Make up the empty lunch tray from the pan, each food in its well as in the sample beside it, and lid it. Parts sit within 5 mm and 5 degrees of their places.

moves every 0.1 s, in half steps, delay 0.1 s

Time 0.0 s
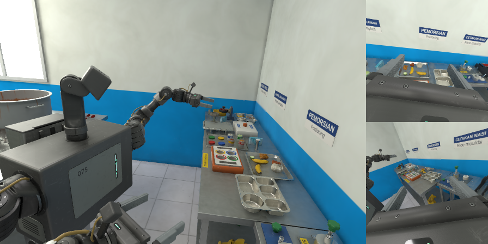C518 R493584346567509573573502432110e413607251 L550570554597514478477507403110e438602556

hold
R500496500 L500498500
R500488500e500490500 L500490500e500490500
R500478500e500478500 L500478500e500478500
R500468500e497466499 L500466500e500466500
R499458498e500458500 L500458500e500458500
R499448498e502450499 L500448500e503450501
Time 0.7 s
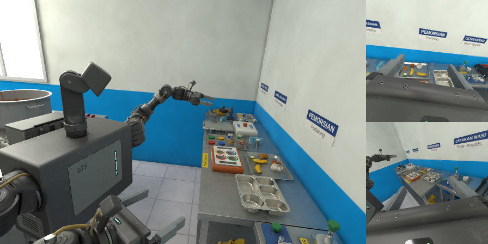C518 R493580346567509573574502432110e413603251 L550566554597514478477507403110e438598556

R500446500e504450500 L500446500e503448501
R500448500e503450501 L499446498e503450501
R500452500e500452500 L499450498e500452500
R500456500e500454500 L500454500e498454501
R500458500e500458500 L498458501e498458501
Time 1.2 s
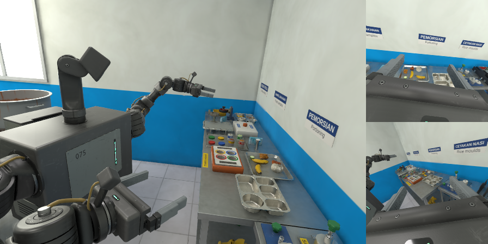C518 R493567346567509573573502432110e414590251 L550553554597514478477507403110e439585557

R500456500e500458500 L500456500e500458500
R500456500e498456501 L500458500e500458500
R500452500e500452500 L500452500e500452500
R500454500e500454500 L498454501e498454501
R498458501e500458500 L500456500e500456500
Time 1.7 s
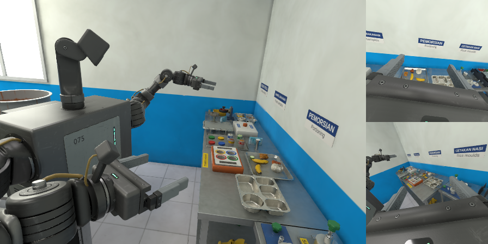C518 R493556346567509573573502432110e414579251 L550542554597514478477507403110e438574556

R499458498e500458500 L500458500e500458500
R500458500e500460500 L500458500e500460500
R500458500e500458500 L500458500e500458500
R500458500e498458501 L499458498e500458500
R499454498e500454500 L499454498e500454500
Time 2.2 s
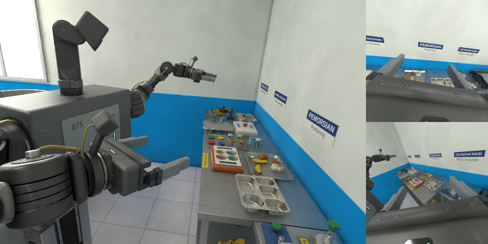C518 R493545346567509573573502432110e414568251 L550531554597514478477507403110e438563557

R499456498e500456500 L500456500e500456500
R500460500e500460500 L500460500e500460500
R500458500e500458500 L500458500e500458500
R500458500e500458500 L500458500e500458500
R500466500e497464499 L500464500e497464499
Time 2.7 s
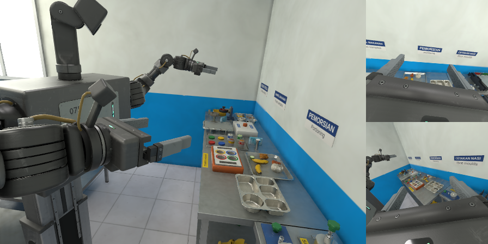C518 R493535346567509573573502432110e414558251 L550521554597514478477507403110e438553557

R500478500e494472501 L500476500e496474497
R500488500
hold
R500500500
hold
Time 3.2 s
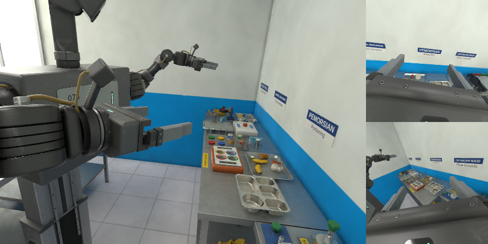C518 R493530346567509573573502432110e413552251 L550516554597514478477507403110e438547556

hold
L499498498
B500500501
B500500505
B500500512
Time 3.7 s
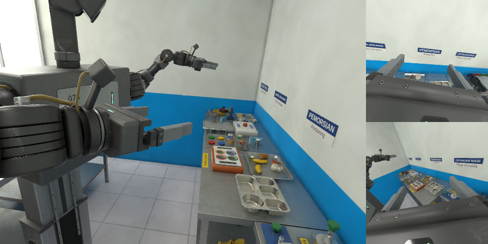C518 R493530346567509573574502432110e413552251 L550515554597514478477507403110e438547556

B499500520
L499500503 B499500528
L497500504 B499500534
R499498503 B499500540
L498498501 B498500547
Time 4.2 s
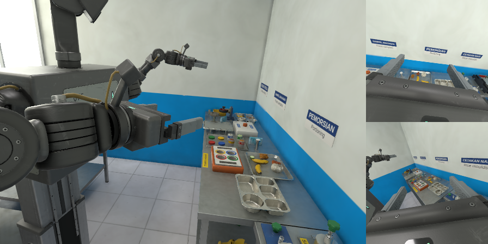C518 R499529355560509579580502440110e426552252 L535516568598514487486507401110e426547558

L498498501 B498500553
B498500559
L496500502 B498500563
B498500568
B497500572
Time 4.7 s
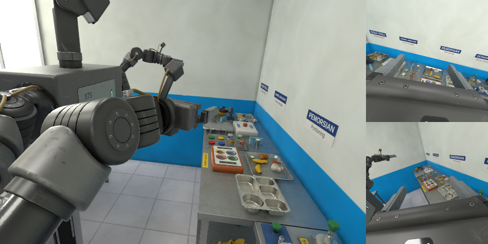C518 R507529376542509590591502458110e456552260 L497515592599514508507507401110e394547560

R500500500 B497500576
R498500501 B497500579
L497500499 B498500581
B497500584
B497500585
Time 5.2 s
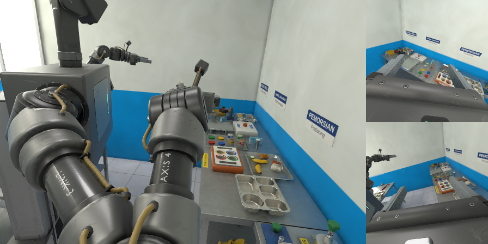C518 R511529407514509599599502486110e496552281 L439516611592514537536507407110e351547550

B497500585
L497498499 B497500584
B497500584
B497500584
B497500581
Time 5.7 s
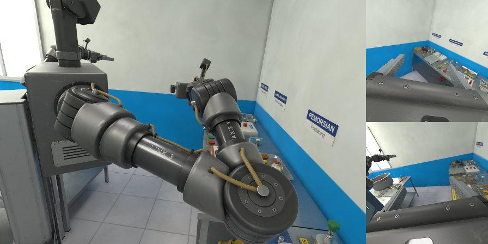C518 R505529441482509598598502518110e530552316 L373515611576514564563507423110e308547526

B497500580
B498500576
B498500572
B497500568
B497500563
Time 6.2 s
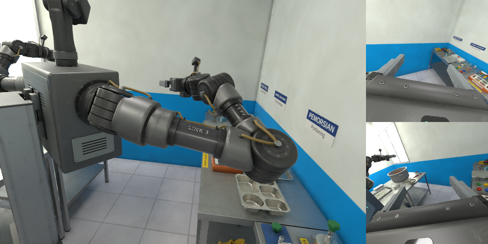C518 R491529468455509589589502545110e551552356 L316516594555514582582507444110e277547493

L502498499 B498500558
B498500552
B498500546
L503500501 B499500540
R504500498 L503500501 B499500533
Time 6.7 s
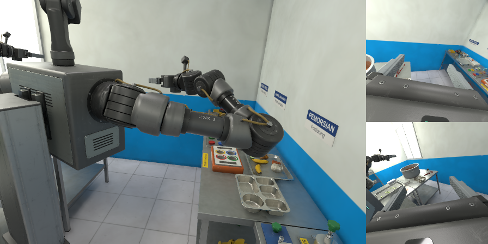C518 R477529484438509578579502562110e558552387 L280515572537514592592507461110e262547464

B499500525
L503498501 B499500519
L503498501 B500500512
R502500499 L504500503
hold
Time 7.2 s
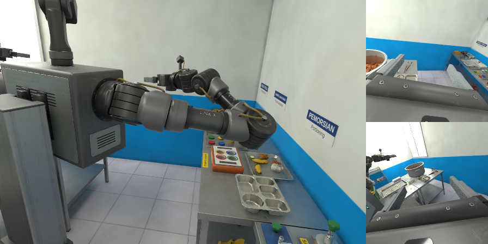C518 R471529489433509573574502567110e559552401 L268515563530514594595507469110e257547452

L503500501
hold
hold
hold
hold
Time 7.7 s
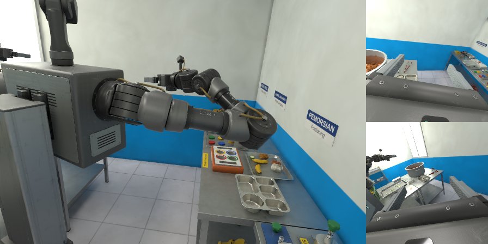C518 R471529489433509573574502567110e559552401 L269515563530514594595507468110e257547452

hold
hold
B504500500
B511500499
B519500498
B526500496
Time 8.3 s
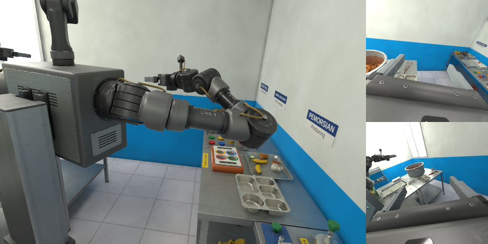C518 R472529490433509573574502567110e560552402 L270515565530513594595507469110e258547453

B534500495
B541500494
B547500494
B552500493
B558499493
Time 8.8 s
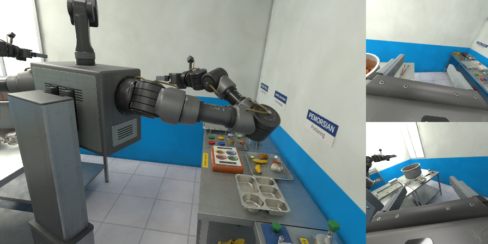C518 R484529508434509575575502566110e569552417 L283515586532514594594507467110e268547472

B562499493
B567499494
B569500494
B571499493
B572499492
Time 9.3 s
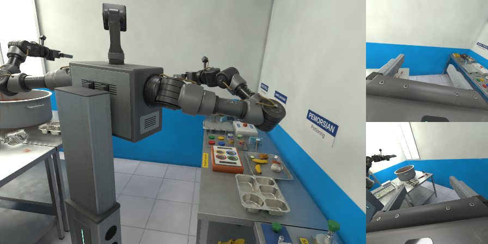C518 R504529537436509576577502564110e585552442 L305515620534514593593507465110e286547505

B573499492
B572500494
B571500493
B568500492
B566499492
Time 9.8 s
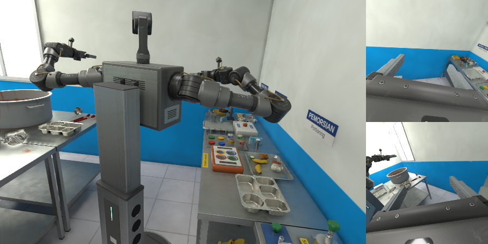C518 R526530568438509578578502562110e605552471 L330516657537514592592507462110e308547542

B562499493
B557500495
B551500496
B545500495
B540500495
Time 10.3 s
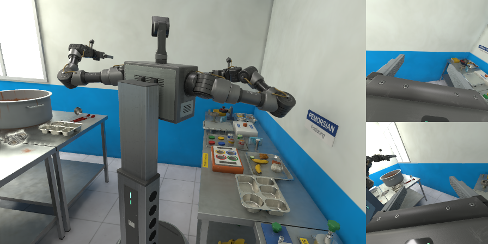C518 R545530592440509579580502560110e622552494 L351516686539514591591507460110e326547573

B533500496
B525500497
B517500498
B510500499
hold
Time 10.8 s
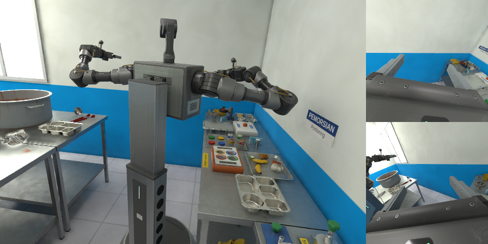C518 R554530603441509580581502559110e631552505 L361516699540514591591507459110e336547588

hold
hold
hold
hold
hold
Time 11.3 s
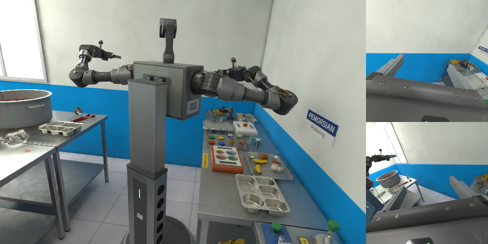C518 R554529603441509580581502559110e631552506 L360515698540514591591507459110e337547589

B500500497
B500500491
B501500484
B501500477
L504500503 B501500471
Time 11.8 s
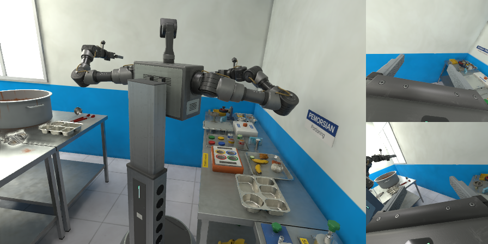C518 R556529600444509582582502557110e631552502 L366515702543514589589507456110e338547592

B501500465
R501500497 L503498501 B502500459
L502498499 B502500453
R501500497 B502500447
B502500442
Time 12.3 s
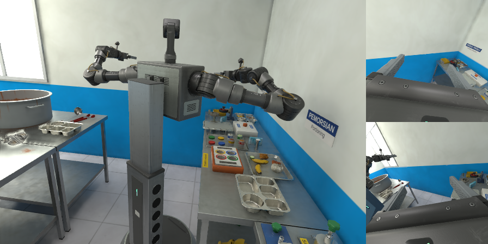C518 R566529588456509590590502544110e626552481 L394515717556514582582507443110e349547611

L503500501 B502500437
R502500499 B502500433
L502500499 B503500429
B503500425
R502500499 B503500422
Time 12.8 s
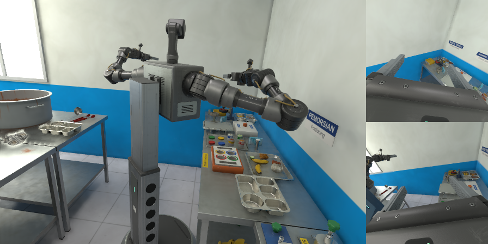C518 R578529564480509597598502520110e611552447 L443516732574514565565507424110e373547640

B503500419
B503500416
B503500416
L501498497 B504500415
B504500413
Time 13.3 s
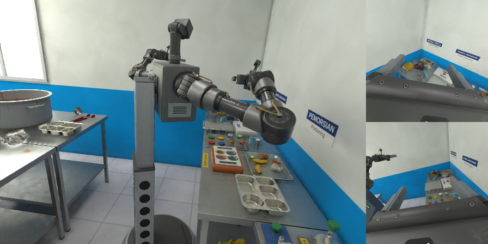C518 R585529533510509599599502490110e581552411 L507516733591514540539507408110e411547666

B503500413
B503500414
B503500416
B503500416
B503500419
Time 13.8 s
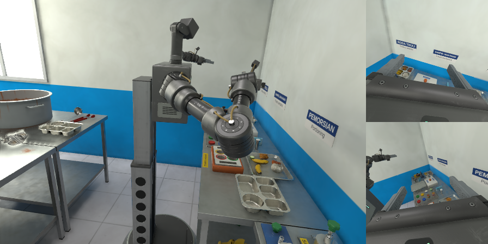C518 R582530499541509591591502459110e539552385 L571515714599514509508507401110e459547681

B504500423
B503500426
B503500428
L498500501 B503500433
B503500437
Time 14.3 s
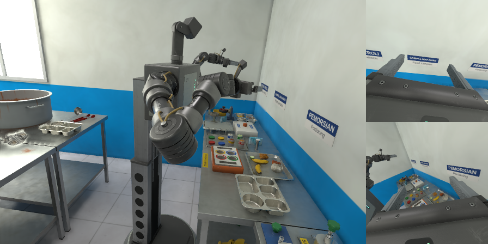C518 R570530471564509576576502435110e497552374 L619515681597514482480507402110e503547680

B502500442
B502500448
B502500454
L497500504 B502500459
R501500502 B501500465
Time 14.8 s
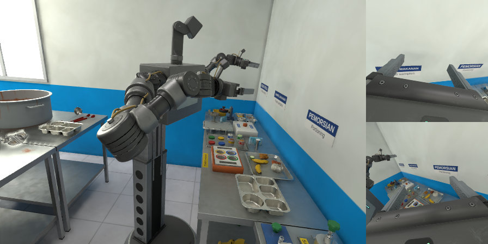C518 R557529454578509561562502421110e464552373 L647516650592514463461507408110e535547672

B501500472
B501500479
B501500485
R501500502 L497500504 B500500492
hold
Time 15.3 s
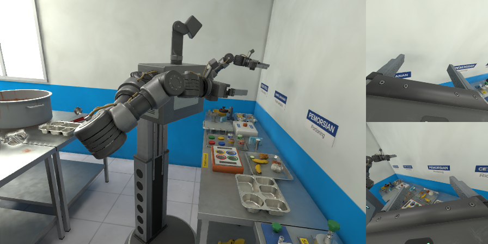C518 R551530448583509554554502416110e450552376 L657515635588514455454507412110e548547665

hold
hold
hold
hold
hold
L504504495501500502500
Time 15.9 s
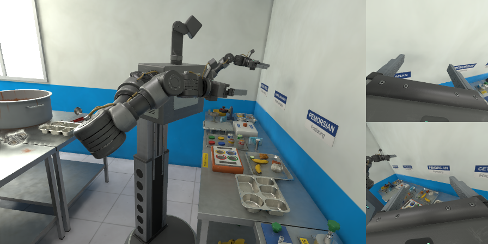C518 R551530448583509554554502416110e449552376 L657516635588514455453507412110e549547665

L516516484502498508500
L535536465502496517500
L554560441505496525500e542462497
L568588421508494535500e555450492
L571618406511490540500e571446488
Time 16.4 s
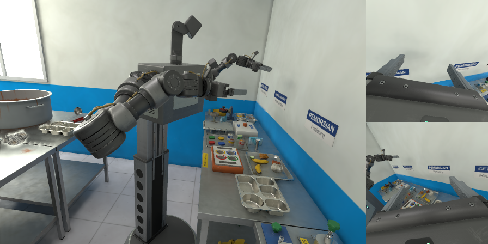C518 R550529448583509554554502416110e449552376 L663522629587523457455504411110e553543665

L565646398514486542500e582454480
L550674392517484543500e593458469
L530698392518482545500
L504716400519480542500
L476720411521482539500
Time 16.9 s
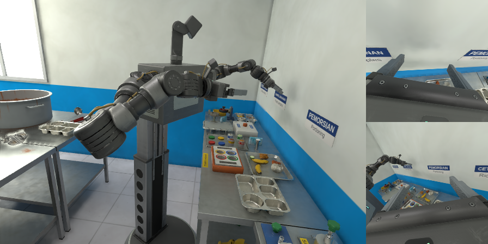C518 R550530448583509554554502416110e449552376 L677560604576558471464501407110e575532658

L449720423521484534500
L426706436521486530500
L411686451518488524500
L405662464513490520500
L407630476510492515500
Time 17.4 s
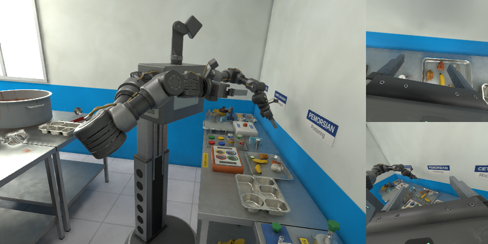C518 R551530448583509554554502416110e449552376 L664613585559580493476509403110e597536644

L416602485509494511500
L435572490505496509500
L460542494504498507500
L483516498
L496504500
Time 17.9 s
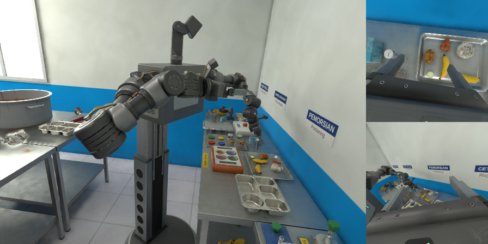C518 R551530448583509554554502416110e449552376 L646637582552585502480514403110e605545636

hold
hold
hold
L511530494500500500460
L519560489500500500460
L523576487500502500460
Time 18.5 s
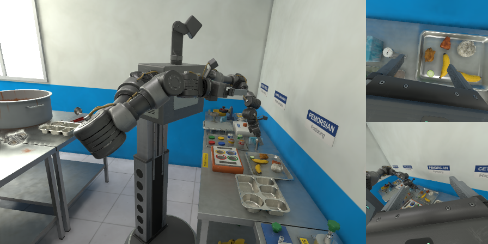C518 R550530448583509554554502416110e449552376 L646639581551586502480514403109e606546635

L524570489499502498462
L515544494
L504516498
hold
hold
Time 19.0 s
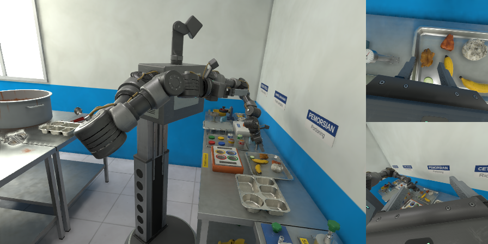C518 R551530448583510554554502416110e449552376 L650653579552586501479514403057e608553630

hold
hold
hold
hold
hold
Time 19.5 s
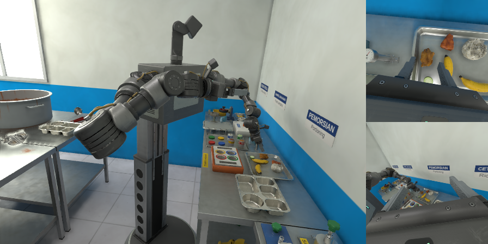C518 R551530448583509554554502416110e449552376 L650652579552586501479514403057e608553631

L507524501
L516548500
L521560500
L521554500
L516548500
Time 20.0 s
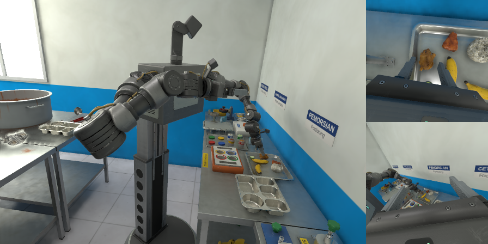C518 R551530448583509554554502416110e449552376 L653661579552586501479514403057e609557628

L512540500
L507522501500500500500
L504508500
hold
L500500500500500500497
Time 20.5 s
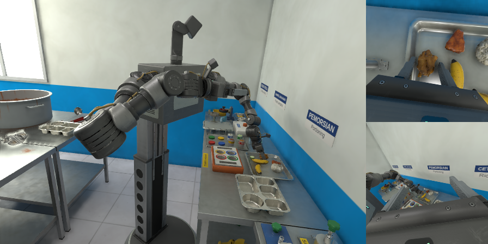C518 R551530448583509554554502416110e449552376 L656668579552586501479514403057e610562624

hold
hold
hold
L498500501500500500497
hold
L500500500500500500497
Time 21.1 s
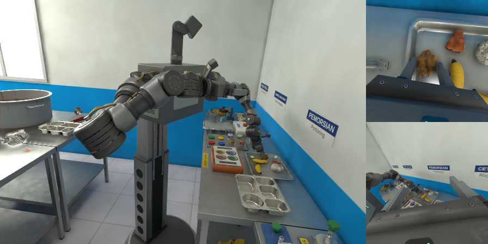C518 R551530448583509554554502416110e449552376 L655668579552586501479514403051e610562624

hold
L500498500500500500497
hold
L500500500500500500497
hold
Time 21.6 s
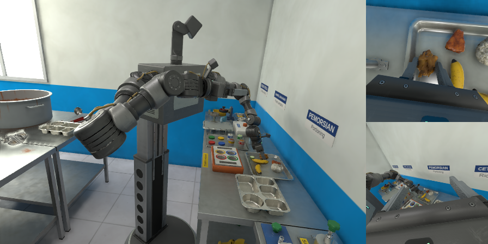C518 R551530448583509554554502416110e449552376 L655668579552586501479514403045e610562624

hold
hold
L500480500
L500458500
L500434500
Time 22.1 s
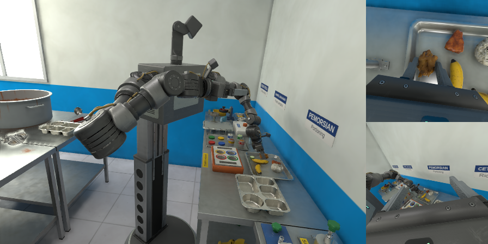C518 R551530448583509554554502416110e449552376 L655666579552586501479514403044e610561625

L497424495
L492426468500508500500
L484440434500520500500
L476466403500534500500
L471490390501544502500
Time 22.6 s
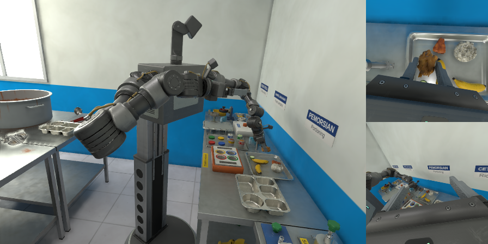C518 R550530448583509554554502416110e449552376 L653649571552586496471514405044e610554628

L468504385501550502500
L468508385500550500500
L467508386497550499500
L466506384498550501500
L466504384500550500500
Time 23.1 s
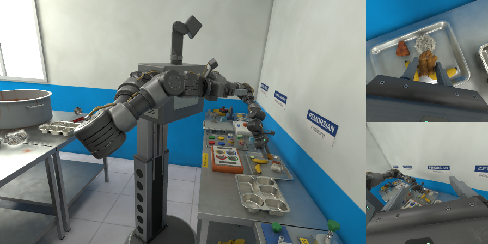C518 R551530448583509554554502416110e449552376 L645650542545586476434514426044e615560618

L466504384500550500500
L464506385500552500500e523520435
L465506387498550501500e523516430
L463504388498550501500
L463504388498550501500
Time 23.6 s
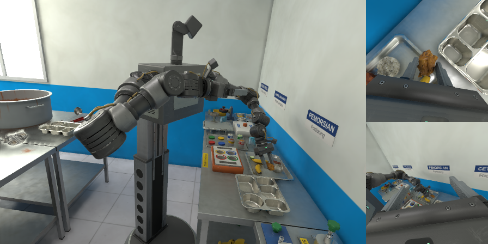C518 R551530448583509554554502416110e449552376 L636652514531586459409513461044e620566603

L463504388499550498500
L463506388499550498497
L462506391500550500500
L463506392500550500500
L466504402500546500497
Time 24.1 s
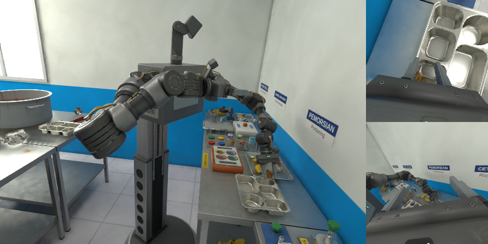C518 R551530448583509554554502416110e449552376 L626653486510586449401514503041e624570582

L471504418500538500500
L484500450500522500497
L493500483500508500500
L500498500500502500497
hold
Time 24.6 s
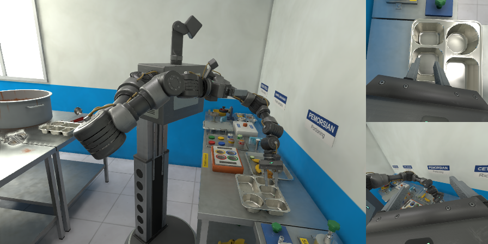C518 R550530447583509554554502416110e449552376 L621654472499586449404514525032e624571565

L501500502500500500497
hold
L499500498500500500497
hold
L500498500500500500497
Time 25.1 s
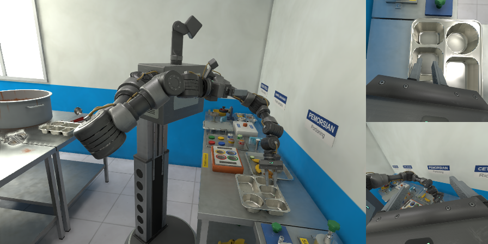C518 R551530448583509554554502416110e449552376 L621654472499586449404514525026e624571565

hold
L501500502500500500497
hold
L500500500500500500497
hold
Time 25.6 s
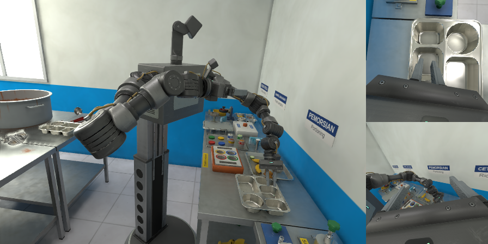C518 R551530448583509554554502416110e449552376 L622654472499586449404514525017e624571565

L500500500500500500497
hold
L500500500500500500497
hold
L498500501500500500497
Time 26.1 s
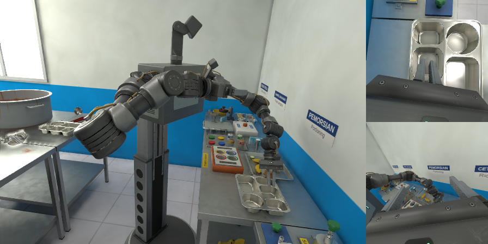C518 R551530448583509554554502416110e449552376 L622654472499586449404514525011e624571565

hold
L500500500500500500540
L501484506500500500540
L502458517500500500540
L505440538500496500540
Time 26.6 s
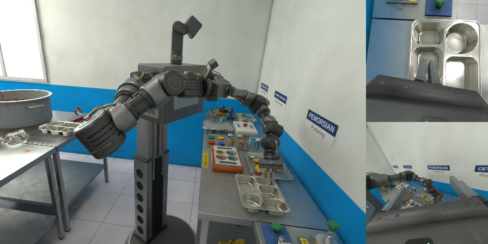C518 R551530448583509554554502416110e449552376 L622652473499586449404514525015e624570566

L506434561500492500538
L509450582500486500500
L510470597500482500500
L512488605500478500500
L512496605500476500500
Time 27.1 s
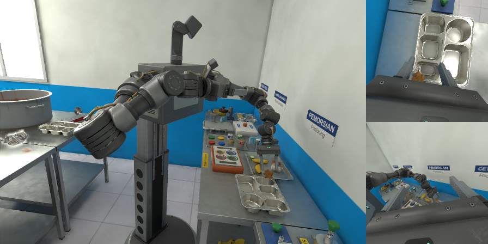C518 R550530448583509554554502416110e449552376 L624640491505586449402514515060e626562583

L511498594500478500500
L509498579500482500500
L507498553500488500500
L502498524
hold
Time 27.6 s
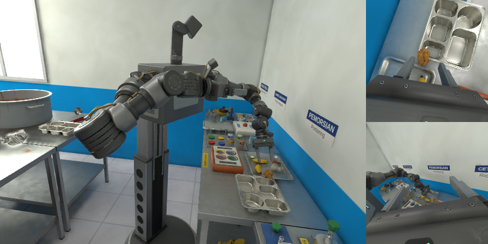C518 R550529448583509554554502416110e449552376 L626639510513586450401514499060e622559604

hold
hold
L510512492507494501500
L517526486513490502500
L520546478513490502500
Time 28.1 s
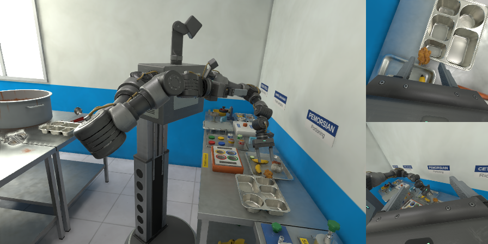C518 R550529448583509554554502416110e449552376 L627641510513587453401514497060e622560603

L519560476510492501500
L512560480506494499500e504526457
L507548487
L504538491
L503534494
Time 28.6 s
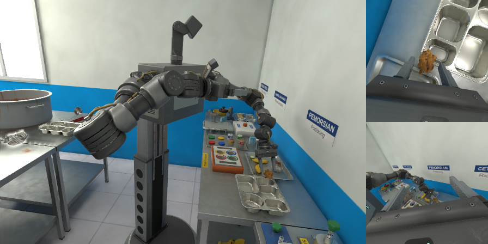C518 R551530448583509554554502416110e449552376 L631654505515590459401514493060e624565591

L502522495
hold
hold
L500498500500500500497
hold
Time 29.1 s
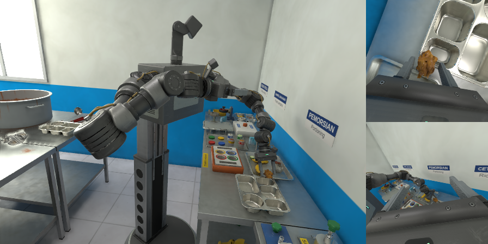C518 R551530448583509554554502416110e449552376 L631658504516590459401514493060e623568590

hold
hold
L500500500500500500497
hold
L498500501500500500497
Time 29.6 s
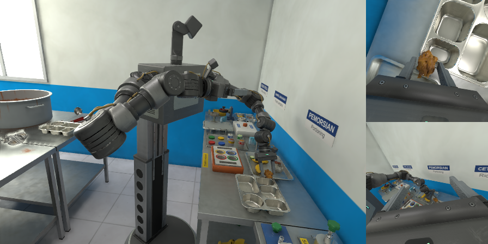C518 R551530448583509554554502416110e449552376 L631657504516590459401514493054e623568589

hold
L500500500500500500497
hold
L500500500500500500497
hold
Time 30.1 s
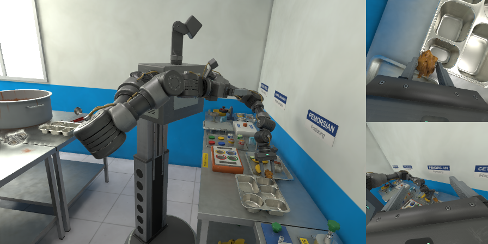C518 R551530448583509554554502416110e449552376 L631658504516590459401514493046e623568589

L500500500500500500497
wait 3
L500488500
L498476496500502500497
L491464471500506500500
L484464442500512500500
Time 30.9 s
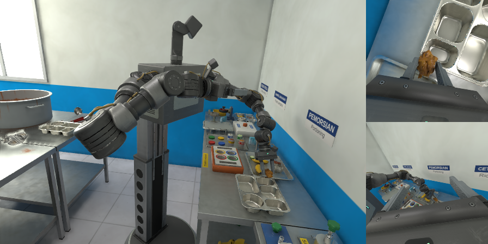C518 R551530448583509554554502416110e449552376 L631655504515590459401514494044e623567590

L477480417500520500500
L473500405500526500500
L472512404500528500500
L472514408500528500500
L475512422500524500500
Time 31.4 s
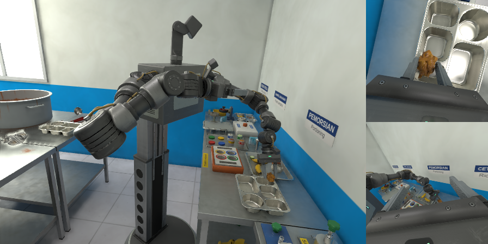C518 R551530448583509554554502416110e449552376 L625652485508590457402514511043e625568573

L481508440500518500500
L488502466500512500500
L495500487
hold
hold
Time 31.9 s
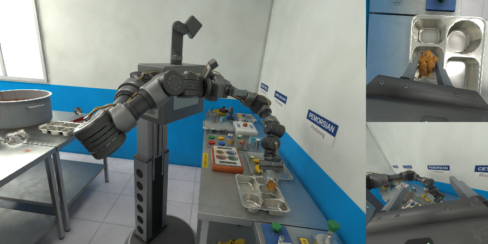C518 R550530448583509554554502416110e449552376 L621654471501590456404514525043e624569560

hold
hold
L500518500500498500500
L500536500
L501550502500498500500
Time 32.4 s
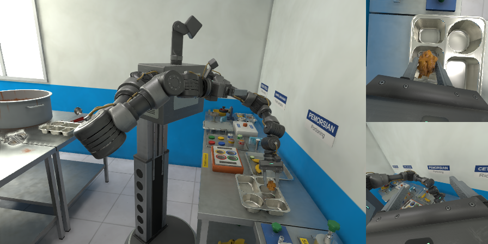C518 R550530448583509554554502416110e449552376 L621655472502590456404514524043e623570560

L501550502
L501542502
L500530500
L500518500
L499512498500500500505
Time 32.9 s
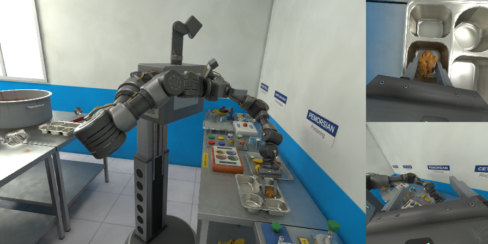C518 R551530448583509554554502416110e449552376 L622666472502590456404514524043e620576558

hold
hold
hold
hold
hold
L501478502
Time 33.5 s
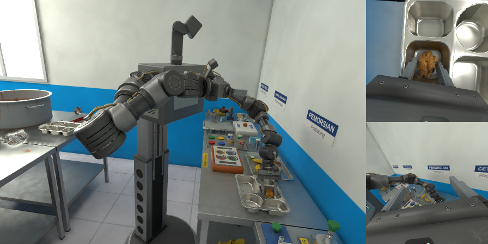C518 R551530448583509554554502416110e449552376 L621668472502590456404514524048e620577557

L501454502
L500434500
L503430505500498500500
L518436533498488501500
L535452568499478503534
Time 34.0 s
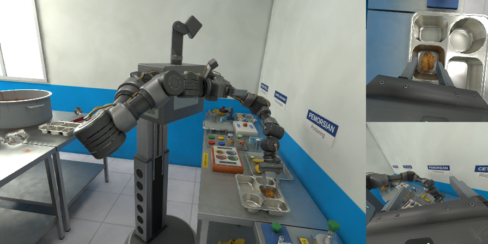C518 R550530448583509554554502416110e449552376 L622655472503590456403514522048e623571560

L548474595498468505500
L554490605499462507500
L555500609499460507500
L555500609498460505500e493482595
L555500609498458505500
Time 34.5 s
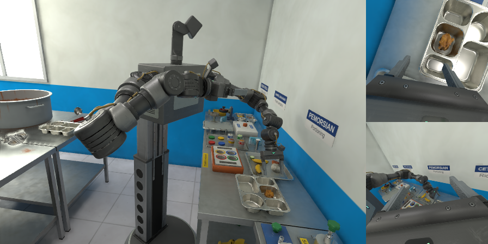C518 R551530448583509554554502416110e449552376 L635650496511590457401509493082e625566582

L554498607498458505500
L556500611499458507500
L555502611498460508500
L555500609497460506500
L553500608498460505500
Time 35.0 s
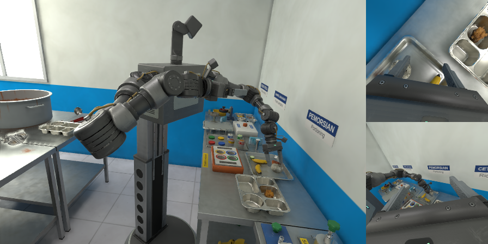C518 R551530448583509554554502416110e449552376 L649650524521590462409503458082e621562603

L550500598500462504500
L541500582500468504500
L524500548499482503500
hold
L501500502
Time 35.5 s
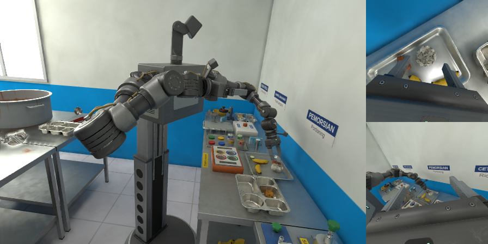C518 R550530448583509554554502416110e449552376 L659650543526591467423500437082e617558616

hold
hold
L503524494
L509548488
L510560485
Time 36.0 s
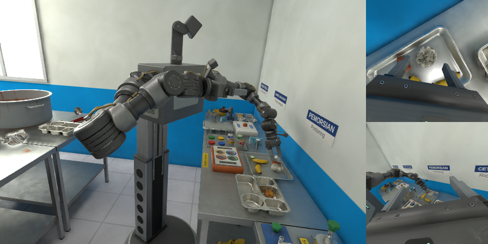C518 R550530448583509554554502416110e449552376 L659653542527591467422500437082e617559615

L511554487
L508548489e507522471
L507540492
L504524495
hold
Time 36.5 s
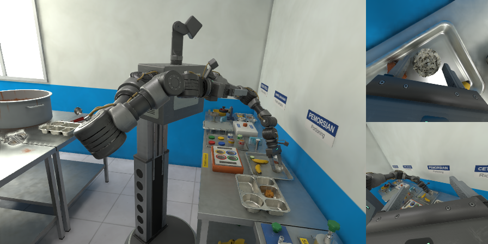C518 R551530448583509554554502416110e449552376 L661665539526591467422500437082e618566608

hold
L500498500502500499497
L500498500500500500496
L500500500500500500500
L500500500500500500497
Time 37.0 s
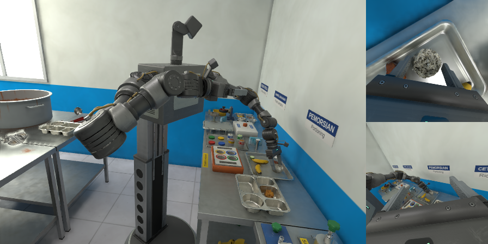C518 R551530448583509554554502416110e449552376 L661666539527591467422500437078e618566607

hold
L500500500500500500497
hold
L500500500500500500497
hold
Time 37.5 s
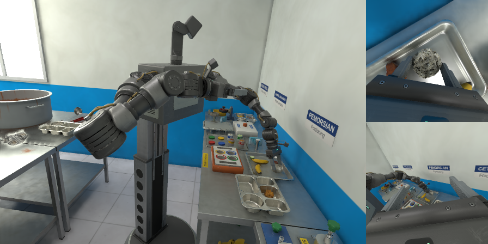C518 R551530448583509554554502416110e449552376 L662666539527591468422500437070e618566607

L498498501500500500497
hold
hold
hold
hold
L500480500500500500497
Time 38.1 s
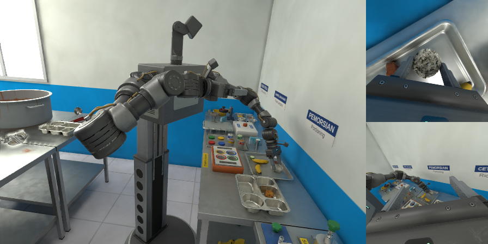C518 R551530448583509554554502416110e449552376 L661666539527591468422500437068e618566607

L500458500500500500496
L502434499500500500508
L495424496500500500500
L480426472500492500508
L458440445500484500500
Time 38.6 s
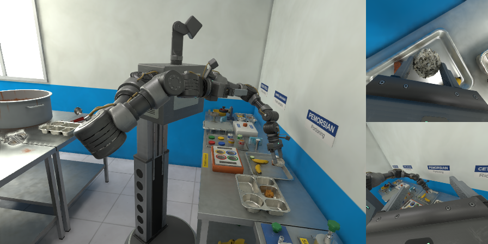C518 R551530448583509554554502416110e449552376 L661653539527591468423500436067e619561610

L443466422500474500500
L436490412500466500500
L431506408500460500500
L432508410500460500500
L432506410500460500500
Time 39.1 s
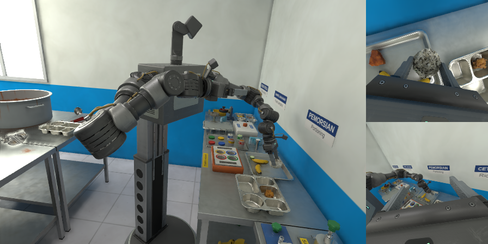C518 R551530448583509554554502416110e449552376 L646648519535591476442500418067e623563598

L430506411500460500500e509530355
L428506407500460500500e502516339
L428506407500460500500e496496327
L429506409500458500500e486474318
L428506412500458500500e470466318
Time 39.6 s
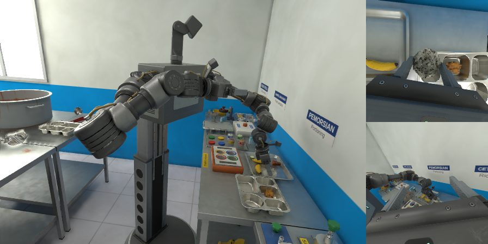C518 R551530448583509554554502416110e449552376 L628649497541591488473500404067e624569562

L429504413500458500500e453462323
L428506414501460502500e436466334
L429504413501460502500e424462346
L428504412500460500500e409466356
L427504410500460500500e396468365
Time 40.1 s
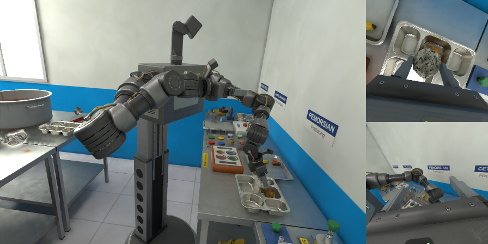C518 R551530448583509554554502416110e449552376 L611651475542591504508501400067e611560520

L427506413500460500500e382480378
L432504419500464500500e383490400
L444502432499470498500e398506431
L466502459497482499500e438510461
L488500486
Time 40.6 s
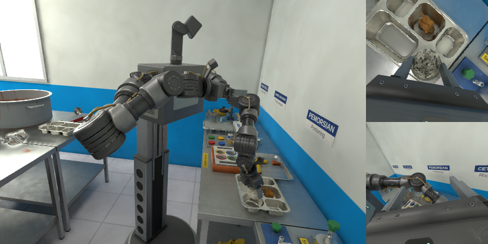C518 R550530447583509554554502416110e449552376 L594653455539590516538501407067e584556493

hold
hold
L500500500
hold
hold
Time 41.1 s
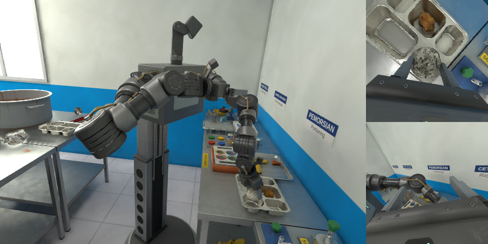C518 R551530448583509554554502416110e449552376 L594653455539591516538500408067e581557491

L500514500
L501532502
L499544503
L498544501
L498536501
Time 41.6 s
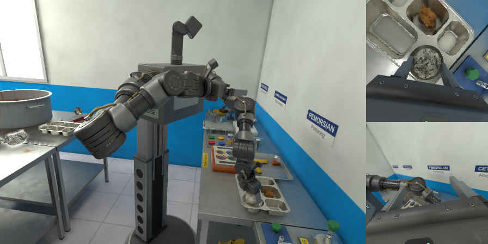C518 R551530448583509554554502416110e449552376 L594659455539591516539500408067e578561491

L500528500
L500518500
L500512500500500500510
L500506500500500500504
hold
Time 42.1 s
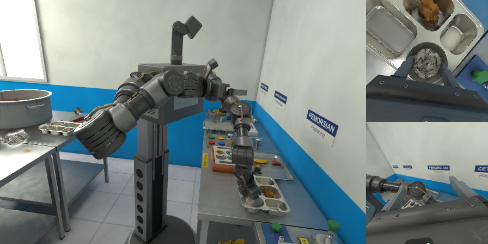C518 R551530448583509554554502416110e449552376 L594665455539591516539500408073e575566491

hold
hold
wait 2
L500486500
L500470500
L501456502
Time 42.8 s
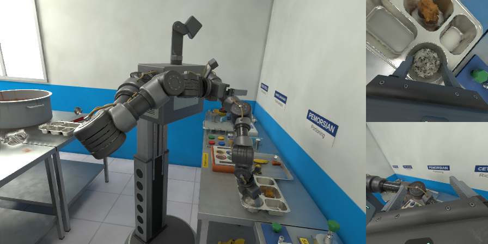C518 R550530448583509554554502416110e449552376 L594663455539591516538500408071e575566491

L504452507
L518452536496504502500
L532458567493510504473e608436555
L545472594490514508500e623438578
L549490605489514509500e616456594
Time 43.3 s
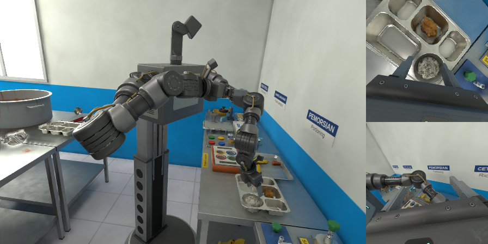C518 R550530447583509554554502416110e449552376 L598652463539591511534497406070e590555496

L548500608489514509500
L547500606489516509500
L546500605487518509500
L546500605487518509500
L545502606487516509500
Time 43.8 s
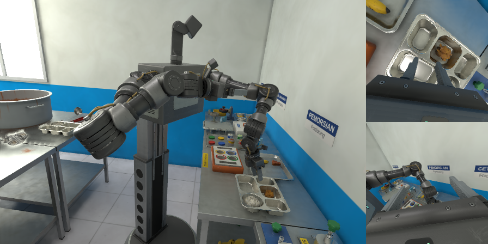C518 R550530447583509554554502416110e449552376 L610652489532595496521489403044e617548524

L547500606487516509500e555502675
L547500606486516508500e542508692
L546500605486516508500e523500691
L546502605486518508500e501504692
L546500605487518509500e481508693
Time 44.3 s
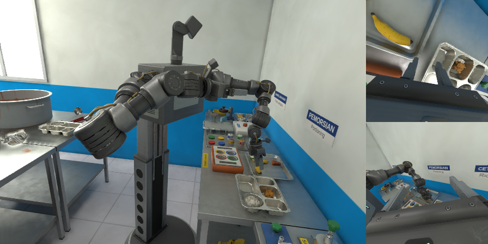C518 R551530448583509554554502416110e449552376 L622652515524595482508479403044e630547567

L547500606489518509500
L547500606486516508500
L546500605486516508500
L545500606486518508500
L545500603486518508500
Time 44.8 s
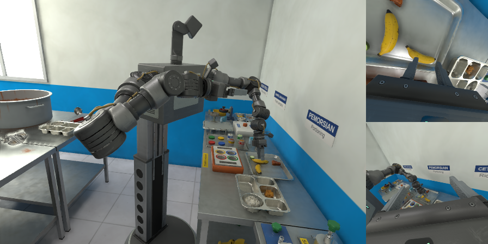C518 R551530448583509554554502416110e449552376 L634652541513594468496468405044e622547609

L545502603486518508500
L541502596488516507500
L534502582489514506500
L521500550
L508500518
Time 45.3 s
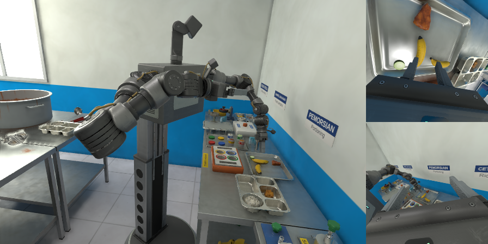C518 R551530448583509554554502416110e449552376 L644652564502590457486458410044e613545627

hold
L499500498
hold
L503514496
L503538489
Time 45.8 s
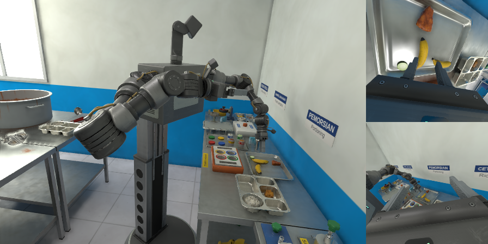C518 R550530448583509554554502416110e449552376 L644652565502590457486458410044e612545628

L500556484
L501558481
L503552485
L502546487500502500500
L500532491
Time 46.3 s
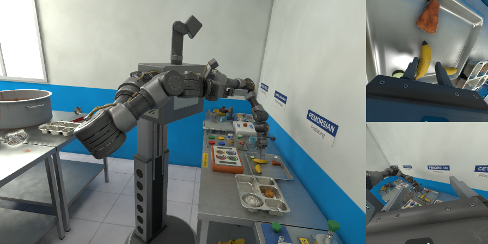C518 R551530448583509554554502416110e449552376 L645665561502590457486458410044e616552620

L497516495500500500500
hold
L500498500
L500498500500500500497
hold
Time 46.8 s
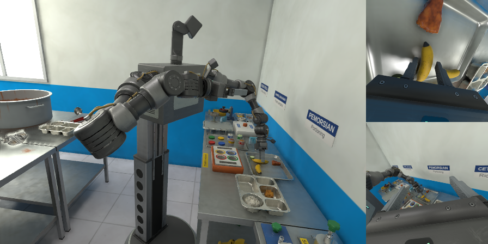C518 R551530448583509554554502416110e449552376 L645668561502590457486458410044e617554617

L500500500
L500500500500500500497
hold
L500500500500500500497
hold
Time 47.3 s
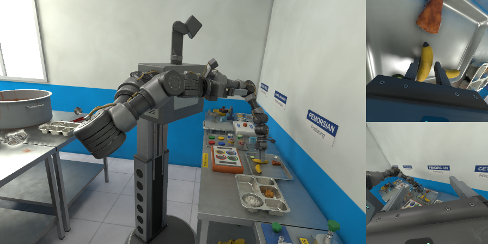C518 R551530448583509554554502416110e449552376 L645668561502590457486458410036e617554617

L500500500500500500497
hold
L500500500500500500497
hold
L500500500500500500497
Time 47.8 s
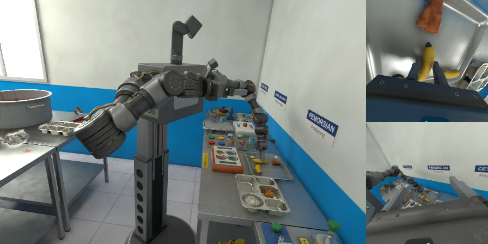C518 R551530448583509554554502416110e449552376 L645668561502590457486458410031e617554617

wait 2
L500480500
L500458500
L500434500
L495424496500498500500
L484426470500488500500
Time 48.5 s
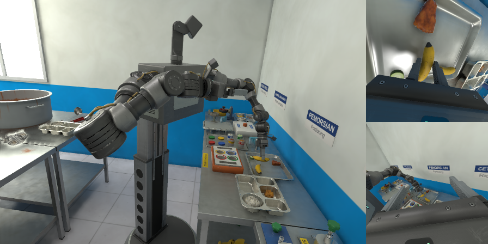C518 R551530448583509554554502416110e449552376 L645661561502590457486458410030e616550621

L467440440500474500500
L454468416500456500500
L450492404500444500500e524510461
L447506399500438500500
L447508399500436500500
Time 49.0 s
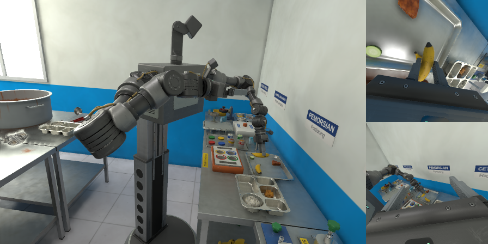C518 R550530448583509554554502416110e449552376 L637650546513591460510458410030e616547621

L446508402500436500500
L446508406500436500500
L448508410500438500500
L449508412500440500500
L453506414500442500500
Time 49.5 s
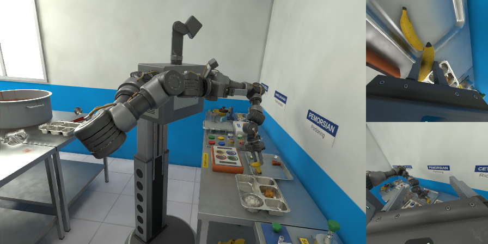C518 R551530448583509554554502416110e449552376 L623652522532591473556459428030e626557591

L453506414500442500500
L450506413500442500500e465506279
L445508412502438499500e447482271
L448504414502438499500e430466290
L452504421504442498500e422472330
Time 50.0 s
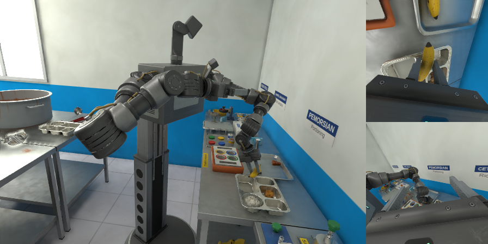C518 R551530448583510554554502416110e449552376 L610654500541591490583458463030e622560540

L464502442502456499500e437478386
L482502471500476500500e464488442
L497500495
hold
L501500502500500500500
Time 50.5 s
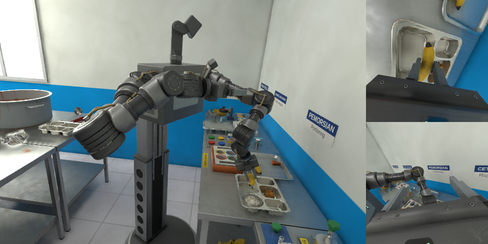C518 R550530447583509554554502416110e449552376 L602655488543590504590458490030e609556516

hold
L497502499500498500500
L498516501500490500500e492504490
L500532504500480500500e482510480
L500546504500482500500e479522482
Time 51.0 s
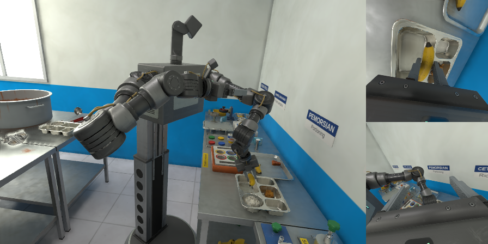C518 R550530447583509554554502416110e449552376 L602656488543590505590458492030e609556515

L499550503
L500542500
L500532500
L500520500
L498514501500500500504
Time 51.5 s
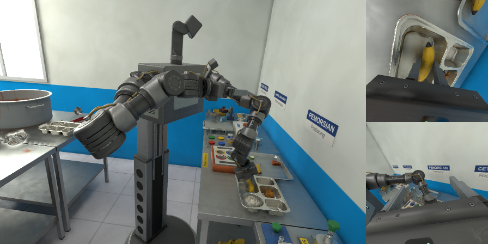C518 R551530448583509554554502416110e449552376 L602667489542590509591458499030e605563513

L500506500
hold
hold
hold
hold
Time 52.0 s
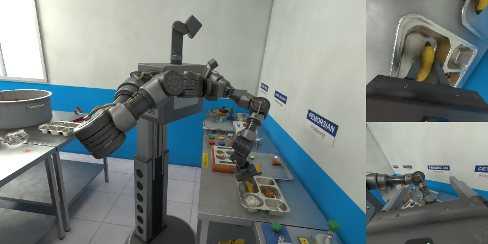C518 R550530448583509554554502416110e449552376 L602668489542590509591458499034e604564513

L500500500500500500497
hold
hold
L500500500500500500497
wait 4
L500498500500506500500
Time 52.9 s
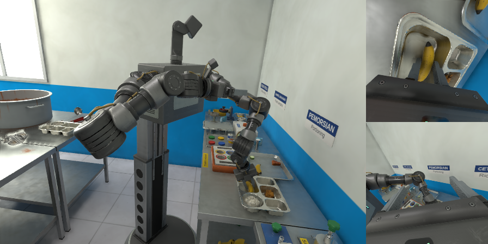C518 R551530448583509554554502416110e449552376 L602669489542590509591458499030e604564513

L502498499500510500500
L502498499500510500500
L502500499500508500504
L500500500
hold
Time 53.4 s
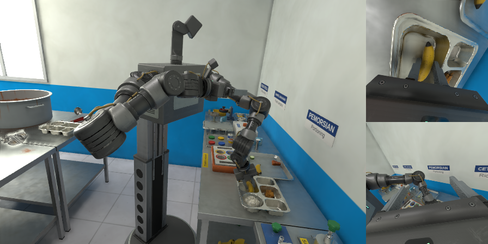C518 R551530448583509554554502416110e449552376 L602668488542590506590458493030e605563514

hold
hold
hold
L500476500
L500450500
L500430500e516444496
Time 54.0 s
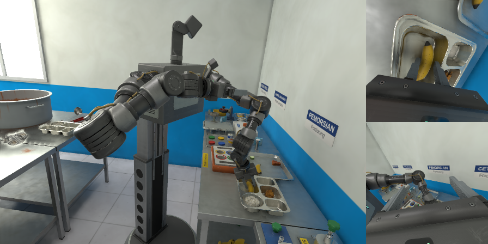C518 R551530448583509554554502416110e449552376 L602665488543590506590458493034e606563514

L503424505502502499500e512428489
L524434528506514499500e520422503
L548454554514528497512e534438529
L568478577519542494500e541462550
L574494585522550495500e546478566
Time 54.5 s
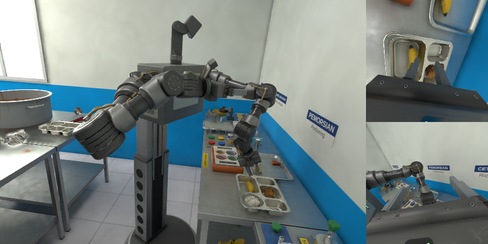C518 R550530447583509554554502416110e449552376 L608650495545589505588457479045e611547515

L576502588524554494500e552500590
L577502586526556493500e555514611
L575504586526556493500e553528637
L574504585524554494500e547526655
L575504586524554494500e537526674
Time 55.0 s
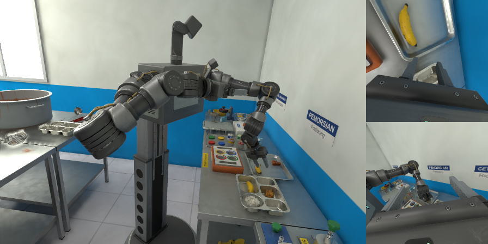C518 R550530448583509554554502416110e449552376 L627651516551586501565462434046e624546539

L575504586526556493500e522526684
L573502583523556492500e505510678
L571502584523554492500
L572500581523554492500
L571502579524556494500e474482635
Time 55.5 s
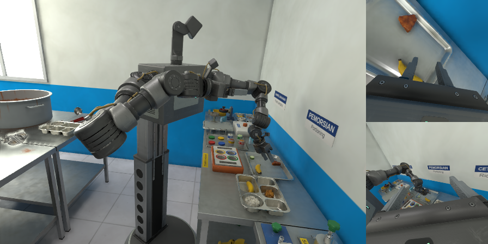C518 R551530448583509554554502416110e449552376 L646652537555583494525477406046e629550581

L573502578524558494500e462498630
L572504581524556494500e456508623
L568504577521552493500e457510599
L556502565518546495500e464506575
L535500538511530496500e478506542
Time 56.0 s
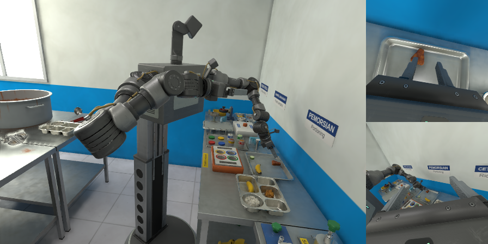C518 R551529448583509554554502416110e449552376 L664653557555582486479497402046e621549611

L514500513
hold
hold
hold
L510524497
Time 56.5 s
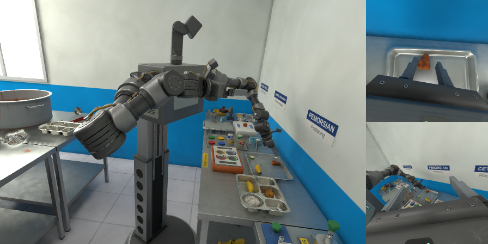C518 R551530448583509554554502416110e449552376 L667653560555582483470501405046e618549617

L517548493498502501500
L522558490
L520552491
L517546493
L513540495
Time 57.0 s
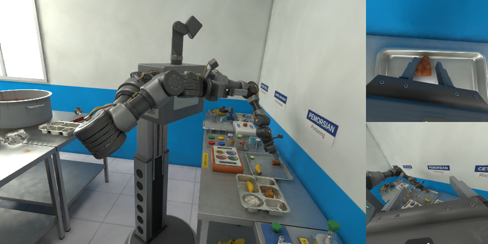C518 R551530448583509554554502416110e449552376 L671664559554582482469500405046e620555610

L508524498
hold
hold
L500500500500500500497
hold
hold
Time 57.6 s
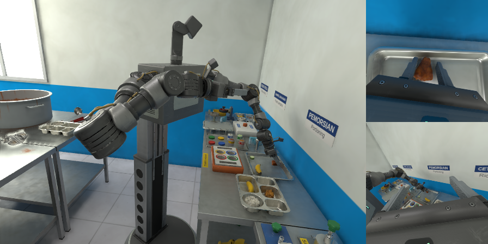C518 R551530448583509554554502416110e449552376 L673668558554582482469500405046e621559607

L500498500500500500497
hold
L500498500500500500497
hold
L500500500500500500497
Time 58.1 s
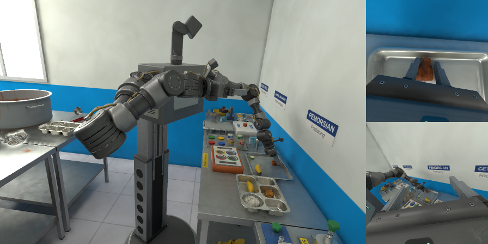C518 R551530448583509554554502416110e449552376 L673668558554582482469500405037e621559607

hold
L500500500500500500497
hold
L500500500500500500497
hold
hold
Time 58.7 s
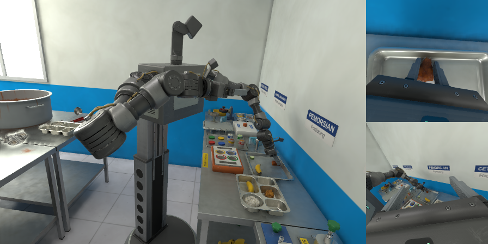C518 R551530448583509554554502416110e449552376 L673668558554582482469500405031e621559607

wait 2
L498480501
L498458501
L500434500
L497424495e499454523
L487426468500498500500
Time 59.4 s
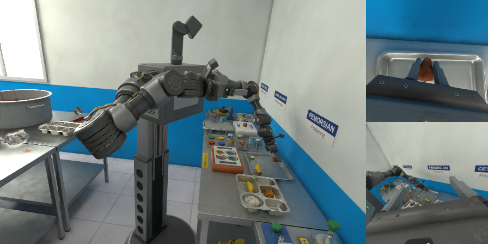C518 R551530448583509554554502416110e449552376 L673659558554582482469500405031e620555610

L472440438
L462468411500496500500
L456490396500496500500
L454504393500494500500
L454506395e526518399
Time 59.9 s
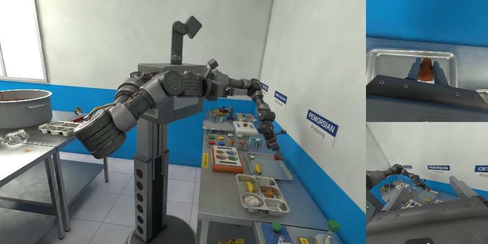C518 R551530448583509554554502416110e449552376 L665649540555582483472499404031e624550604

L453506394500494500500
L453504394
L451504395500494500500
L451504395500494500500
L452506396
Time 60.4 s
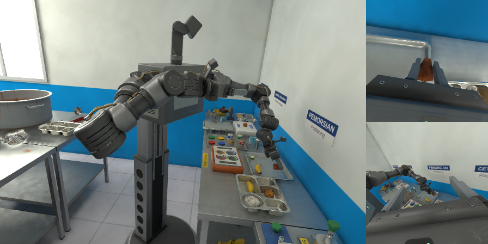C518 R551530448583509554554502416110e449552376 L653650514556582486477499403031e628556578

L454506395500496500500e484522376
L453504394500494500500
L453504394500494500500
L451506395501494502500
L451506395500494500500
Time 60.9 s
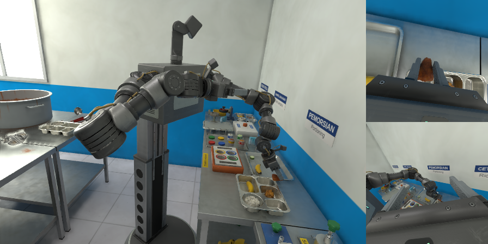C518 R551530448583509554554502416110e449552376 L641652488556582488481499402031e624562548

L453504394
L454504395500496500500
L452504396500496500500
L453504398500494500500
L457504405
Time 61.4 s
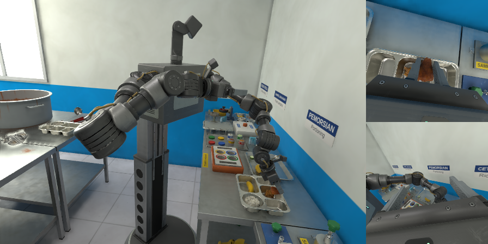C518 R551530448583509554554502416110e449552376 L628653461556582491485500401031e610567521

L462502418500496500500
L477502451
hold
hold
hold
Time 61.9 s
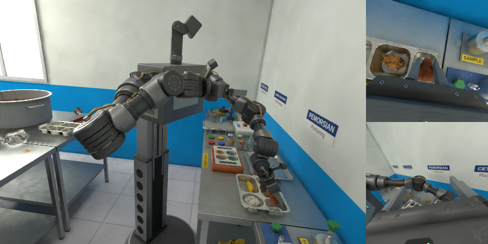C518 R550530447583509554554502416110e449552376 L622654447556582493488500401031e596569506

L501498502
L500500500
L501510502
L503522505
L503532505
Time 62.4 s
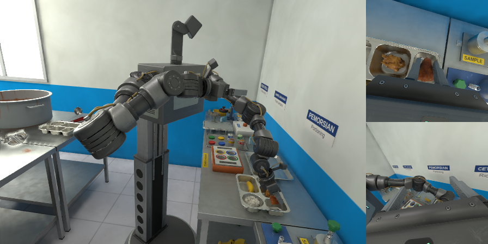C518 R550530448583509554554502416110e449552376 L622655448556582493487500401031e596569506

L501536502
L500538500
L497538499
L497532499
L498524501
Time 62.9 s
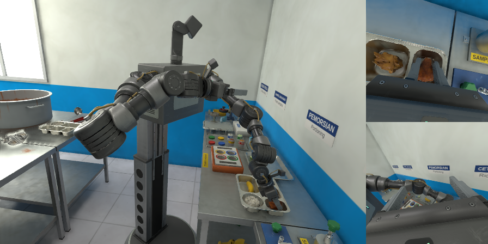C518 R550530448583509554554502416110e449552376 L623664448556582493488500401031e592574506

L501514502
L500510500500502500504
hold
hold
hold
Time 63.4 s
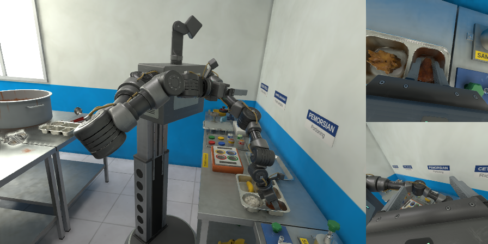C518 R551530448583509554554502416110e449552376 L623668448556582492487500401031e590576506

hold
hold
L501500502
hold
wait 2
L500478500
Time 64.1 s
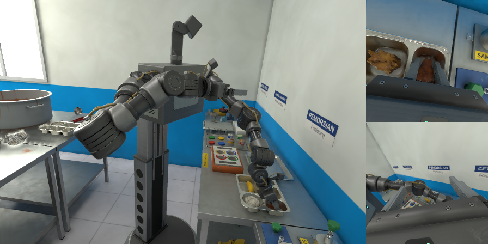C518 R550530448583509554554502416110e449552376 L623668448556582492487500401035e591576506

L500456500e521470500
L502438499
L502436508501502502500
L504440537507516508500
L507456571515534515508
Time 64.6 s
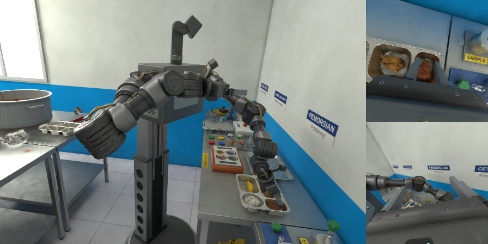C518 R550530448583509554554502416110e449552376 L622655449556583492485500401035e596570507

L511478599522550520500
L512494612525558525500
L511502615527562528500
L509504616528564530500
L506502615530566529500
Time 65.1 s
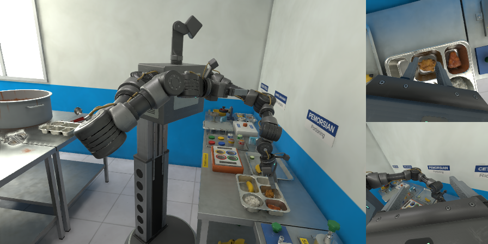C518 R551530448583509554554502416110e449552376 L625651474535593488443511419043e618560531

L507502617530566529500
L508502619528566530500
L510502622528566530500e523466572
L511500620527564528500
L511500620527564528500
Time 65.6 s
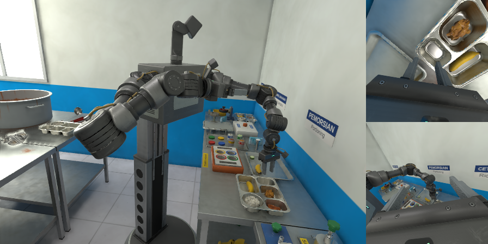C518 R551530448583509554554502416110e449552376 L628652503507600501406507466043e627553553

L511500620529564527500
L511498620529562527500
L512496608526558527500
L511496590521548522500
L508498555514530513500
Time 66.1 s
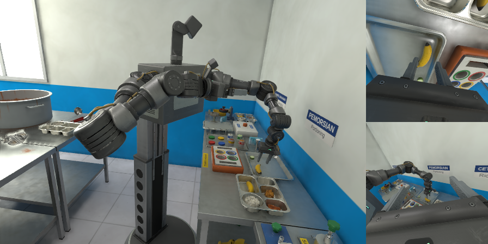C518 R551530448583509554554502416110e449552376 L631651531491597524402487517043e629547562

hold
L499500503
hold
hold
L496526505
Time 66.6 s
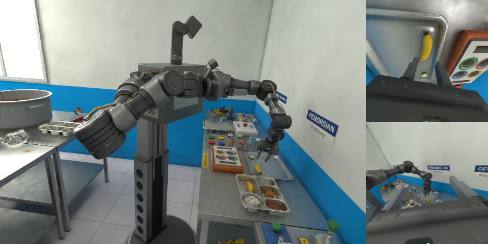C518 R550530448583509554554502416110e449552376 L632651536490595529405482524043e629547562

L492552511
L492562514
L495556512
L496550509
L495544507
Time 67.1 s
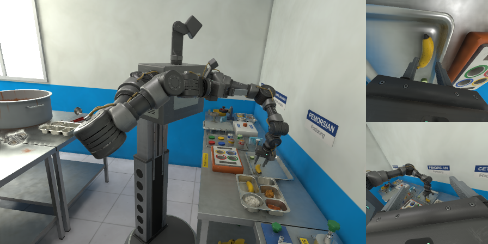C518 R551530448583509554554502416110e449552376 L630663539490595529405482524043e628554561

L497526504
L499510503
hold
L500500500500500500497
hold
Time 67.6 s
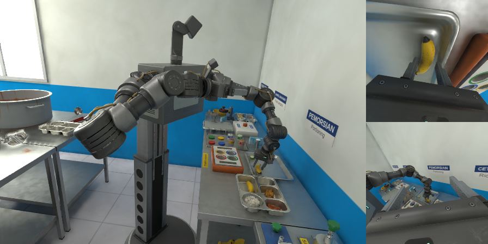C518 R551530448583509554554502416110e449552376 L630668540490595529405482524043e627558561

hold
L500498500500500500497
hold
L500500500499500498497
hold
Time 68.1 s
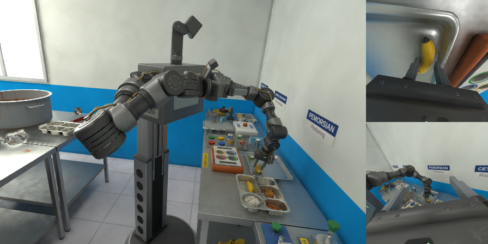C518 R551530448583509554554502416110e449552376 L630667539490595529405482524034e627558560

L500500500500500500497
hold
L500500500500500500497
hold
hold
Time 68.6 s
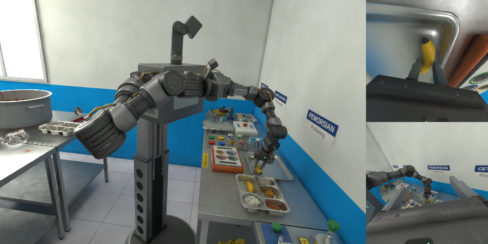C518 R551530448583509554554502416110e449552376 L630668539490595529405483524030e627558560

hold
L501500502500500500497
hold
L500498500
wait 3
L500480500
L500460500
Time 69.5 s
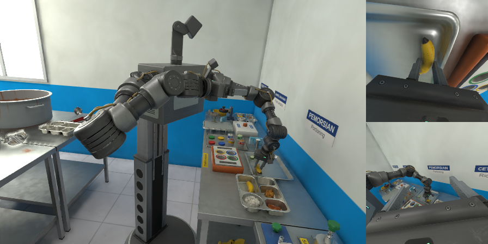C518 R551530448583509554554502416110e449552376 L630667539490595529405483524029e627558561

L500436500
L496424497500498500500
L484426484500484500500e509452504
L472440465501466502500
L465466458501448502500
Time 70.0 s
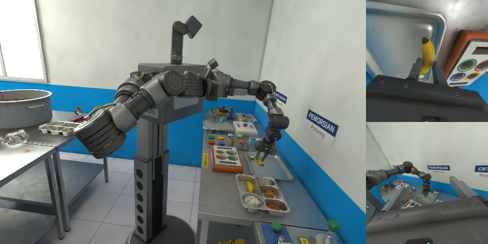C518 R551529448583509554554502416110e449552376 L628651537489595528403483518029e630548564

L466490459501436502500e500496491
L467502461500430500500e500502496
L470504462500428500500
L470504462500430500500
L472504461498430501500
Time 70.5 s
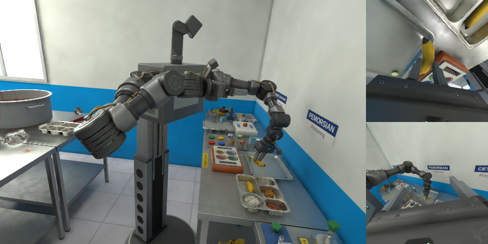C518 R551530448583509554554502416110e449552376 L620649527475595518409483463029e629547563

L471504459498430501500
L472504461500430500500
L472504458500430500500
L473504460500430500500
L474504462500430500500
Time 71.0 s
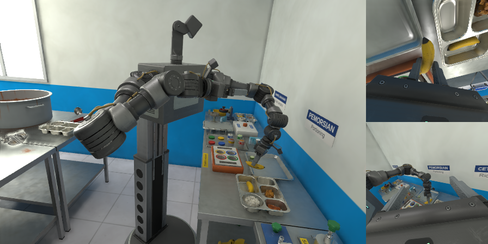C518 R551530448583509554554502416110e449552376 L613650517469595500446483418029e629553569

L473504460500430500500
L476504461498430501500
L476504461498430501500e495520516
L476504461500430500500
L476502461500430500500
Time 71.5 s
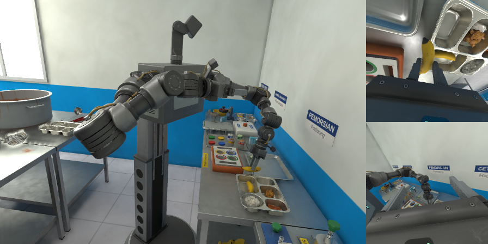C518 R551530448583509554554502416110e449552376 L607651507475595483502483402029e627560575

L478502460500428500500
L477504462500428500500
L477504462498430501500
L477504462498430501500
L478504464500430500500
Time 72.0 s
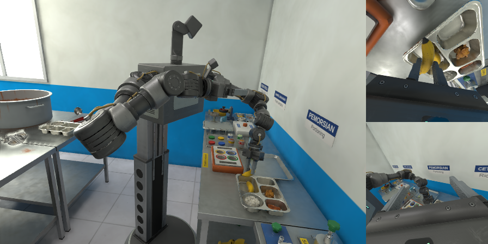C518 R551530448583509554554502416110e449552376 L601652498489595471558482421029e625566574

L480504463500428500500e491522455
L478504464500430500500e490520444
L479504466500430500500e488520436
L481504469500436500500e486520433
L484502475500444500500
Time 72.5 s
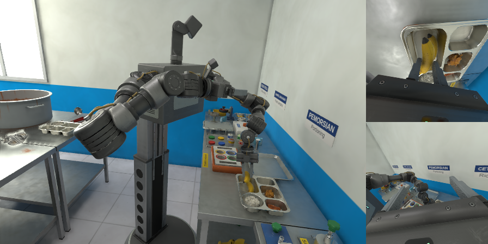C518 R551530448583509554554502416110e449552376 L596654489508595470593482468029e623572563

L490500485500466500500
L496500493500486500500
L500500500
hold
hold
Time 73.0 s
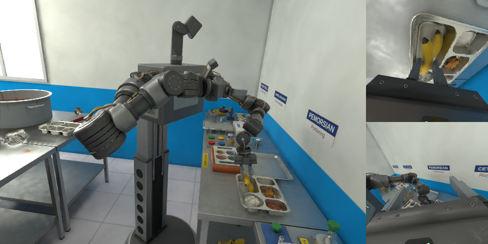C518 R551530448583509554554502416110e449552376 L594654486514595472598482488029e620575554

hold
L501516502500504500500
L501532502500506500500
L502542504
L501540502
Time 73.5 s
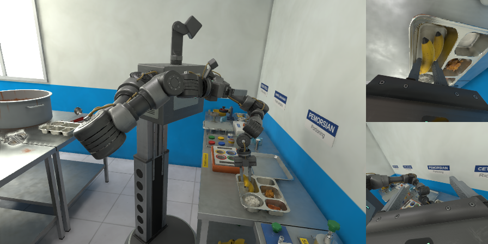C518 R550530448583509554554502416110e449552376 L594658486513595472597483485029e620576555

L501536502
L500528500
L500518500
L500512500500502500504
hold
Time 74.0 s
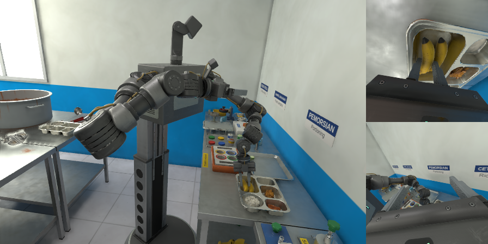C518 R550530448583509554554502416110e449552376 L594665486513595472597483485029e618581557

hold
hold
hold
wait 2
L500482500
L500464500
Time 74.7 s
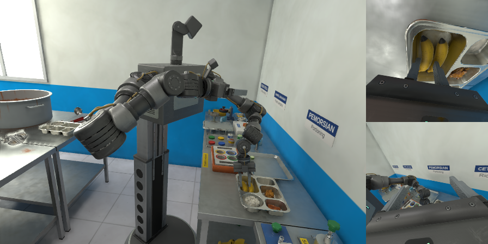C518 R550530448583509554554502416110e449552376 L594666486512595472597483484033e618582557

L499446498
L501442506500498500500e517462493
L514446533501488502500e522460520
L529460569503476505514e523466554
L541480596502466508500e519474583
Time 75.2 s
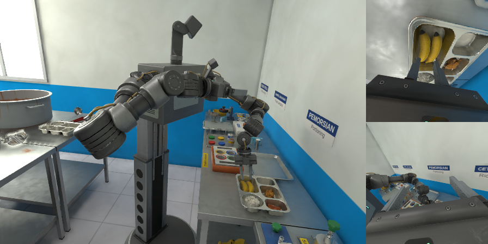C518 R550530447583509554554502416110e449552376 L595654488513595472598483487033e621574557

L546494607502460508500
L547502611502456508500
L545504610503456510500
L543506607503456510500
L546504607503456510500
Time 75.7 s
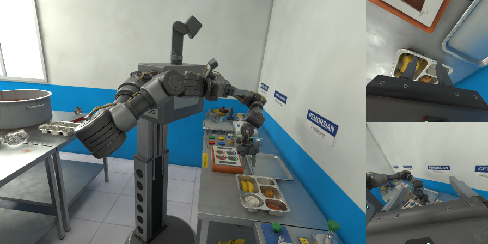C518 R551530448583509554554502416110e449552376 L606652514515597478597490520047e624569581

L544504608502456508500
L545504610502458508500e480466596
L544506608503458510500
L546504607503456510500
L543504607504456507500
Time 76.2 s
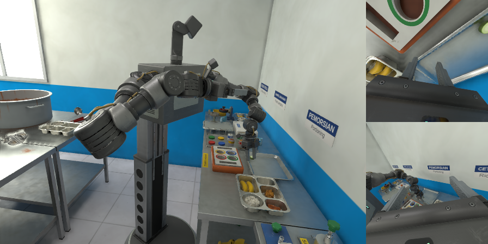C518 R551530448583509554554502416110e449552376 L618653541514598486584496555047e620562607

L544502608504456507500
L544504608502456508500
L543504607503458510500
L540504597502462508500
L533502580501468506500
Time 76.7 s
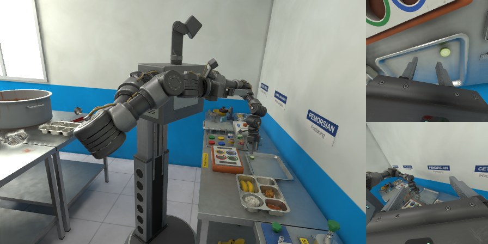C518 R550530448583509554554502416110e449552376 L629654568510599494557500582047e612554625

L519500547502480504500
L506500519
hold
hold
L500500500500500500500
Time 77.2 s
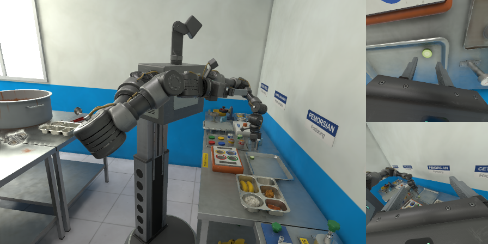C518 R551530448583509554554502416110e449552376 L633654579508600496544500590047e609552630

L500514500
L502540499
L504558498
L505562497e512526475
L505554497
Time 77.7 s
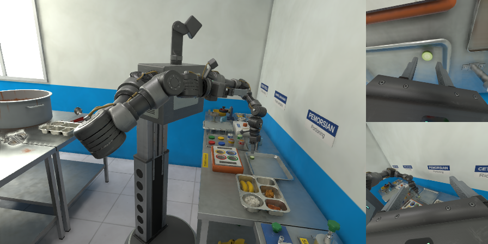C518 R550530448583509554554502416110e449552376 L634661579507600496544500590047e610555627

L504548498
L500534500
L497516499
L500504500
L500500500
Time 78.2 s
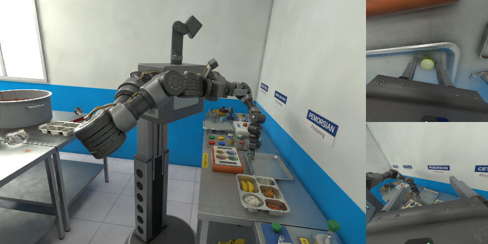C518 R551530448583509554554502416110e449552376 L634671578508600496544500590047e612560623

L500500500500500500497
hold
hold
hold
L500498500500500500497
hold
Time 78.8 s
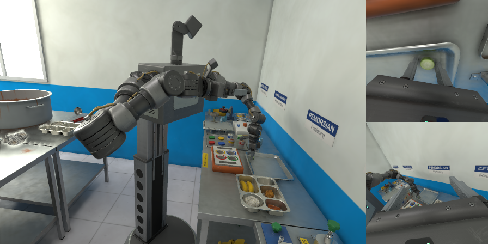C518 R551530448583509554554502416110e449552376 L634671578508600496544500590044e612560623

L500500500500500500497
L500500500
L500500500500500500497
hold
L500500500500500500497
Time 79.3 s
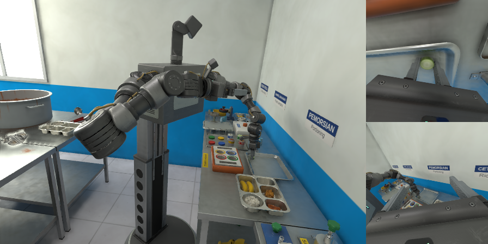C518 R551530448583509554554502416110e449552376 L634671578508600496544500590035e612560623

hold
hold
L500500500500500500497
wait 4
L500480500
L500458500
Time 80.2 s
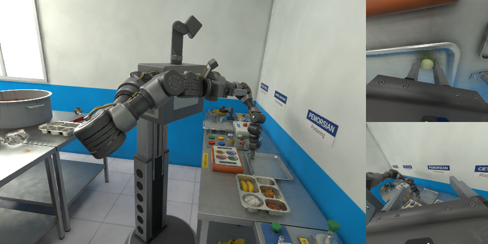C518 R551530448583509554554502416110e449552376 L634671578508600496544500590032e612560623

L500436500
L498426496500502500500
L496426477500518500500
L494440455500536500500
L495466446500554500500
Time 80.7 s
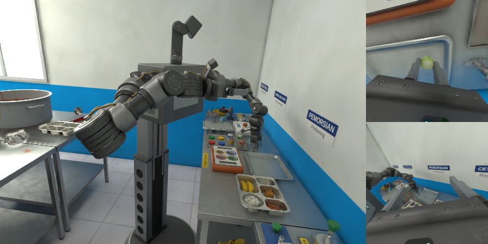C518 R550529448583509554554502416110e449552376 L634655576508600495551500586032e611553627

L496490447500566500500
L495502450500570500500
L494504451500572500500
L493502454500572500500
L493502454500572500500e522506461
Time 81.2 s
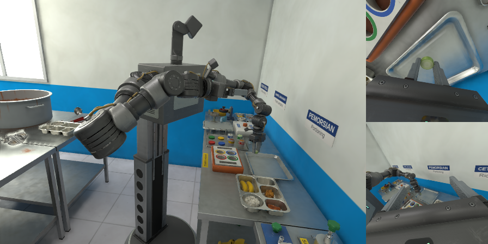C518 R551530448583509554554502416110e449552376 L632653563504600492589500545032e615555621

L494504451500572500500
L495504453502572499500
L493504454502572499500
L493502454500572500500
L494504455500572500500
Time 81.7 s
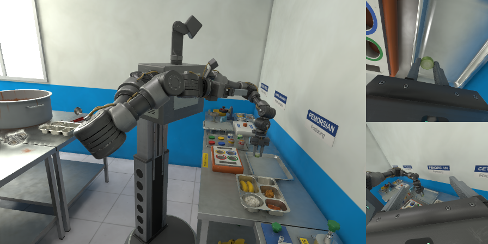C518 R551530448583509554554502416110e449552376 L631653551499600492599500484032e620557611

L494504455500572500500
L495502455500570500500
L493502454500570500500e518500446
L494504455500572500500e517498445
L495504453500574500500e517496440
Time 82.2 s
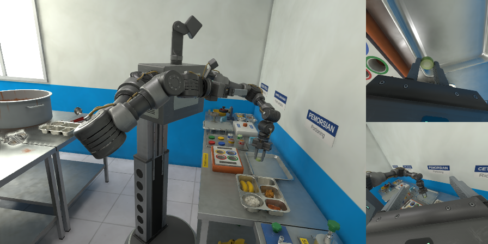C518 R551530448583509554554502416110e449552376 L629654539494600494571500429032e624559599

L495502455500572500500e514500442
L494502455500572500500
L494502455500572500500
L494504455500572500500
L495502455500572500500
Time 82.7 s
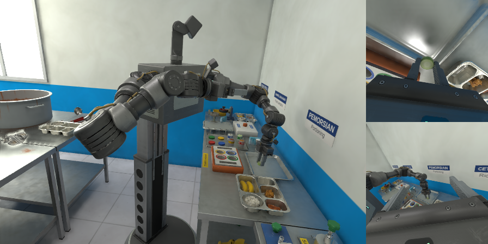C518 R551530448583509554554502416110e449552376 L628655528491600499515500401032e627559584

L495504455500572500500
L495502455500572500500
L495504455500574500500
L495502455499572498500
L495504455499572498500e498488439
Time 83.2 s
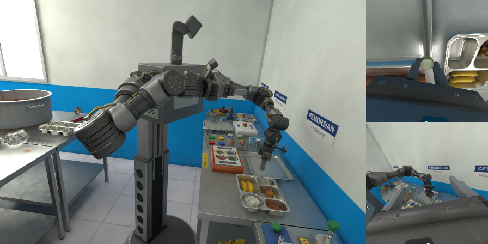C518 R551530448583509554554502416110e449552376 L626656517492600504454500411032e628558568

L495502455500572500500e496486436
L497502454500572500500e494488435
L495502455500574500500
L498502455500572500500
L496504456500572500500
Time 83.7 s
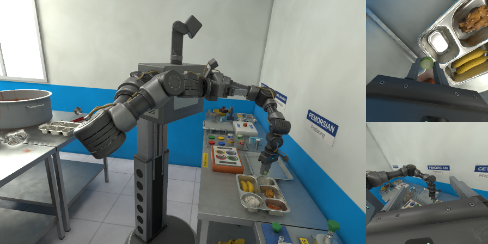C518 R551530448583509554554502416110e449552376 L625657506496600508411500455032e626556553

L497502454500570500500
L496502456500568500500
L497502461500560500500
L499502478500536500500
L500500491
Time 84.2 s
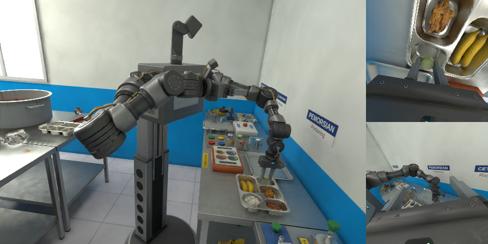C518 R550530448583509554554502416110e449552376 L625658495501600509400500510032e623554539

L500500500497502499500
hold
L501500502500500500500
hold
hold
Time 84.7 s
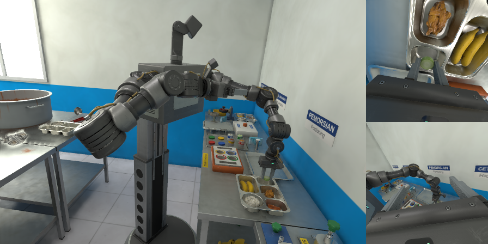C518 R551530448583509554554502416110e449552376 L625658495501600508401500512032e623553539

hold
L499516503
L497536504
L497550504
L498550501
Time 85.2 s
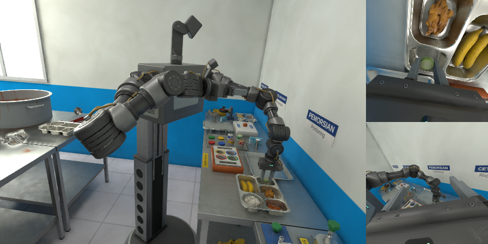C518 R550530448583509554554502416110e449552376 L624662495501600509401500512032e622556538

L500542500
L500532500
L500520500
L498512501500500500504
L500504500
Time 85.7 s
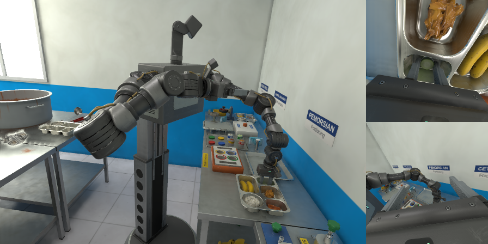C518 R550530448583509554554502416110e449552376 L624671495501600509401500512032e619562536

L500502500
hold
hold
hold
R526506486509510504500 L500476500
R555514467518518508500 L500450500
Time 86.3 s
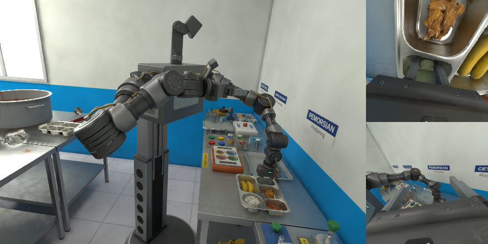C518 R551530448583509554554502416110e449552376 L624671495501600509401500512036e619563536

R583526452528528514500 L502428499
R596540442535534517500 L502424499498500501500
R608558436539540522500 L506426483490494503500
R612578434540544526500 L512436464478486505540
R609596440539546529500 L516454446466478509540
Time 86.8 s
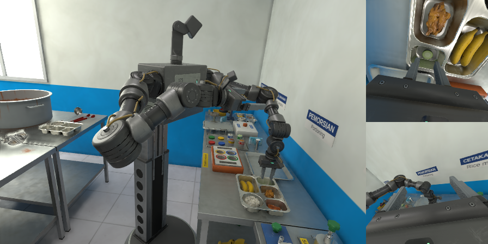C518 R570537436593509536532529410110e461560377 L625655494501600506401500511036e624552540

R602610448537546530500 L519468439460474511540
R591624459533546530500 L521474434456472511540
R580632467531546531500e573544537 L522472433453472510540
R564640479527546533500 L522472433453472510531
R552644490524546535500 L522470433454472512500e503524546
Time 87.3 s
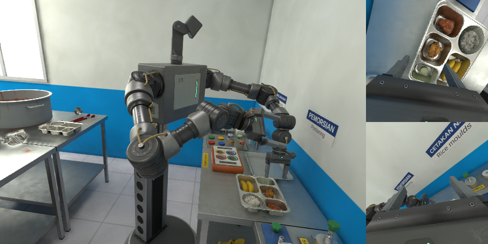C518 R594565423596527504487558420110e480573385 L629646479495596472401492491093e627553553

R539644504518544533500 L521470434456472511500
R528646514515542535500 L523470437456472511500
R516640525510540535500 L521474447461476508500
R505634534507540533500 L516480459469482506500
R495626544501538531500 L508490477481490503500
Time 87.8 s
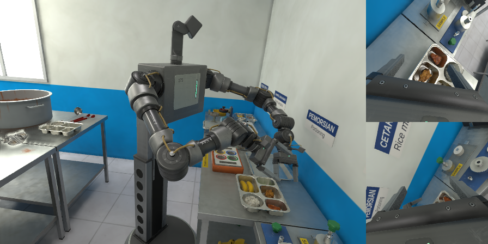C518 R604601424581555477444560443110e499583399 L635639463497579439406476474110e627560562

R485618552500536532500 L502496492
R477604561494532531500
R472592566491530530500
R473568558490524524500
R474548548490520519500
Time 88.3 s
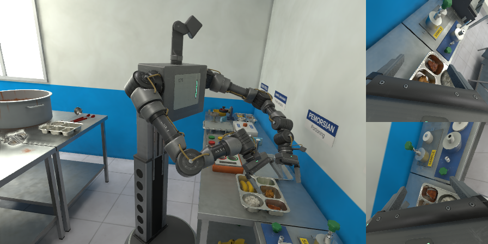C518 R600629437554572456416540463110e512600427 L636637460499574432408472472110e626562564

R477534540490514515500
R481526536492512511500
R489514522494506506500
R496506509
hold
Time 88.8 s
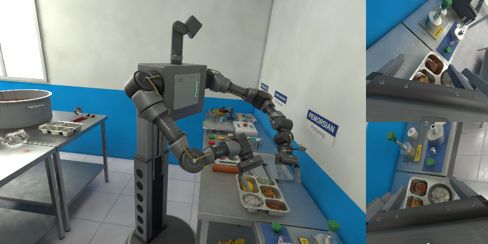C518 R596637447539574445408528471110e515605442 L636637460499574432408472472110e626562564

R499500498
hold
L500500500
hold
B495500500
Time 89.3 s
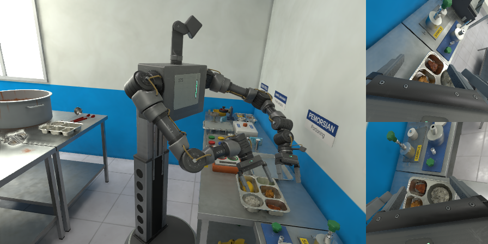C518 R595638447539573445408527471110e515605442 L636637460499574432408472472110e626562564

B488500501
B478500501
B470500502
B461500502
B454500503
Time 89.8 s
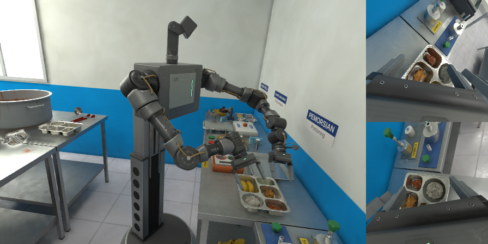C518 R588638453539574445408527471110e508605447 L628638466499574432408472472110e620562569

B447500503
B441500504
B437500504
B434500504
B431500504
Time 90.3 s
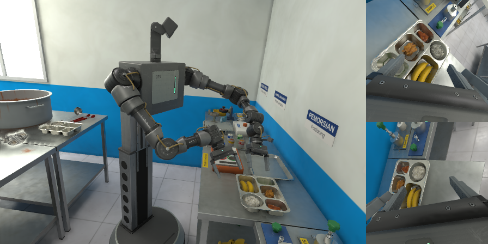C518 R564638473540574445409527470110e486605465 L604638487500574432409472471110e596562589

B429500504
B429500504
B430500504
B433500504
B436500504
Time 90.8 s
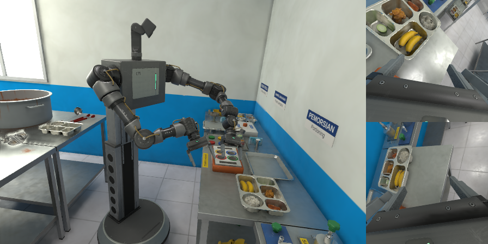C518 R535637498541573446409528468110e457605488 L575637512501574432409472469110e565562613

B441500504
B446500503
B453500503
B460500502
B467500502
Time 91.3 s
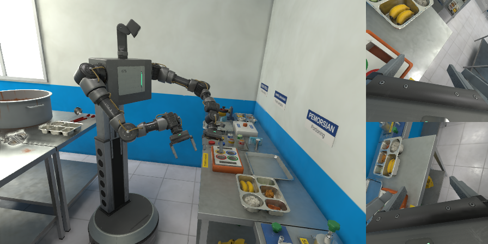C518 R512637516542573446410528467110e433605506 L552637531502573432409473468110e540562632

B476500501
B486500501
B494500501
B499500505
B500500512
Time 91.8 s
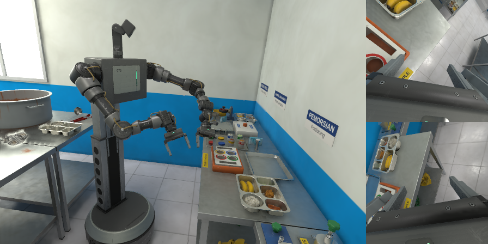C518 R505637522542573447410528467110e425605513 L545637537502573432409473468110e530562640

B500500523
B500500534
R498496505 L499498507500498500500 B500500543
B500500551
R502500504 B500500559
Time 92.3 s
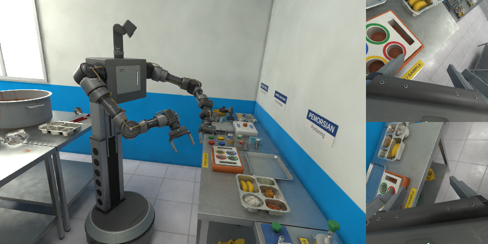C518 R513637536548573452414528457110e433605517 L551637556510574433414473457110e526562654

L500500500 B500500565
B500500571
B500500576
B500500580
L499498503 B500500581
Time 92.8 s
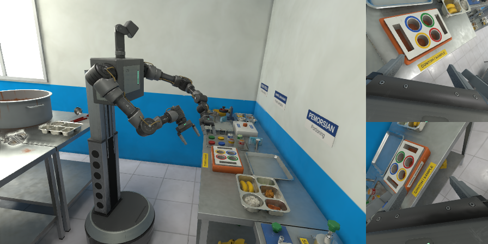C518 R526637571559574466428527436110e453605531 L558638600527574438428472436110e508562687

B500500581
R500500500 B500500581
B500500579
B500500575
R499500498 L499500498 B500500572
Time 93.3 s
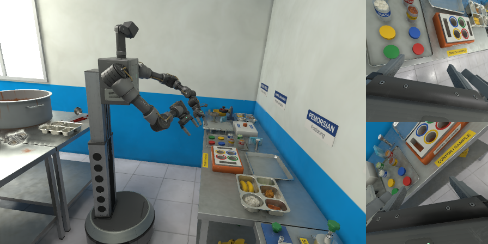C518 R529638614566574485450527418110e470605554 L550637650544574449451472418110e477562719

B500500565
B500500560
B500500552
L501500497 B499500543
R501500497 B499500534
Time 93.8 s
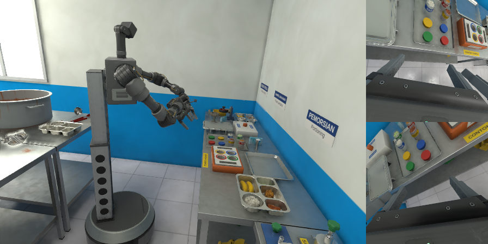C518 R522638645568573500470527409110e479605574 L535637685555574460470472409110e447562737

L502500495 B500500525
R502498495 B500500515
L504500495 B501500505
R503500496 B507500502
B517500504
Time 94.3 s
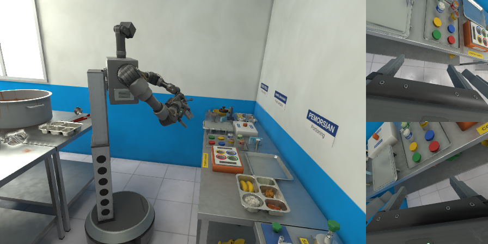C518 R519637653568573504476527407110e481605582 L530637694557574464476472407110e436563741

B528500507
B538500510
B547500513
B554500515
B560501517
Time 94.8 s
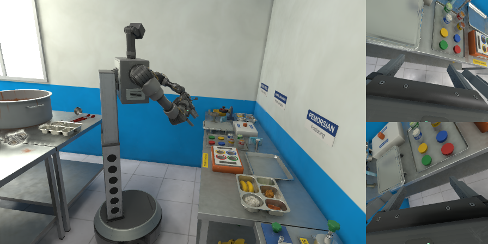C518 R535637664568573507480528406110e497605590 L544637706558574466480473406110e447562748

L500500500 B563501519
B566501519
B566501517
B565501518
B560501517
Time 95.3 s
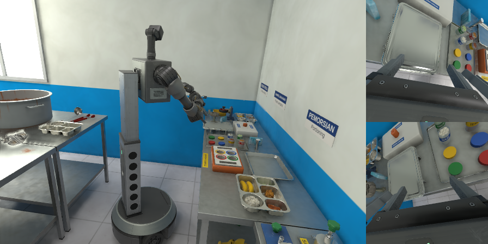C518 R563637688567574511486527405110e529605610 L569638730560574470486472405110e469562764

B555501516
B548501513
B540500511
B530500508
B520500506
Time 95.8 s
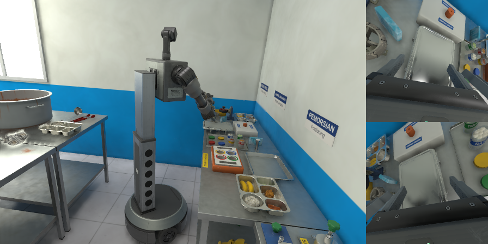C518 R583638706566574515491527404110e554605629 L587638749562574473491472404110e486562779

B510500504
hold
hold
hold
hold
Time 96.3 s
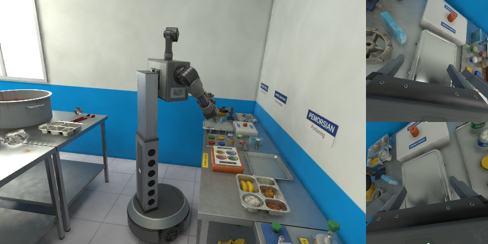C518 R584637709566573515492528404110e559605633 L588637751562574474492473404110e489562782

hold
R503522489500502500500 L508524486500502500500
R504544477500504500500 L511546471500504500500
R507568480 L514568472500504500500
R513576495501502502500 L516574484
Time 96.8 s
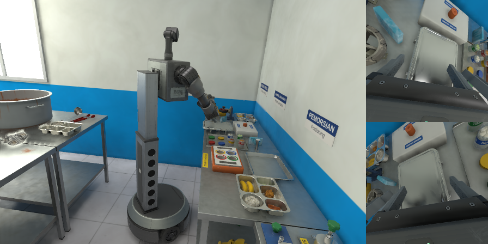C518 R585643706566573514490527404110e561605630 L590643748562574472490472404110e491565780

R525576504 L521576488
R533568509 L529568486
R535552510 L530552484
R530536509 L525536484
R520522507 L519522485
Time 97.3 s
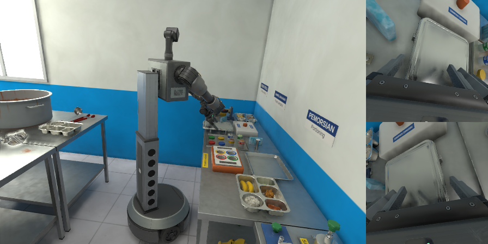C518 R592660708566574514489527404110e570595633 L596660744562574472490472405110e499576770

R513514507 L512516489
R508508507 L510510492
R506506506 L504506495
hold
hold
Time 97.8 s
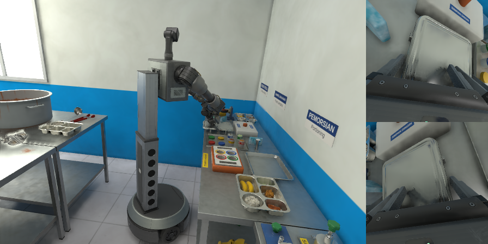C518 R595663709566574514490527404110e571592636 L599663742562574472490472404110e502579765

hold
R500500500500500500483 L500498500500500500483
R500500500
hold
L501500497
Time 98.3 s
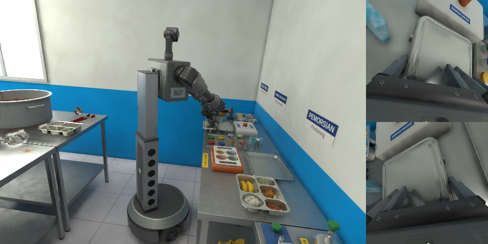C518 R595663709566574514490527404097e571592636 L599663743562574473490473404094e502579765

hold
hold
hold
hold
R498486505 L499488489
R498472505 L499472489
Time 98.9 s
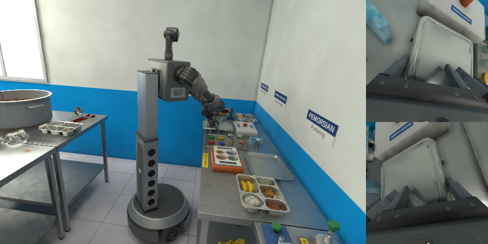C518 R595663709566574513489527404094e571592636 L599663743562574473490473404094e502578765

R498450505 L501450490
R496432505 L501432490
R497416506 L499418489
R498410505 L499412489
R498418505 L499422489
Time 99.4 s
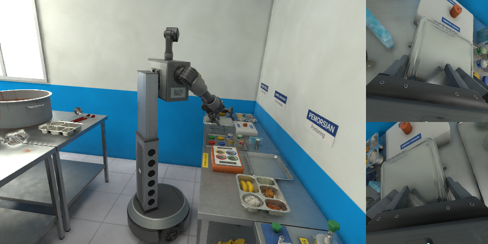C518 R595649709566574513489527404094e571594634 L599648743562574474491474404094e500571771

R500436504 L500438491
R500460504 L500464488
L501484490
hold
hold
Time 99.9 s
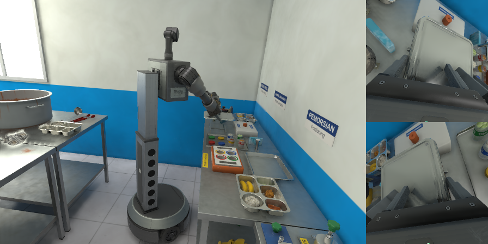C518 R595638709566574513489526404094e566599634 L599638743562574473491474404094e499564775

L499498489
B499500498
L499498489 B499500495
B499500492
B498500490
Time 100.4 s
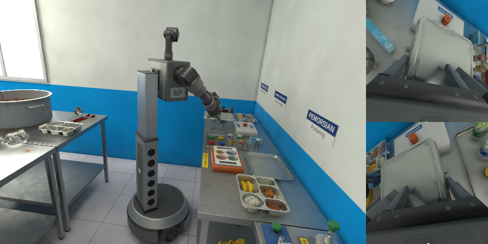C518 R596638707566574512488526404094e566599633 L599638742562574473490473404094e499564775

B498500488
B497500486
B497500485
B497500484
B497500483
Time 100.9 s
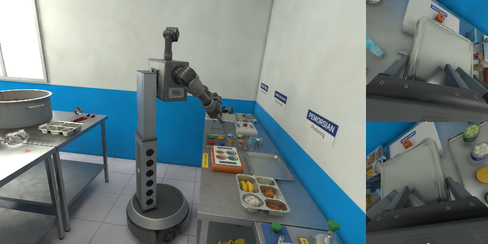C518 R598638700567574509484526405094e564599628 L603638734560574470485473405094e505564772

B497500483
B497500483
B497500484
B497500485
B497500486
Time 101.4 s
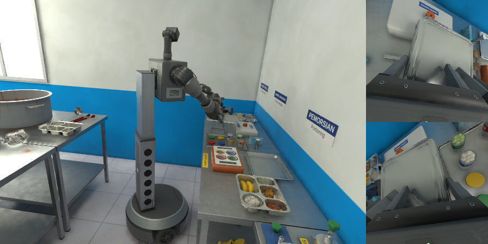C518 R600638691567574505478527406094e562599621 L608638725558574466479473406094e512564769

B497500487
B498500489
B499500492
B499500495
B499500497
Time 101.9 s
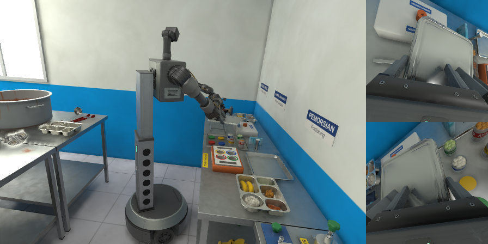C518 R601638685567574502474527407094e560599616 L610638718557574464475474407094e517564766

hold
B500500498
B499500495
B499500492
B498500490
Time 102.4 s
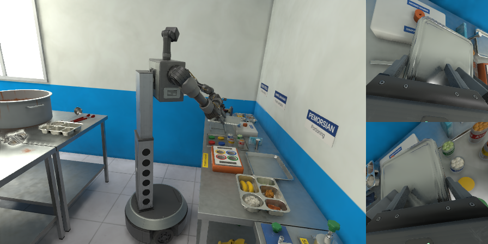C518 R602638683567574501473526407094e560599615 L611638716556574463474473407094e518564765

B498500488
B497500486
B497500485
B497500484
B497500483
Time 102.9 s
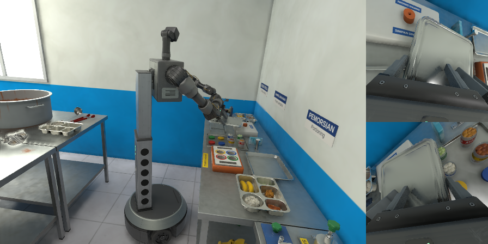C518 R603638675567574498468526409094e558599610 L614638708554574460470473409094e523564762

B497500483
B497500483
B497500484
B497500485
B497500487
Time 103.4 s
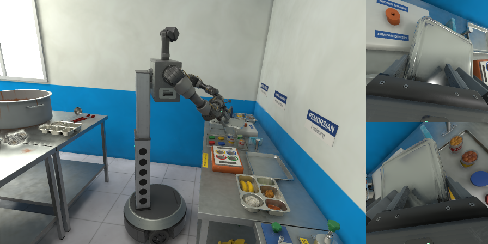C518 R603638666567574494463527411094e554599603 L616638698552574457464473411094e529564757

B498500489
B498500491
B499500493
B499500495
hold
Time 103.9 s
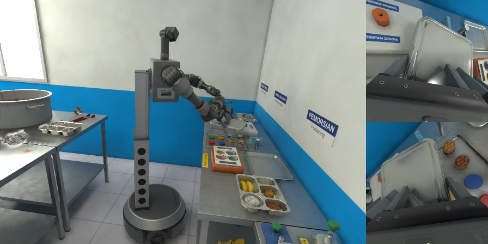C518 R603638660567574492460527412094e552599599 L618638692550574455461474412094e533564754

B499500498
B499500497
B499500494
R500496504 B499500491
B498500489
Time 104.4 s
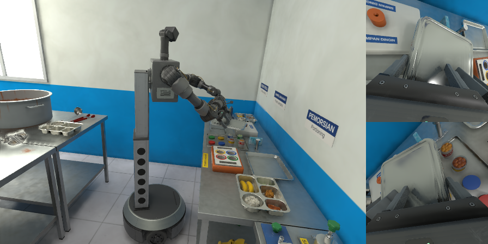C518 R603638658567574491458526413094e551599598 L618638690550574454459473413094e534564753

B497500487
B497500485
B497500484
B497500483
B497500483
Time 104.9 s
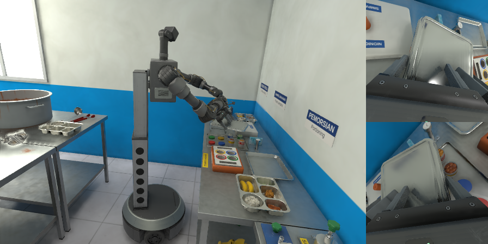C518 R603638650566574487454526415094e548599593 L619638681547574452455474415094e538564749

B497500483
B497500484
B497500485
B497500486
B498500488
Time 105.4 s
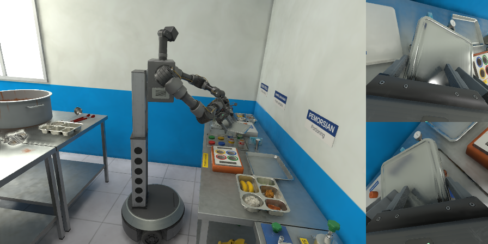C518 R602638641565574483449527418094e544599587 L620638670544574449450474418094e544564743

B498500490
B498500492
B499500494
hold
B500500499
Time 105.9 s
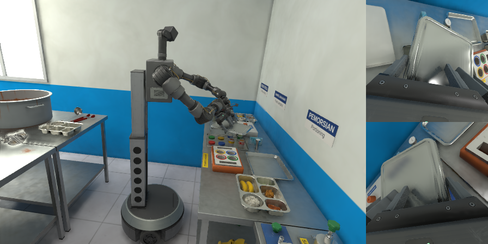C518 R602638636565574481446527420094e541599583 L620638665543574448447474419094e547564740

B499500498
B499500495
B499500492
B498500489
B497500487
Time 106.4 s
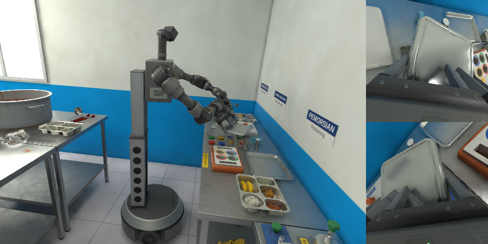C518 R601638634564574480445526421094e540599582 L621638662542574447446473420094e548564738

B497500486
B497500485
B497500484
B497500483
B497500483
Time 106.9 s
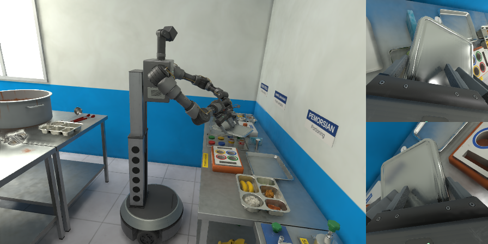C518 R599638625563574476440526424094e535599577 L620638653539574445441473423094e552564733

B497500483
B497500484
B497500485
B497500487
B498500489
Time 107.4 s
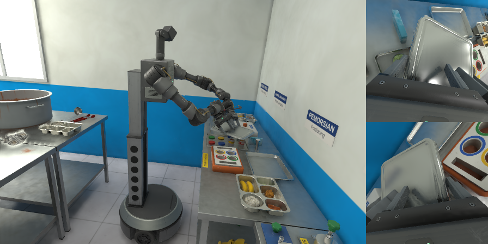C518 R597638616561574473436527428094e530599572 L620638642535574443437474427094e556564727

B499500491
B499500494
B499500497
hold
B500500498
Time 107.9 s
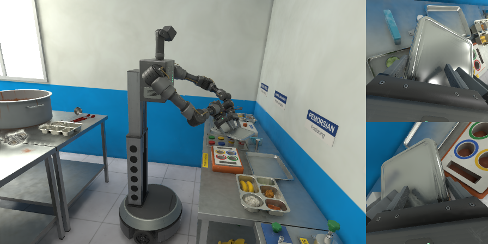C518 R596638613561574471434526429094e528599570 L619638638534574442435474429094e558564723

B499500495
B498500492
B498500490
B498500488
B498500487
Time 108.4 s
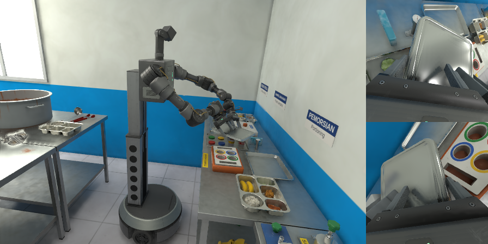C518 R595638609560574470433526431094e526599569 L619638634532574441433473430094e559564721

B497500485
B497500484
B497500483
B497500483
B497500483
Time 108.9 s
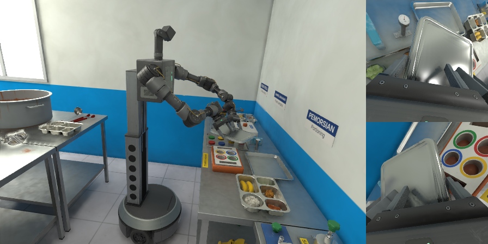C518 R592638601558574466429526435094e521599564 L617638624529574439430473434094e563564715

B497500484
B497500485
B497500487
B498500489
B498500491
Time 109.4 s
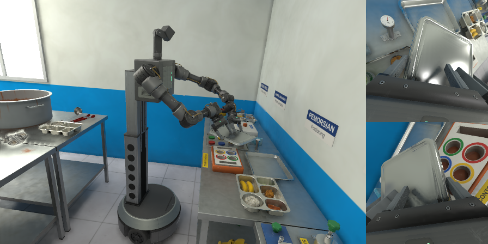C518 R588638593556574463425527439094e515599561 L615638615525574438426474438094e566564708

B499500493
hold
B500500498
B499500497
B498500493
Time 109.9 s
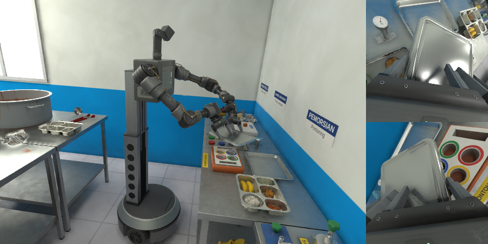C518 R587638590555574462424526441094e513599559 L614638612524574437425473440094e567564706

B498500488
B497500485
B497500485
B497500487
B498500491
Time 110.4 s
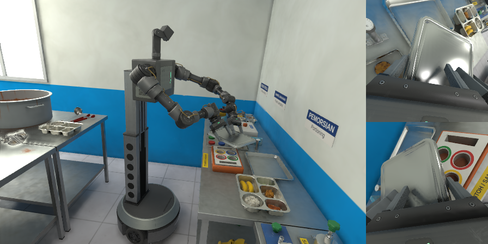C518 R583638584554574460421527444094e508599557 L611638604521574436422474443094e568564701

B499500495
hold
hold
hold
hold
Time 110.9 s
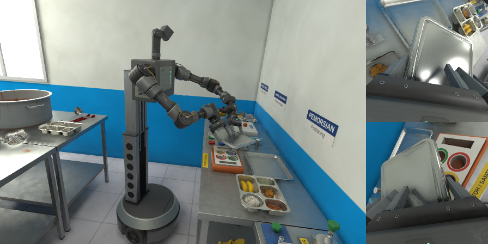C518 R582638582553574459421526445094e507599556 L611638602520574436421473444094e569564699

hold
hold
B501500499
B502500497
B504500495
B505500494
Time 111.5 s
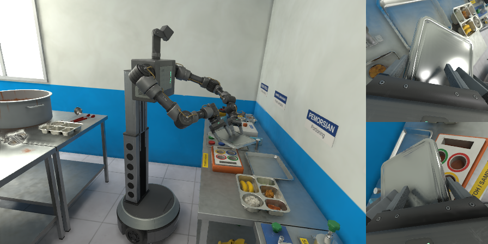C518 R583638582553574458420526446094e507599555 L611638601520574436421473445094e570564698

B506500493
B507500492
B508500490
B509500489
B510500489
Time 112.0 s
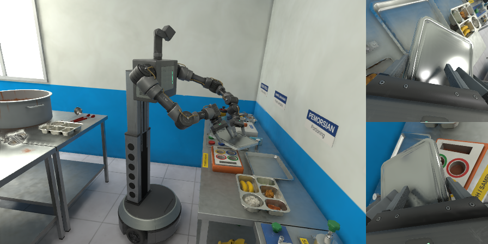C518 R584638576552574457419526448094e508599552 L613638595518574435419473447094e575564693

B510500489
B510500488
B511500487
B511500488
B510500488
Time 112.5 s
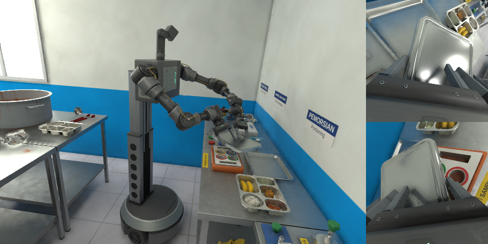C518 R587638568550574455417526452094e509599547 L617638585515574434417474451094e582564686

B510500488
B510500488
B509500490
B508500491
B507500492
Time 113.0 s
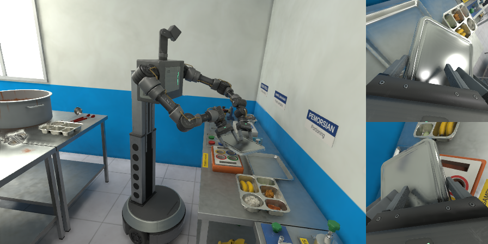C518 R589638560548574453415526455094e510599543 L619638576513574434415473454094e589564678

B506500492
B505500494
B504500495
B503500497
hold
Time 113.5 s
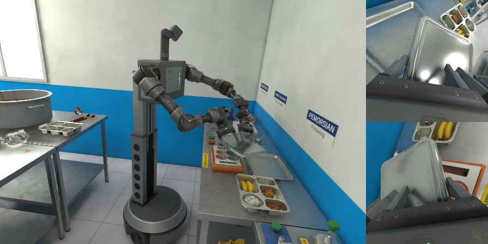C518 R590638555547574452414526457094e511599540 L621638571511574434414473456094e593564673

B501500499
B501500499
B503500497
B504500496
B505500494
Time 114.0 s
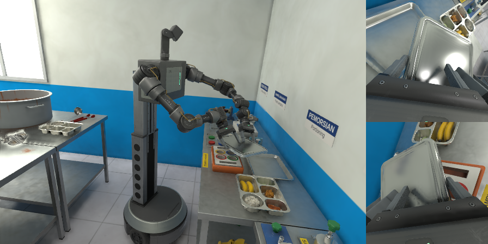C518 R590638554546574451413527458094e511599539 L621638570511574434414474457094e594564671

B506500492
B508500491
B509500490
B509500490
B509500489
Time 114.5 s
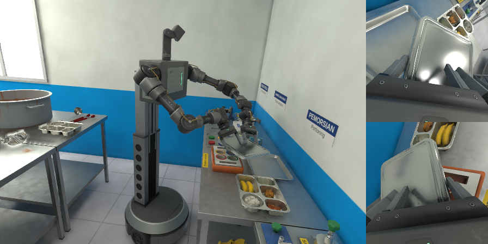C518 R591638548545574450412527461094e512599536 L623638563509574433412474459094e599564666

B510500488
B511500487
B511500488
B510500488
B510500488
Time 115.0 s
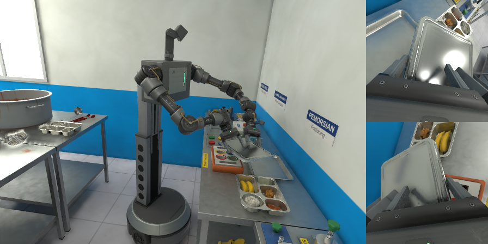C518 R593638540542574448410526465094e513599531 L625638553506574433411474463094e605564657

B510500488
B509500489
B509500490
B508500491
B507500492
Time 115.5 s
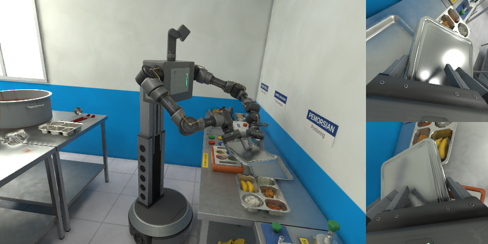C518 R593638532540574446409527468094e513599527 L626638544503574433409474467094e611564648

B505500494
B504500495
B503500497
B502500498
hold
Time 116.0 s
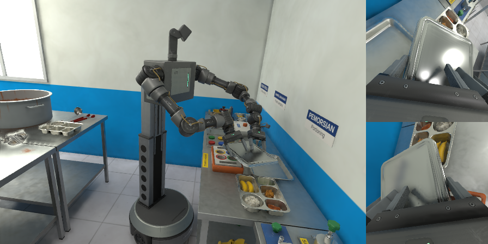C518 R594638528539574445408527470094e513599524 L626638539501574433409474469094e614564644

B501500499
B502500498
B504500496
B505500494
B506500493
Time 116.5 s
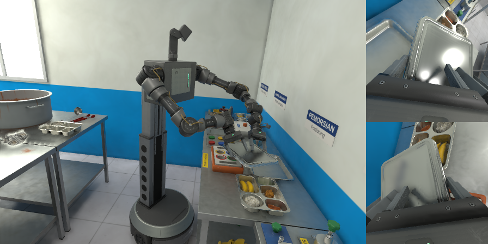C518 R594638526539574445408527471094e513599523 L626638537501574433408474470094e615564642

B507500492
B508500490
B509500489
B509500489
B510500489
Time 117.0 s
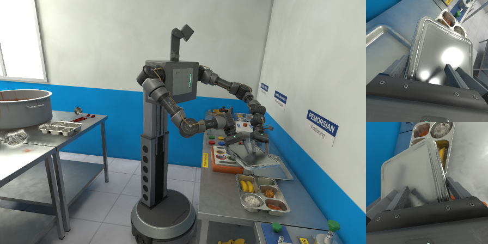C518 R594638520537574444407527474094e513599520 L627638530499574433407474473094e619564635

B511500488
B511500487
B510500487
B510500488
B510500489
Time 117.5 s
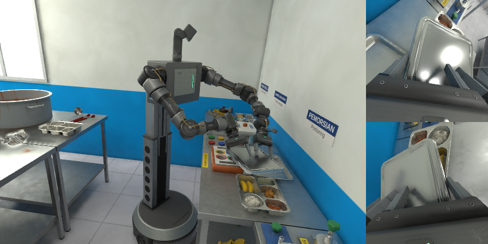C518 R594638511534574442406526478094e513599514 L627638519495574433406473477094e624564625

B510500489
B509500489
B508500490
B507500492
B506500493
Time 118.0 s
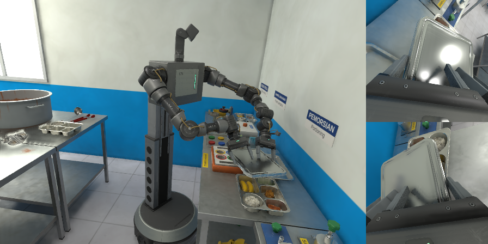C518 R593638503532574441405526482094e513599510 L627638510493574433406473481094e628564616

B505500494
B504500496
B503500498
hold
B501500499
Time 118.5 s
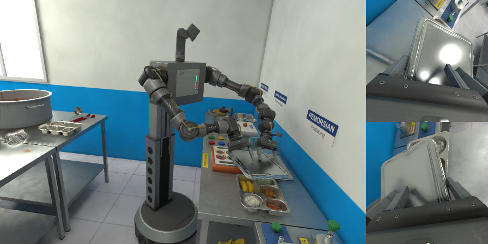C518 R593638500531574440405526484094e513599508 L627638506492574433405473482094e630564612

B501500498
B503500497
B504500495
B506500493
B506500492
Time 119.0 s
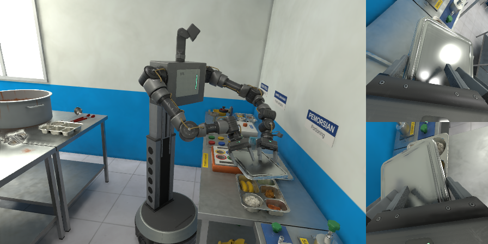C518 R593638498530574440405526485094e513599507 L627638504491574433405474483094e631564609

B507500491
B508500490
B510500489
B510500489
B510500488
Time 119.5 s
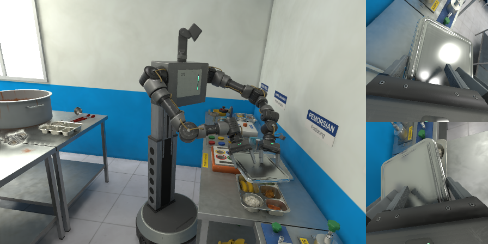C518 R592638491528574439404527488094e513599503 L626638496489574434404474487094e634564602

B510500488
B511500488
B511500488
B511500487
B510500488
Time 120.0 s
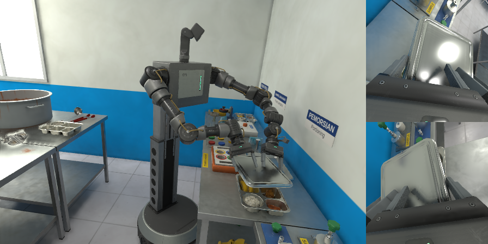C518 R591638483525574438404527492094e512599498 L625638486486574434404474491094e637564591

B509500489
B508500490
B508500491
B507500492
B506500494
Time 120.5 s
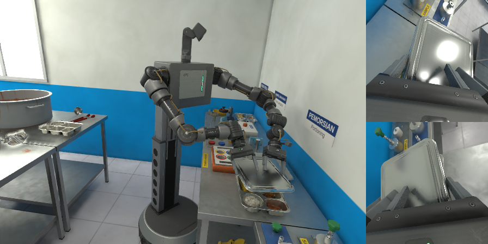C518 R589638475523574437404527496094e511599493 L624638477483574435404474495094e640564581

B505500495
B504500496
hold
B501500499
B503500496
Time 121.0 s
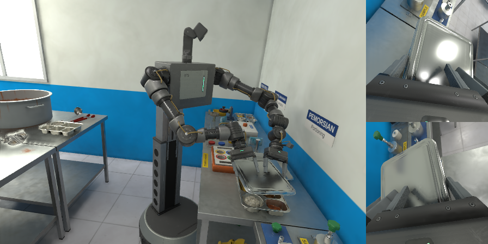C518 R589638472522574436404526498094e511599491 L623638473482574435404473496094e641564577

B506500493
hold
hold
hold
hold
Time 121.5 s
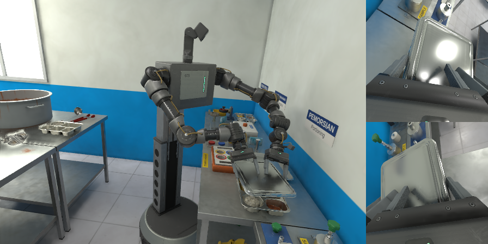C518 R588639469521574436404526499094e510599490 L623639470481574436404473498094e642564574

hold
hold
hold
hold
hold
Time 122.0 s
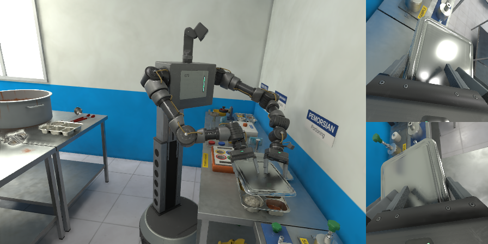C518 R588638470521574436404526499094e510599490 L623638471481574435404473498094e642564574

hold
R508520502510508497500 L494524489510510501500
R514546501519516497500 L500550479520518503500
R518560499524520498500 L502564474524522503500
R518556499523518496500 L501558477522520502500
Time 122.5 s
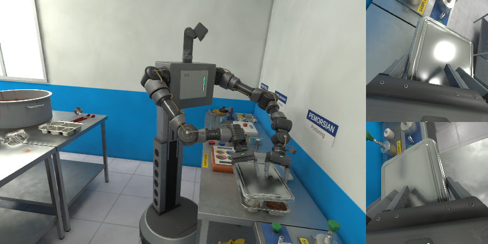C518 R589644470517579441404527508094e512597490 L624644469477579443404473502094e638564568

R513542502514512497500 L495542487514514501500
R508526507 L492528498
R505516509 L489522506
R506514506 L489520506
R506512503 L491514505
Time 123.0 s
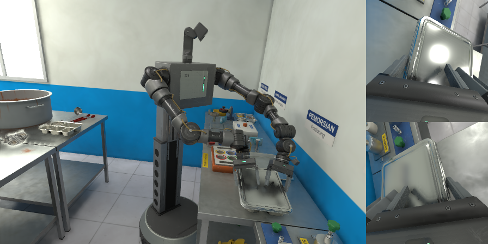C518 R591653471513583446405526517094e515595490 L625653467473583452404473507094e627566555

R506506506 L491508505
R507500512 L491504512
R506498519 L491502516498502501500
R506500519496500497500 L492506518495502503500
R507506517492500498500 L493510516491502505500
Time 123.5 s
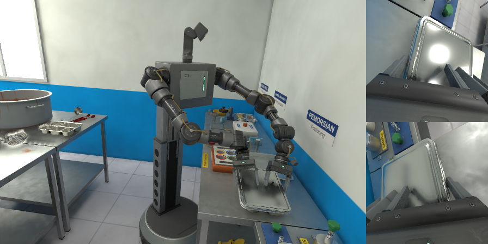C518 R591655473513583446405526517094e515595491 L625655469474583451404474507094e629567557

R507510512487500498500 L492516511489502504500
R507514508486500499500 L492516507486502503500
R506514506487500501500 L489518506487500505500
R505514504487498501500 L490518503487500505500
R505512502488498500500 L489516501489502504500
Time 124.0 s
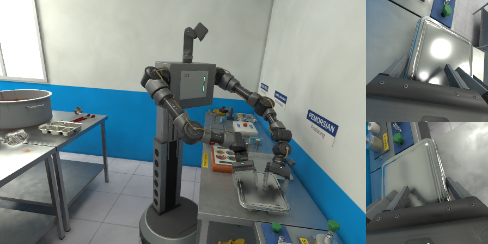C518 R591659475512577438405526514094e517595493 L626659471472577443404473510094e632572564

R505512502492500498513 L489514501492502502513
R504508500496500497500 L489512501
R503508501 L491512500
R500510500 L500510500
R500512500 L500512500
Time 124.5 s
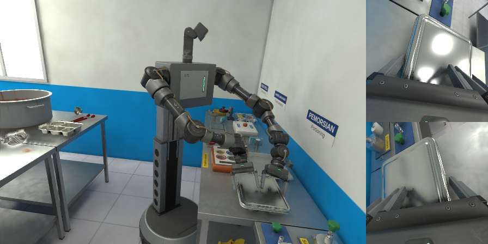C518 R592662475512574434405527512107e519594494 L624662471471574439405473512107e631576566

R500508500 L500510500
R500506500
L500508500500500500500
hold
hold
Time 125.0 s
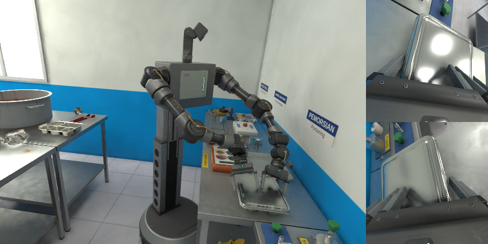C518 R592663475513574434405528512107e519593494 L624663471470573439405472512107e630577565

hold
hold
Re487516501
Re476524502
Re474526503
Re480522504
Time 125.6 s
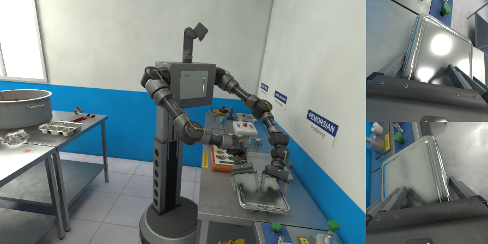C518 R592663475513574434405528513107e517596494 L624663471470573439405471512107e630578565

Re482522505
R498502501 L501502502501500497503
R494486506e484514500 L506488506
R487466514 L514466513
R479434532500500500503 L526432527
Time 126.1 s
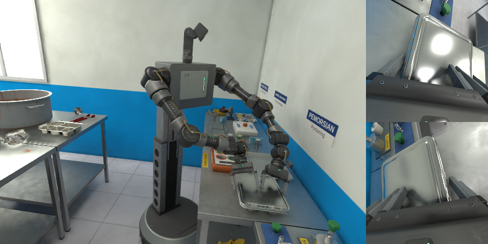C518 R591661476513574434405528512107e513600495 L625662471471574439405472512110e631577566

R473408547 L535406538500500500500
R469396547498500501500 L540396540
R467400539 L540400531
R469416522 L536416516
R472438511 L529438507
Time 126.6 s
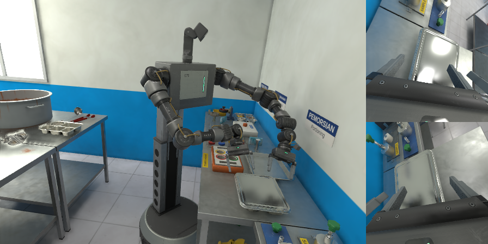C518 R585639486513574434405528512110e506605495 L634639479471574439405473512110e644564578

R483466502 L516466500
R494488501 L504488500
L500498500
hold
hold
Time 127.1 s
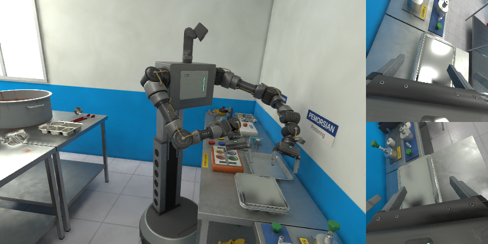C518 R582633487513574434405527512110e505606495 L637633480471574439405472512110e647558580

hold
hold
hold
hold
hold
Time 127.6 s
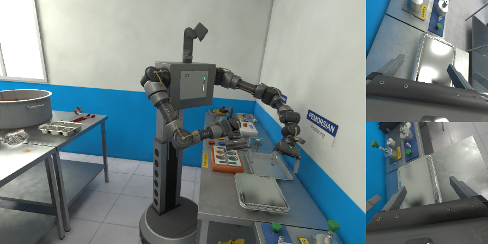C518 R582633487513574434405527512110e505606495 L637633480471574439405472512110e647558580

hold
hold
hold
hold
hold
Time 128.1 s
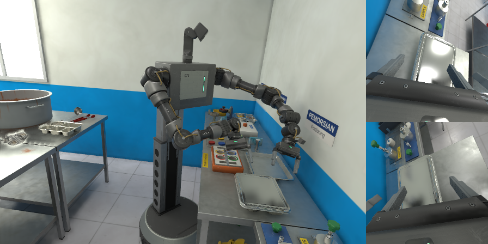C518 R582633487513574434405527512110e505606495 L637633480471574439405472512110e647558580

done
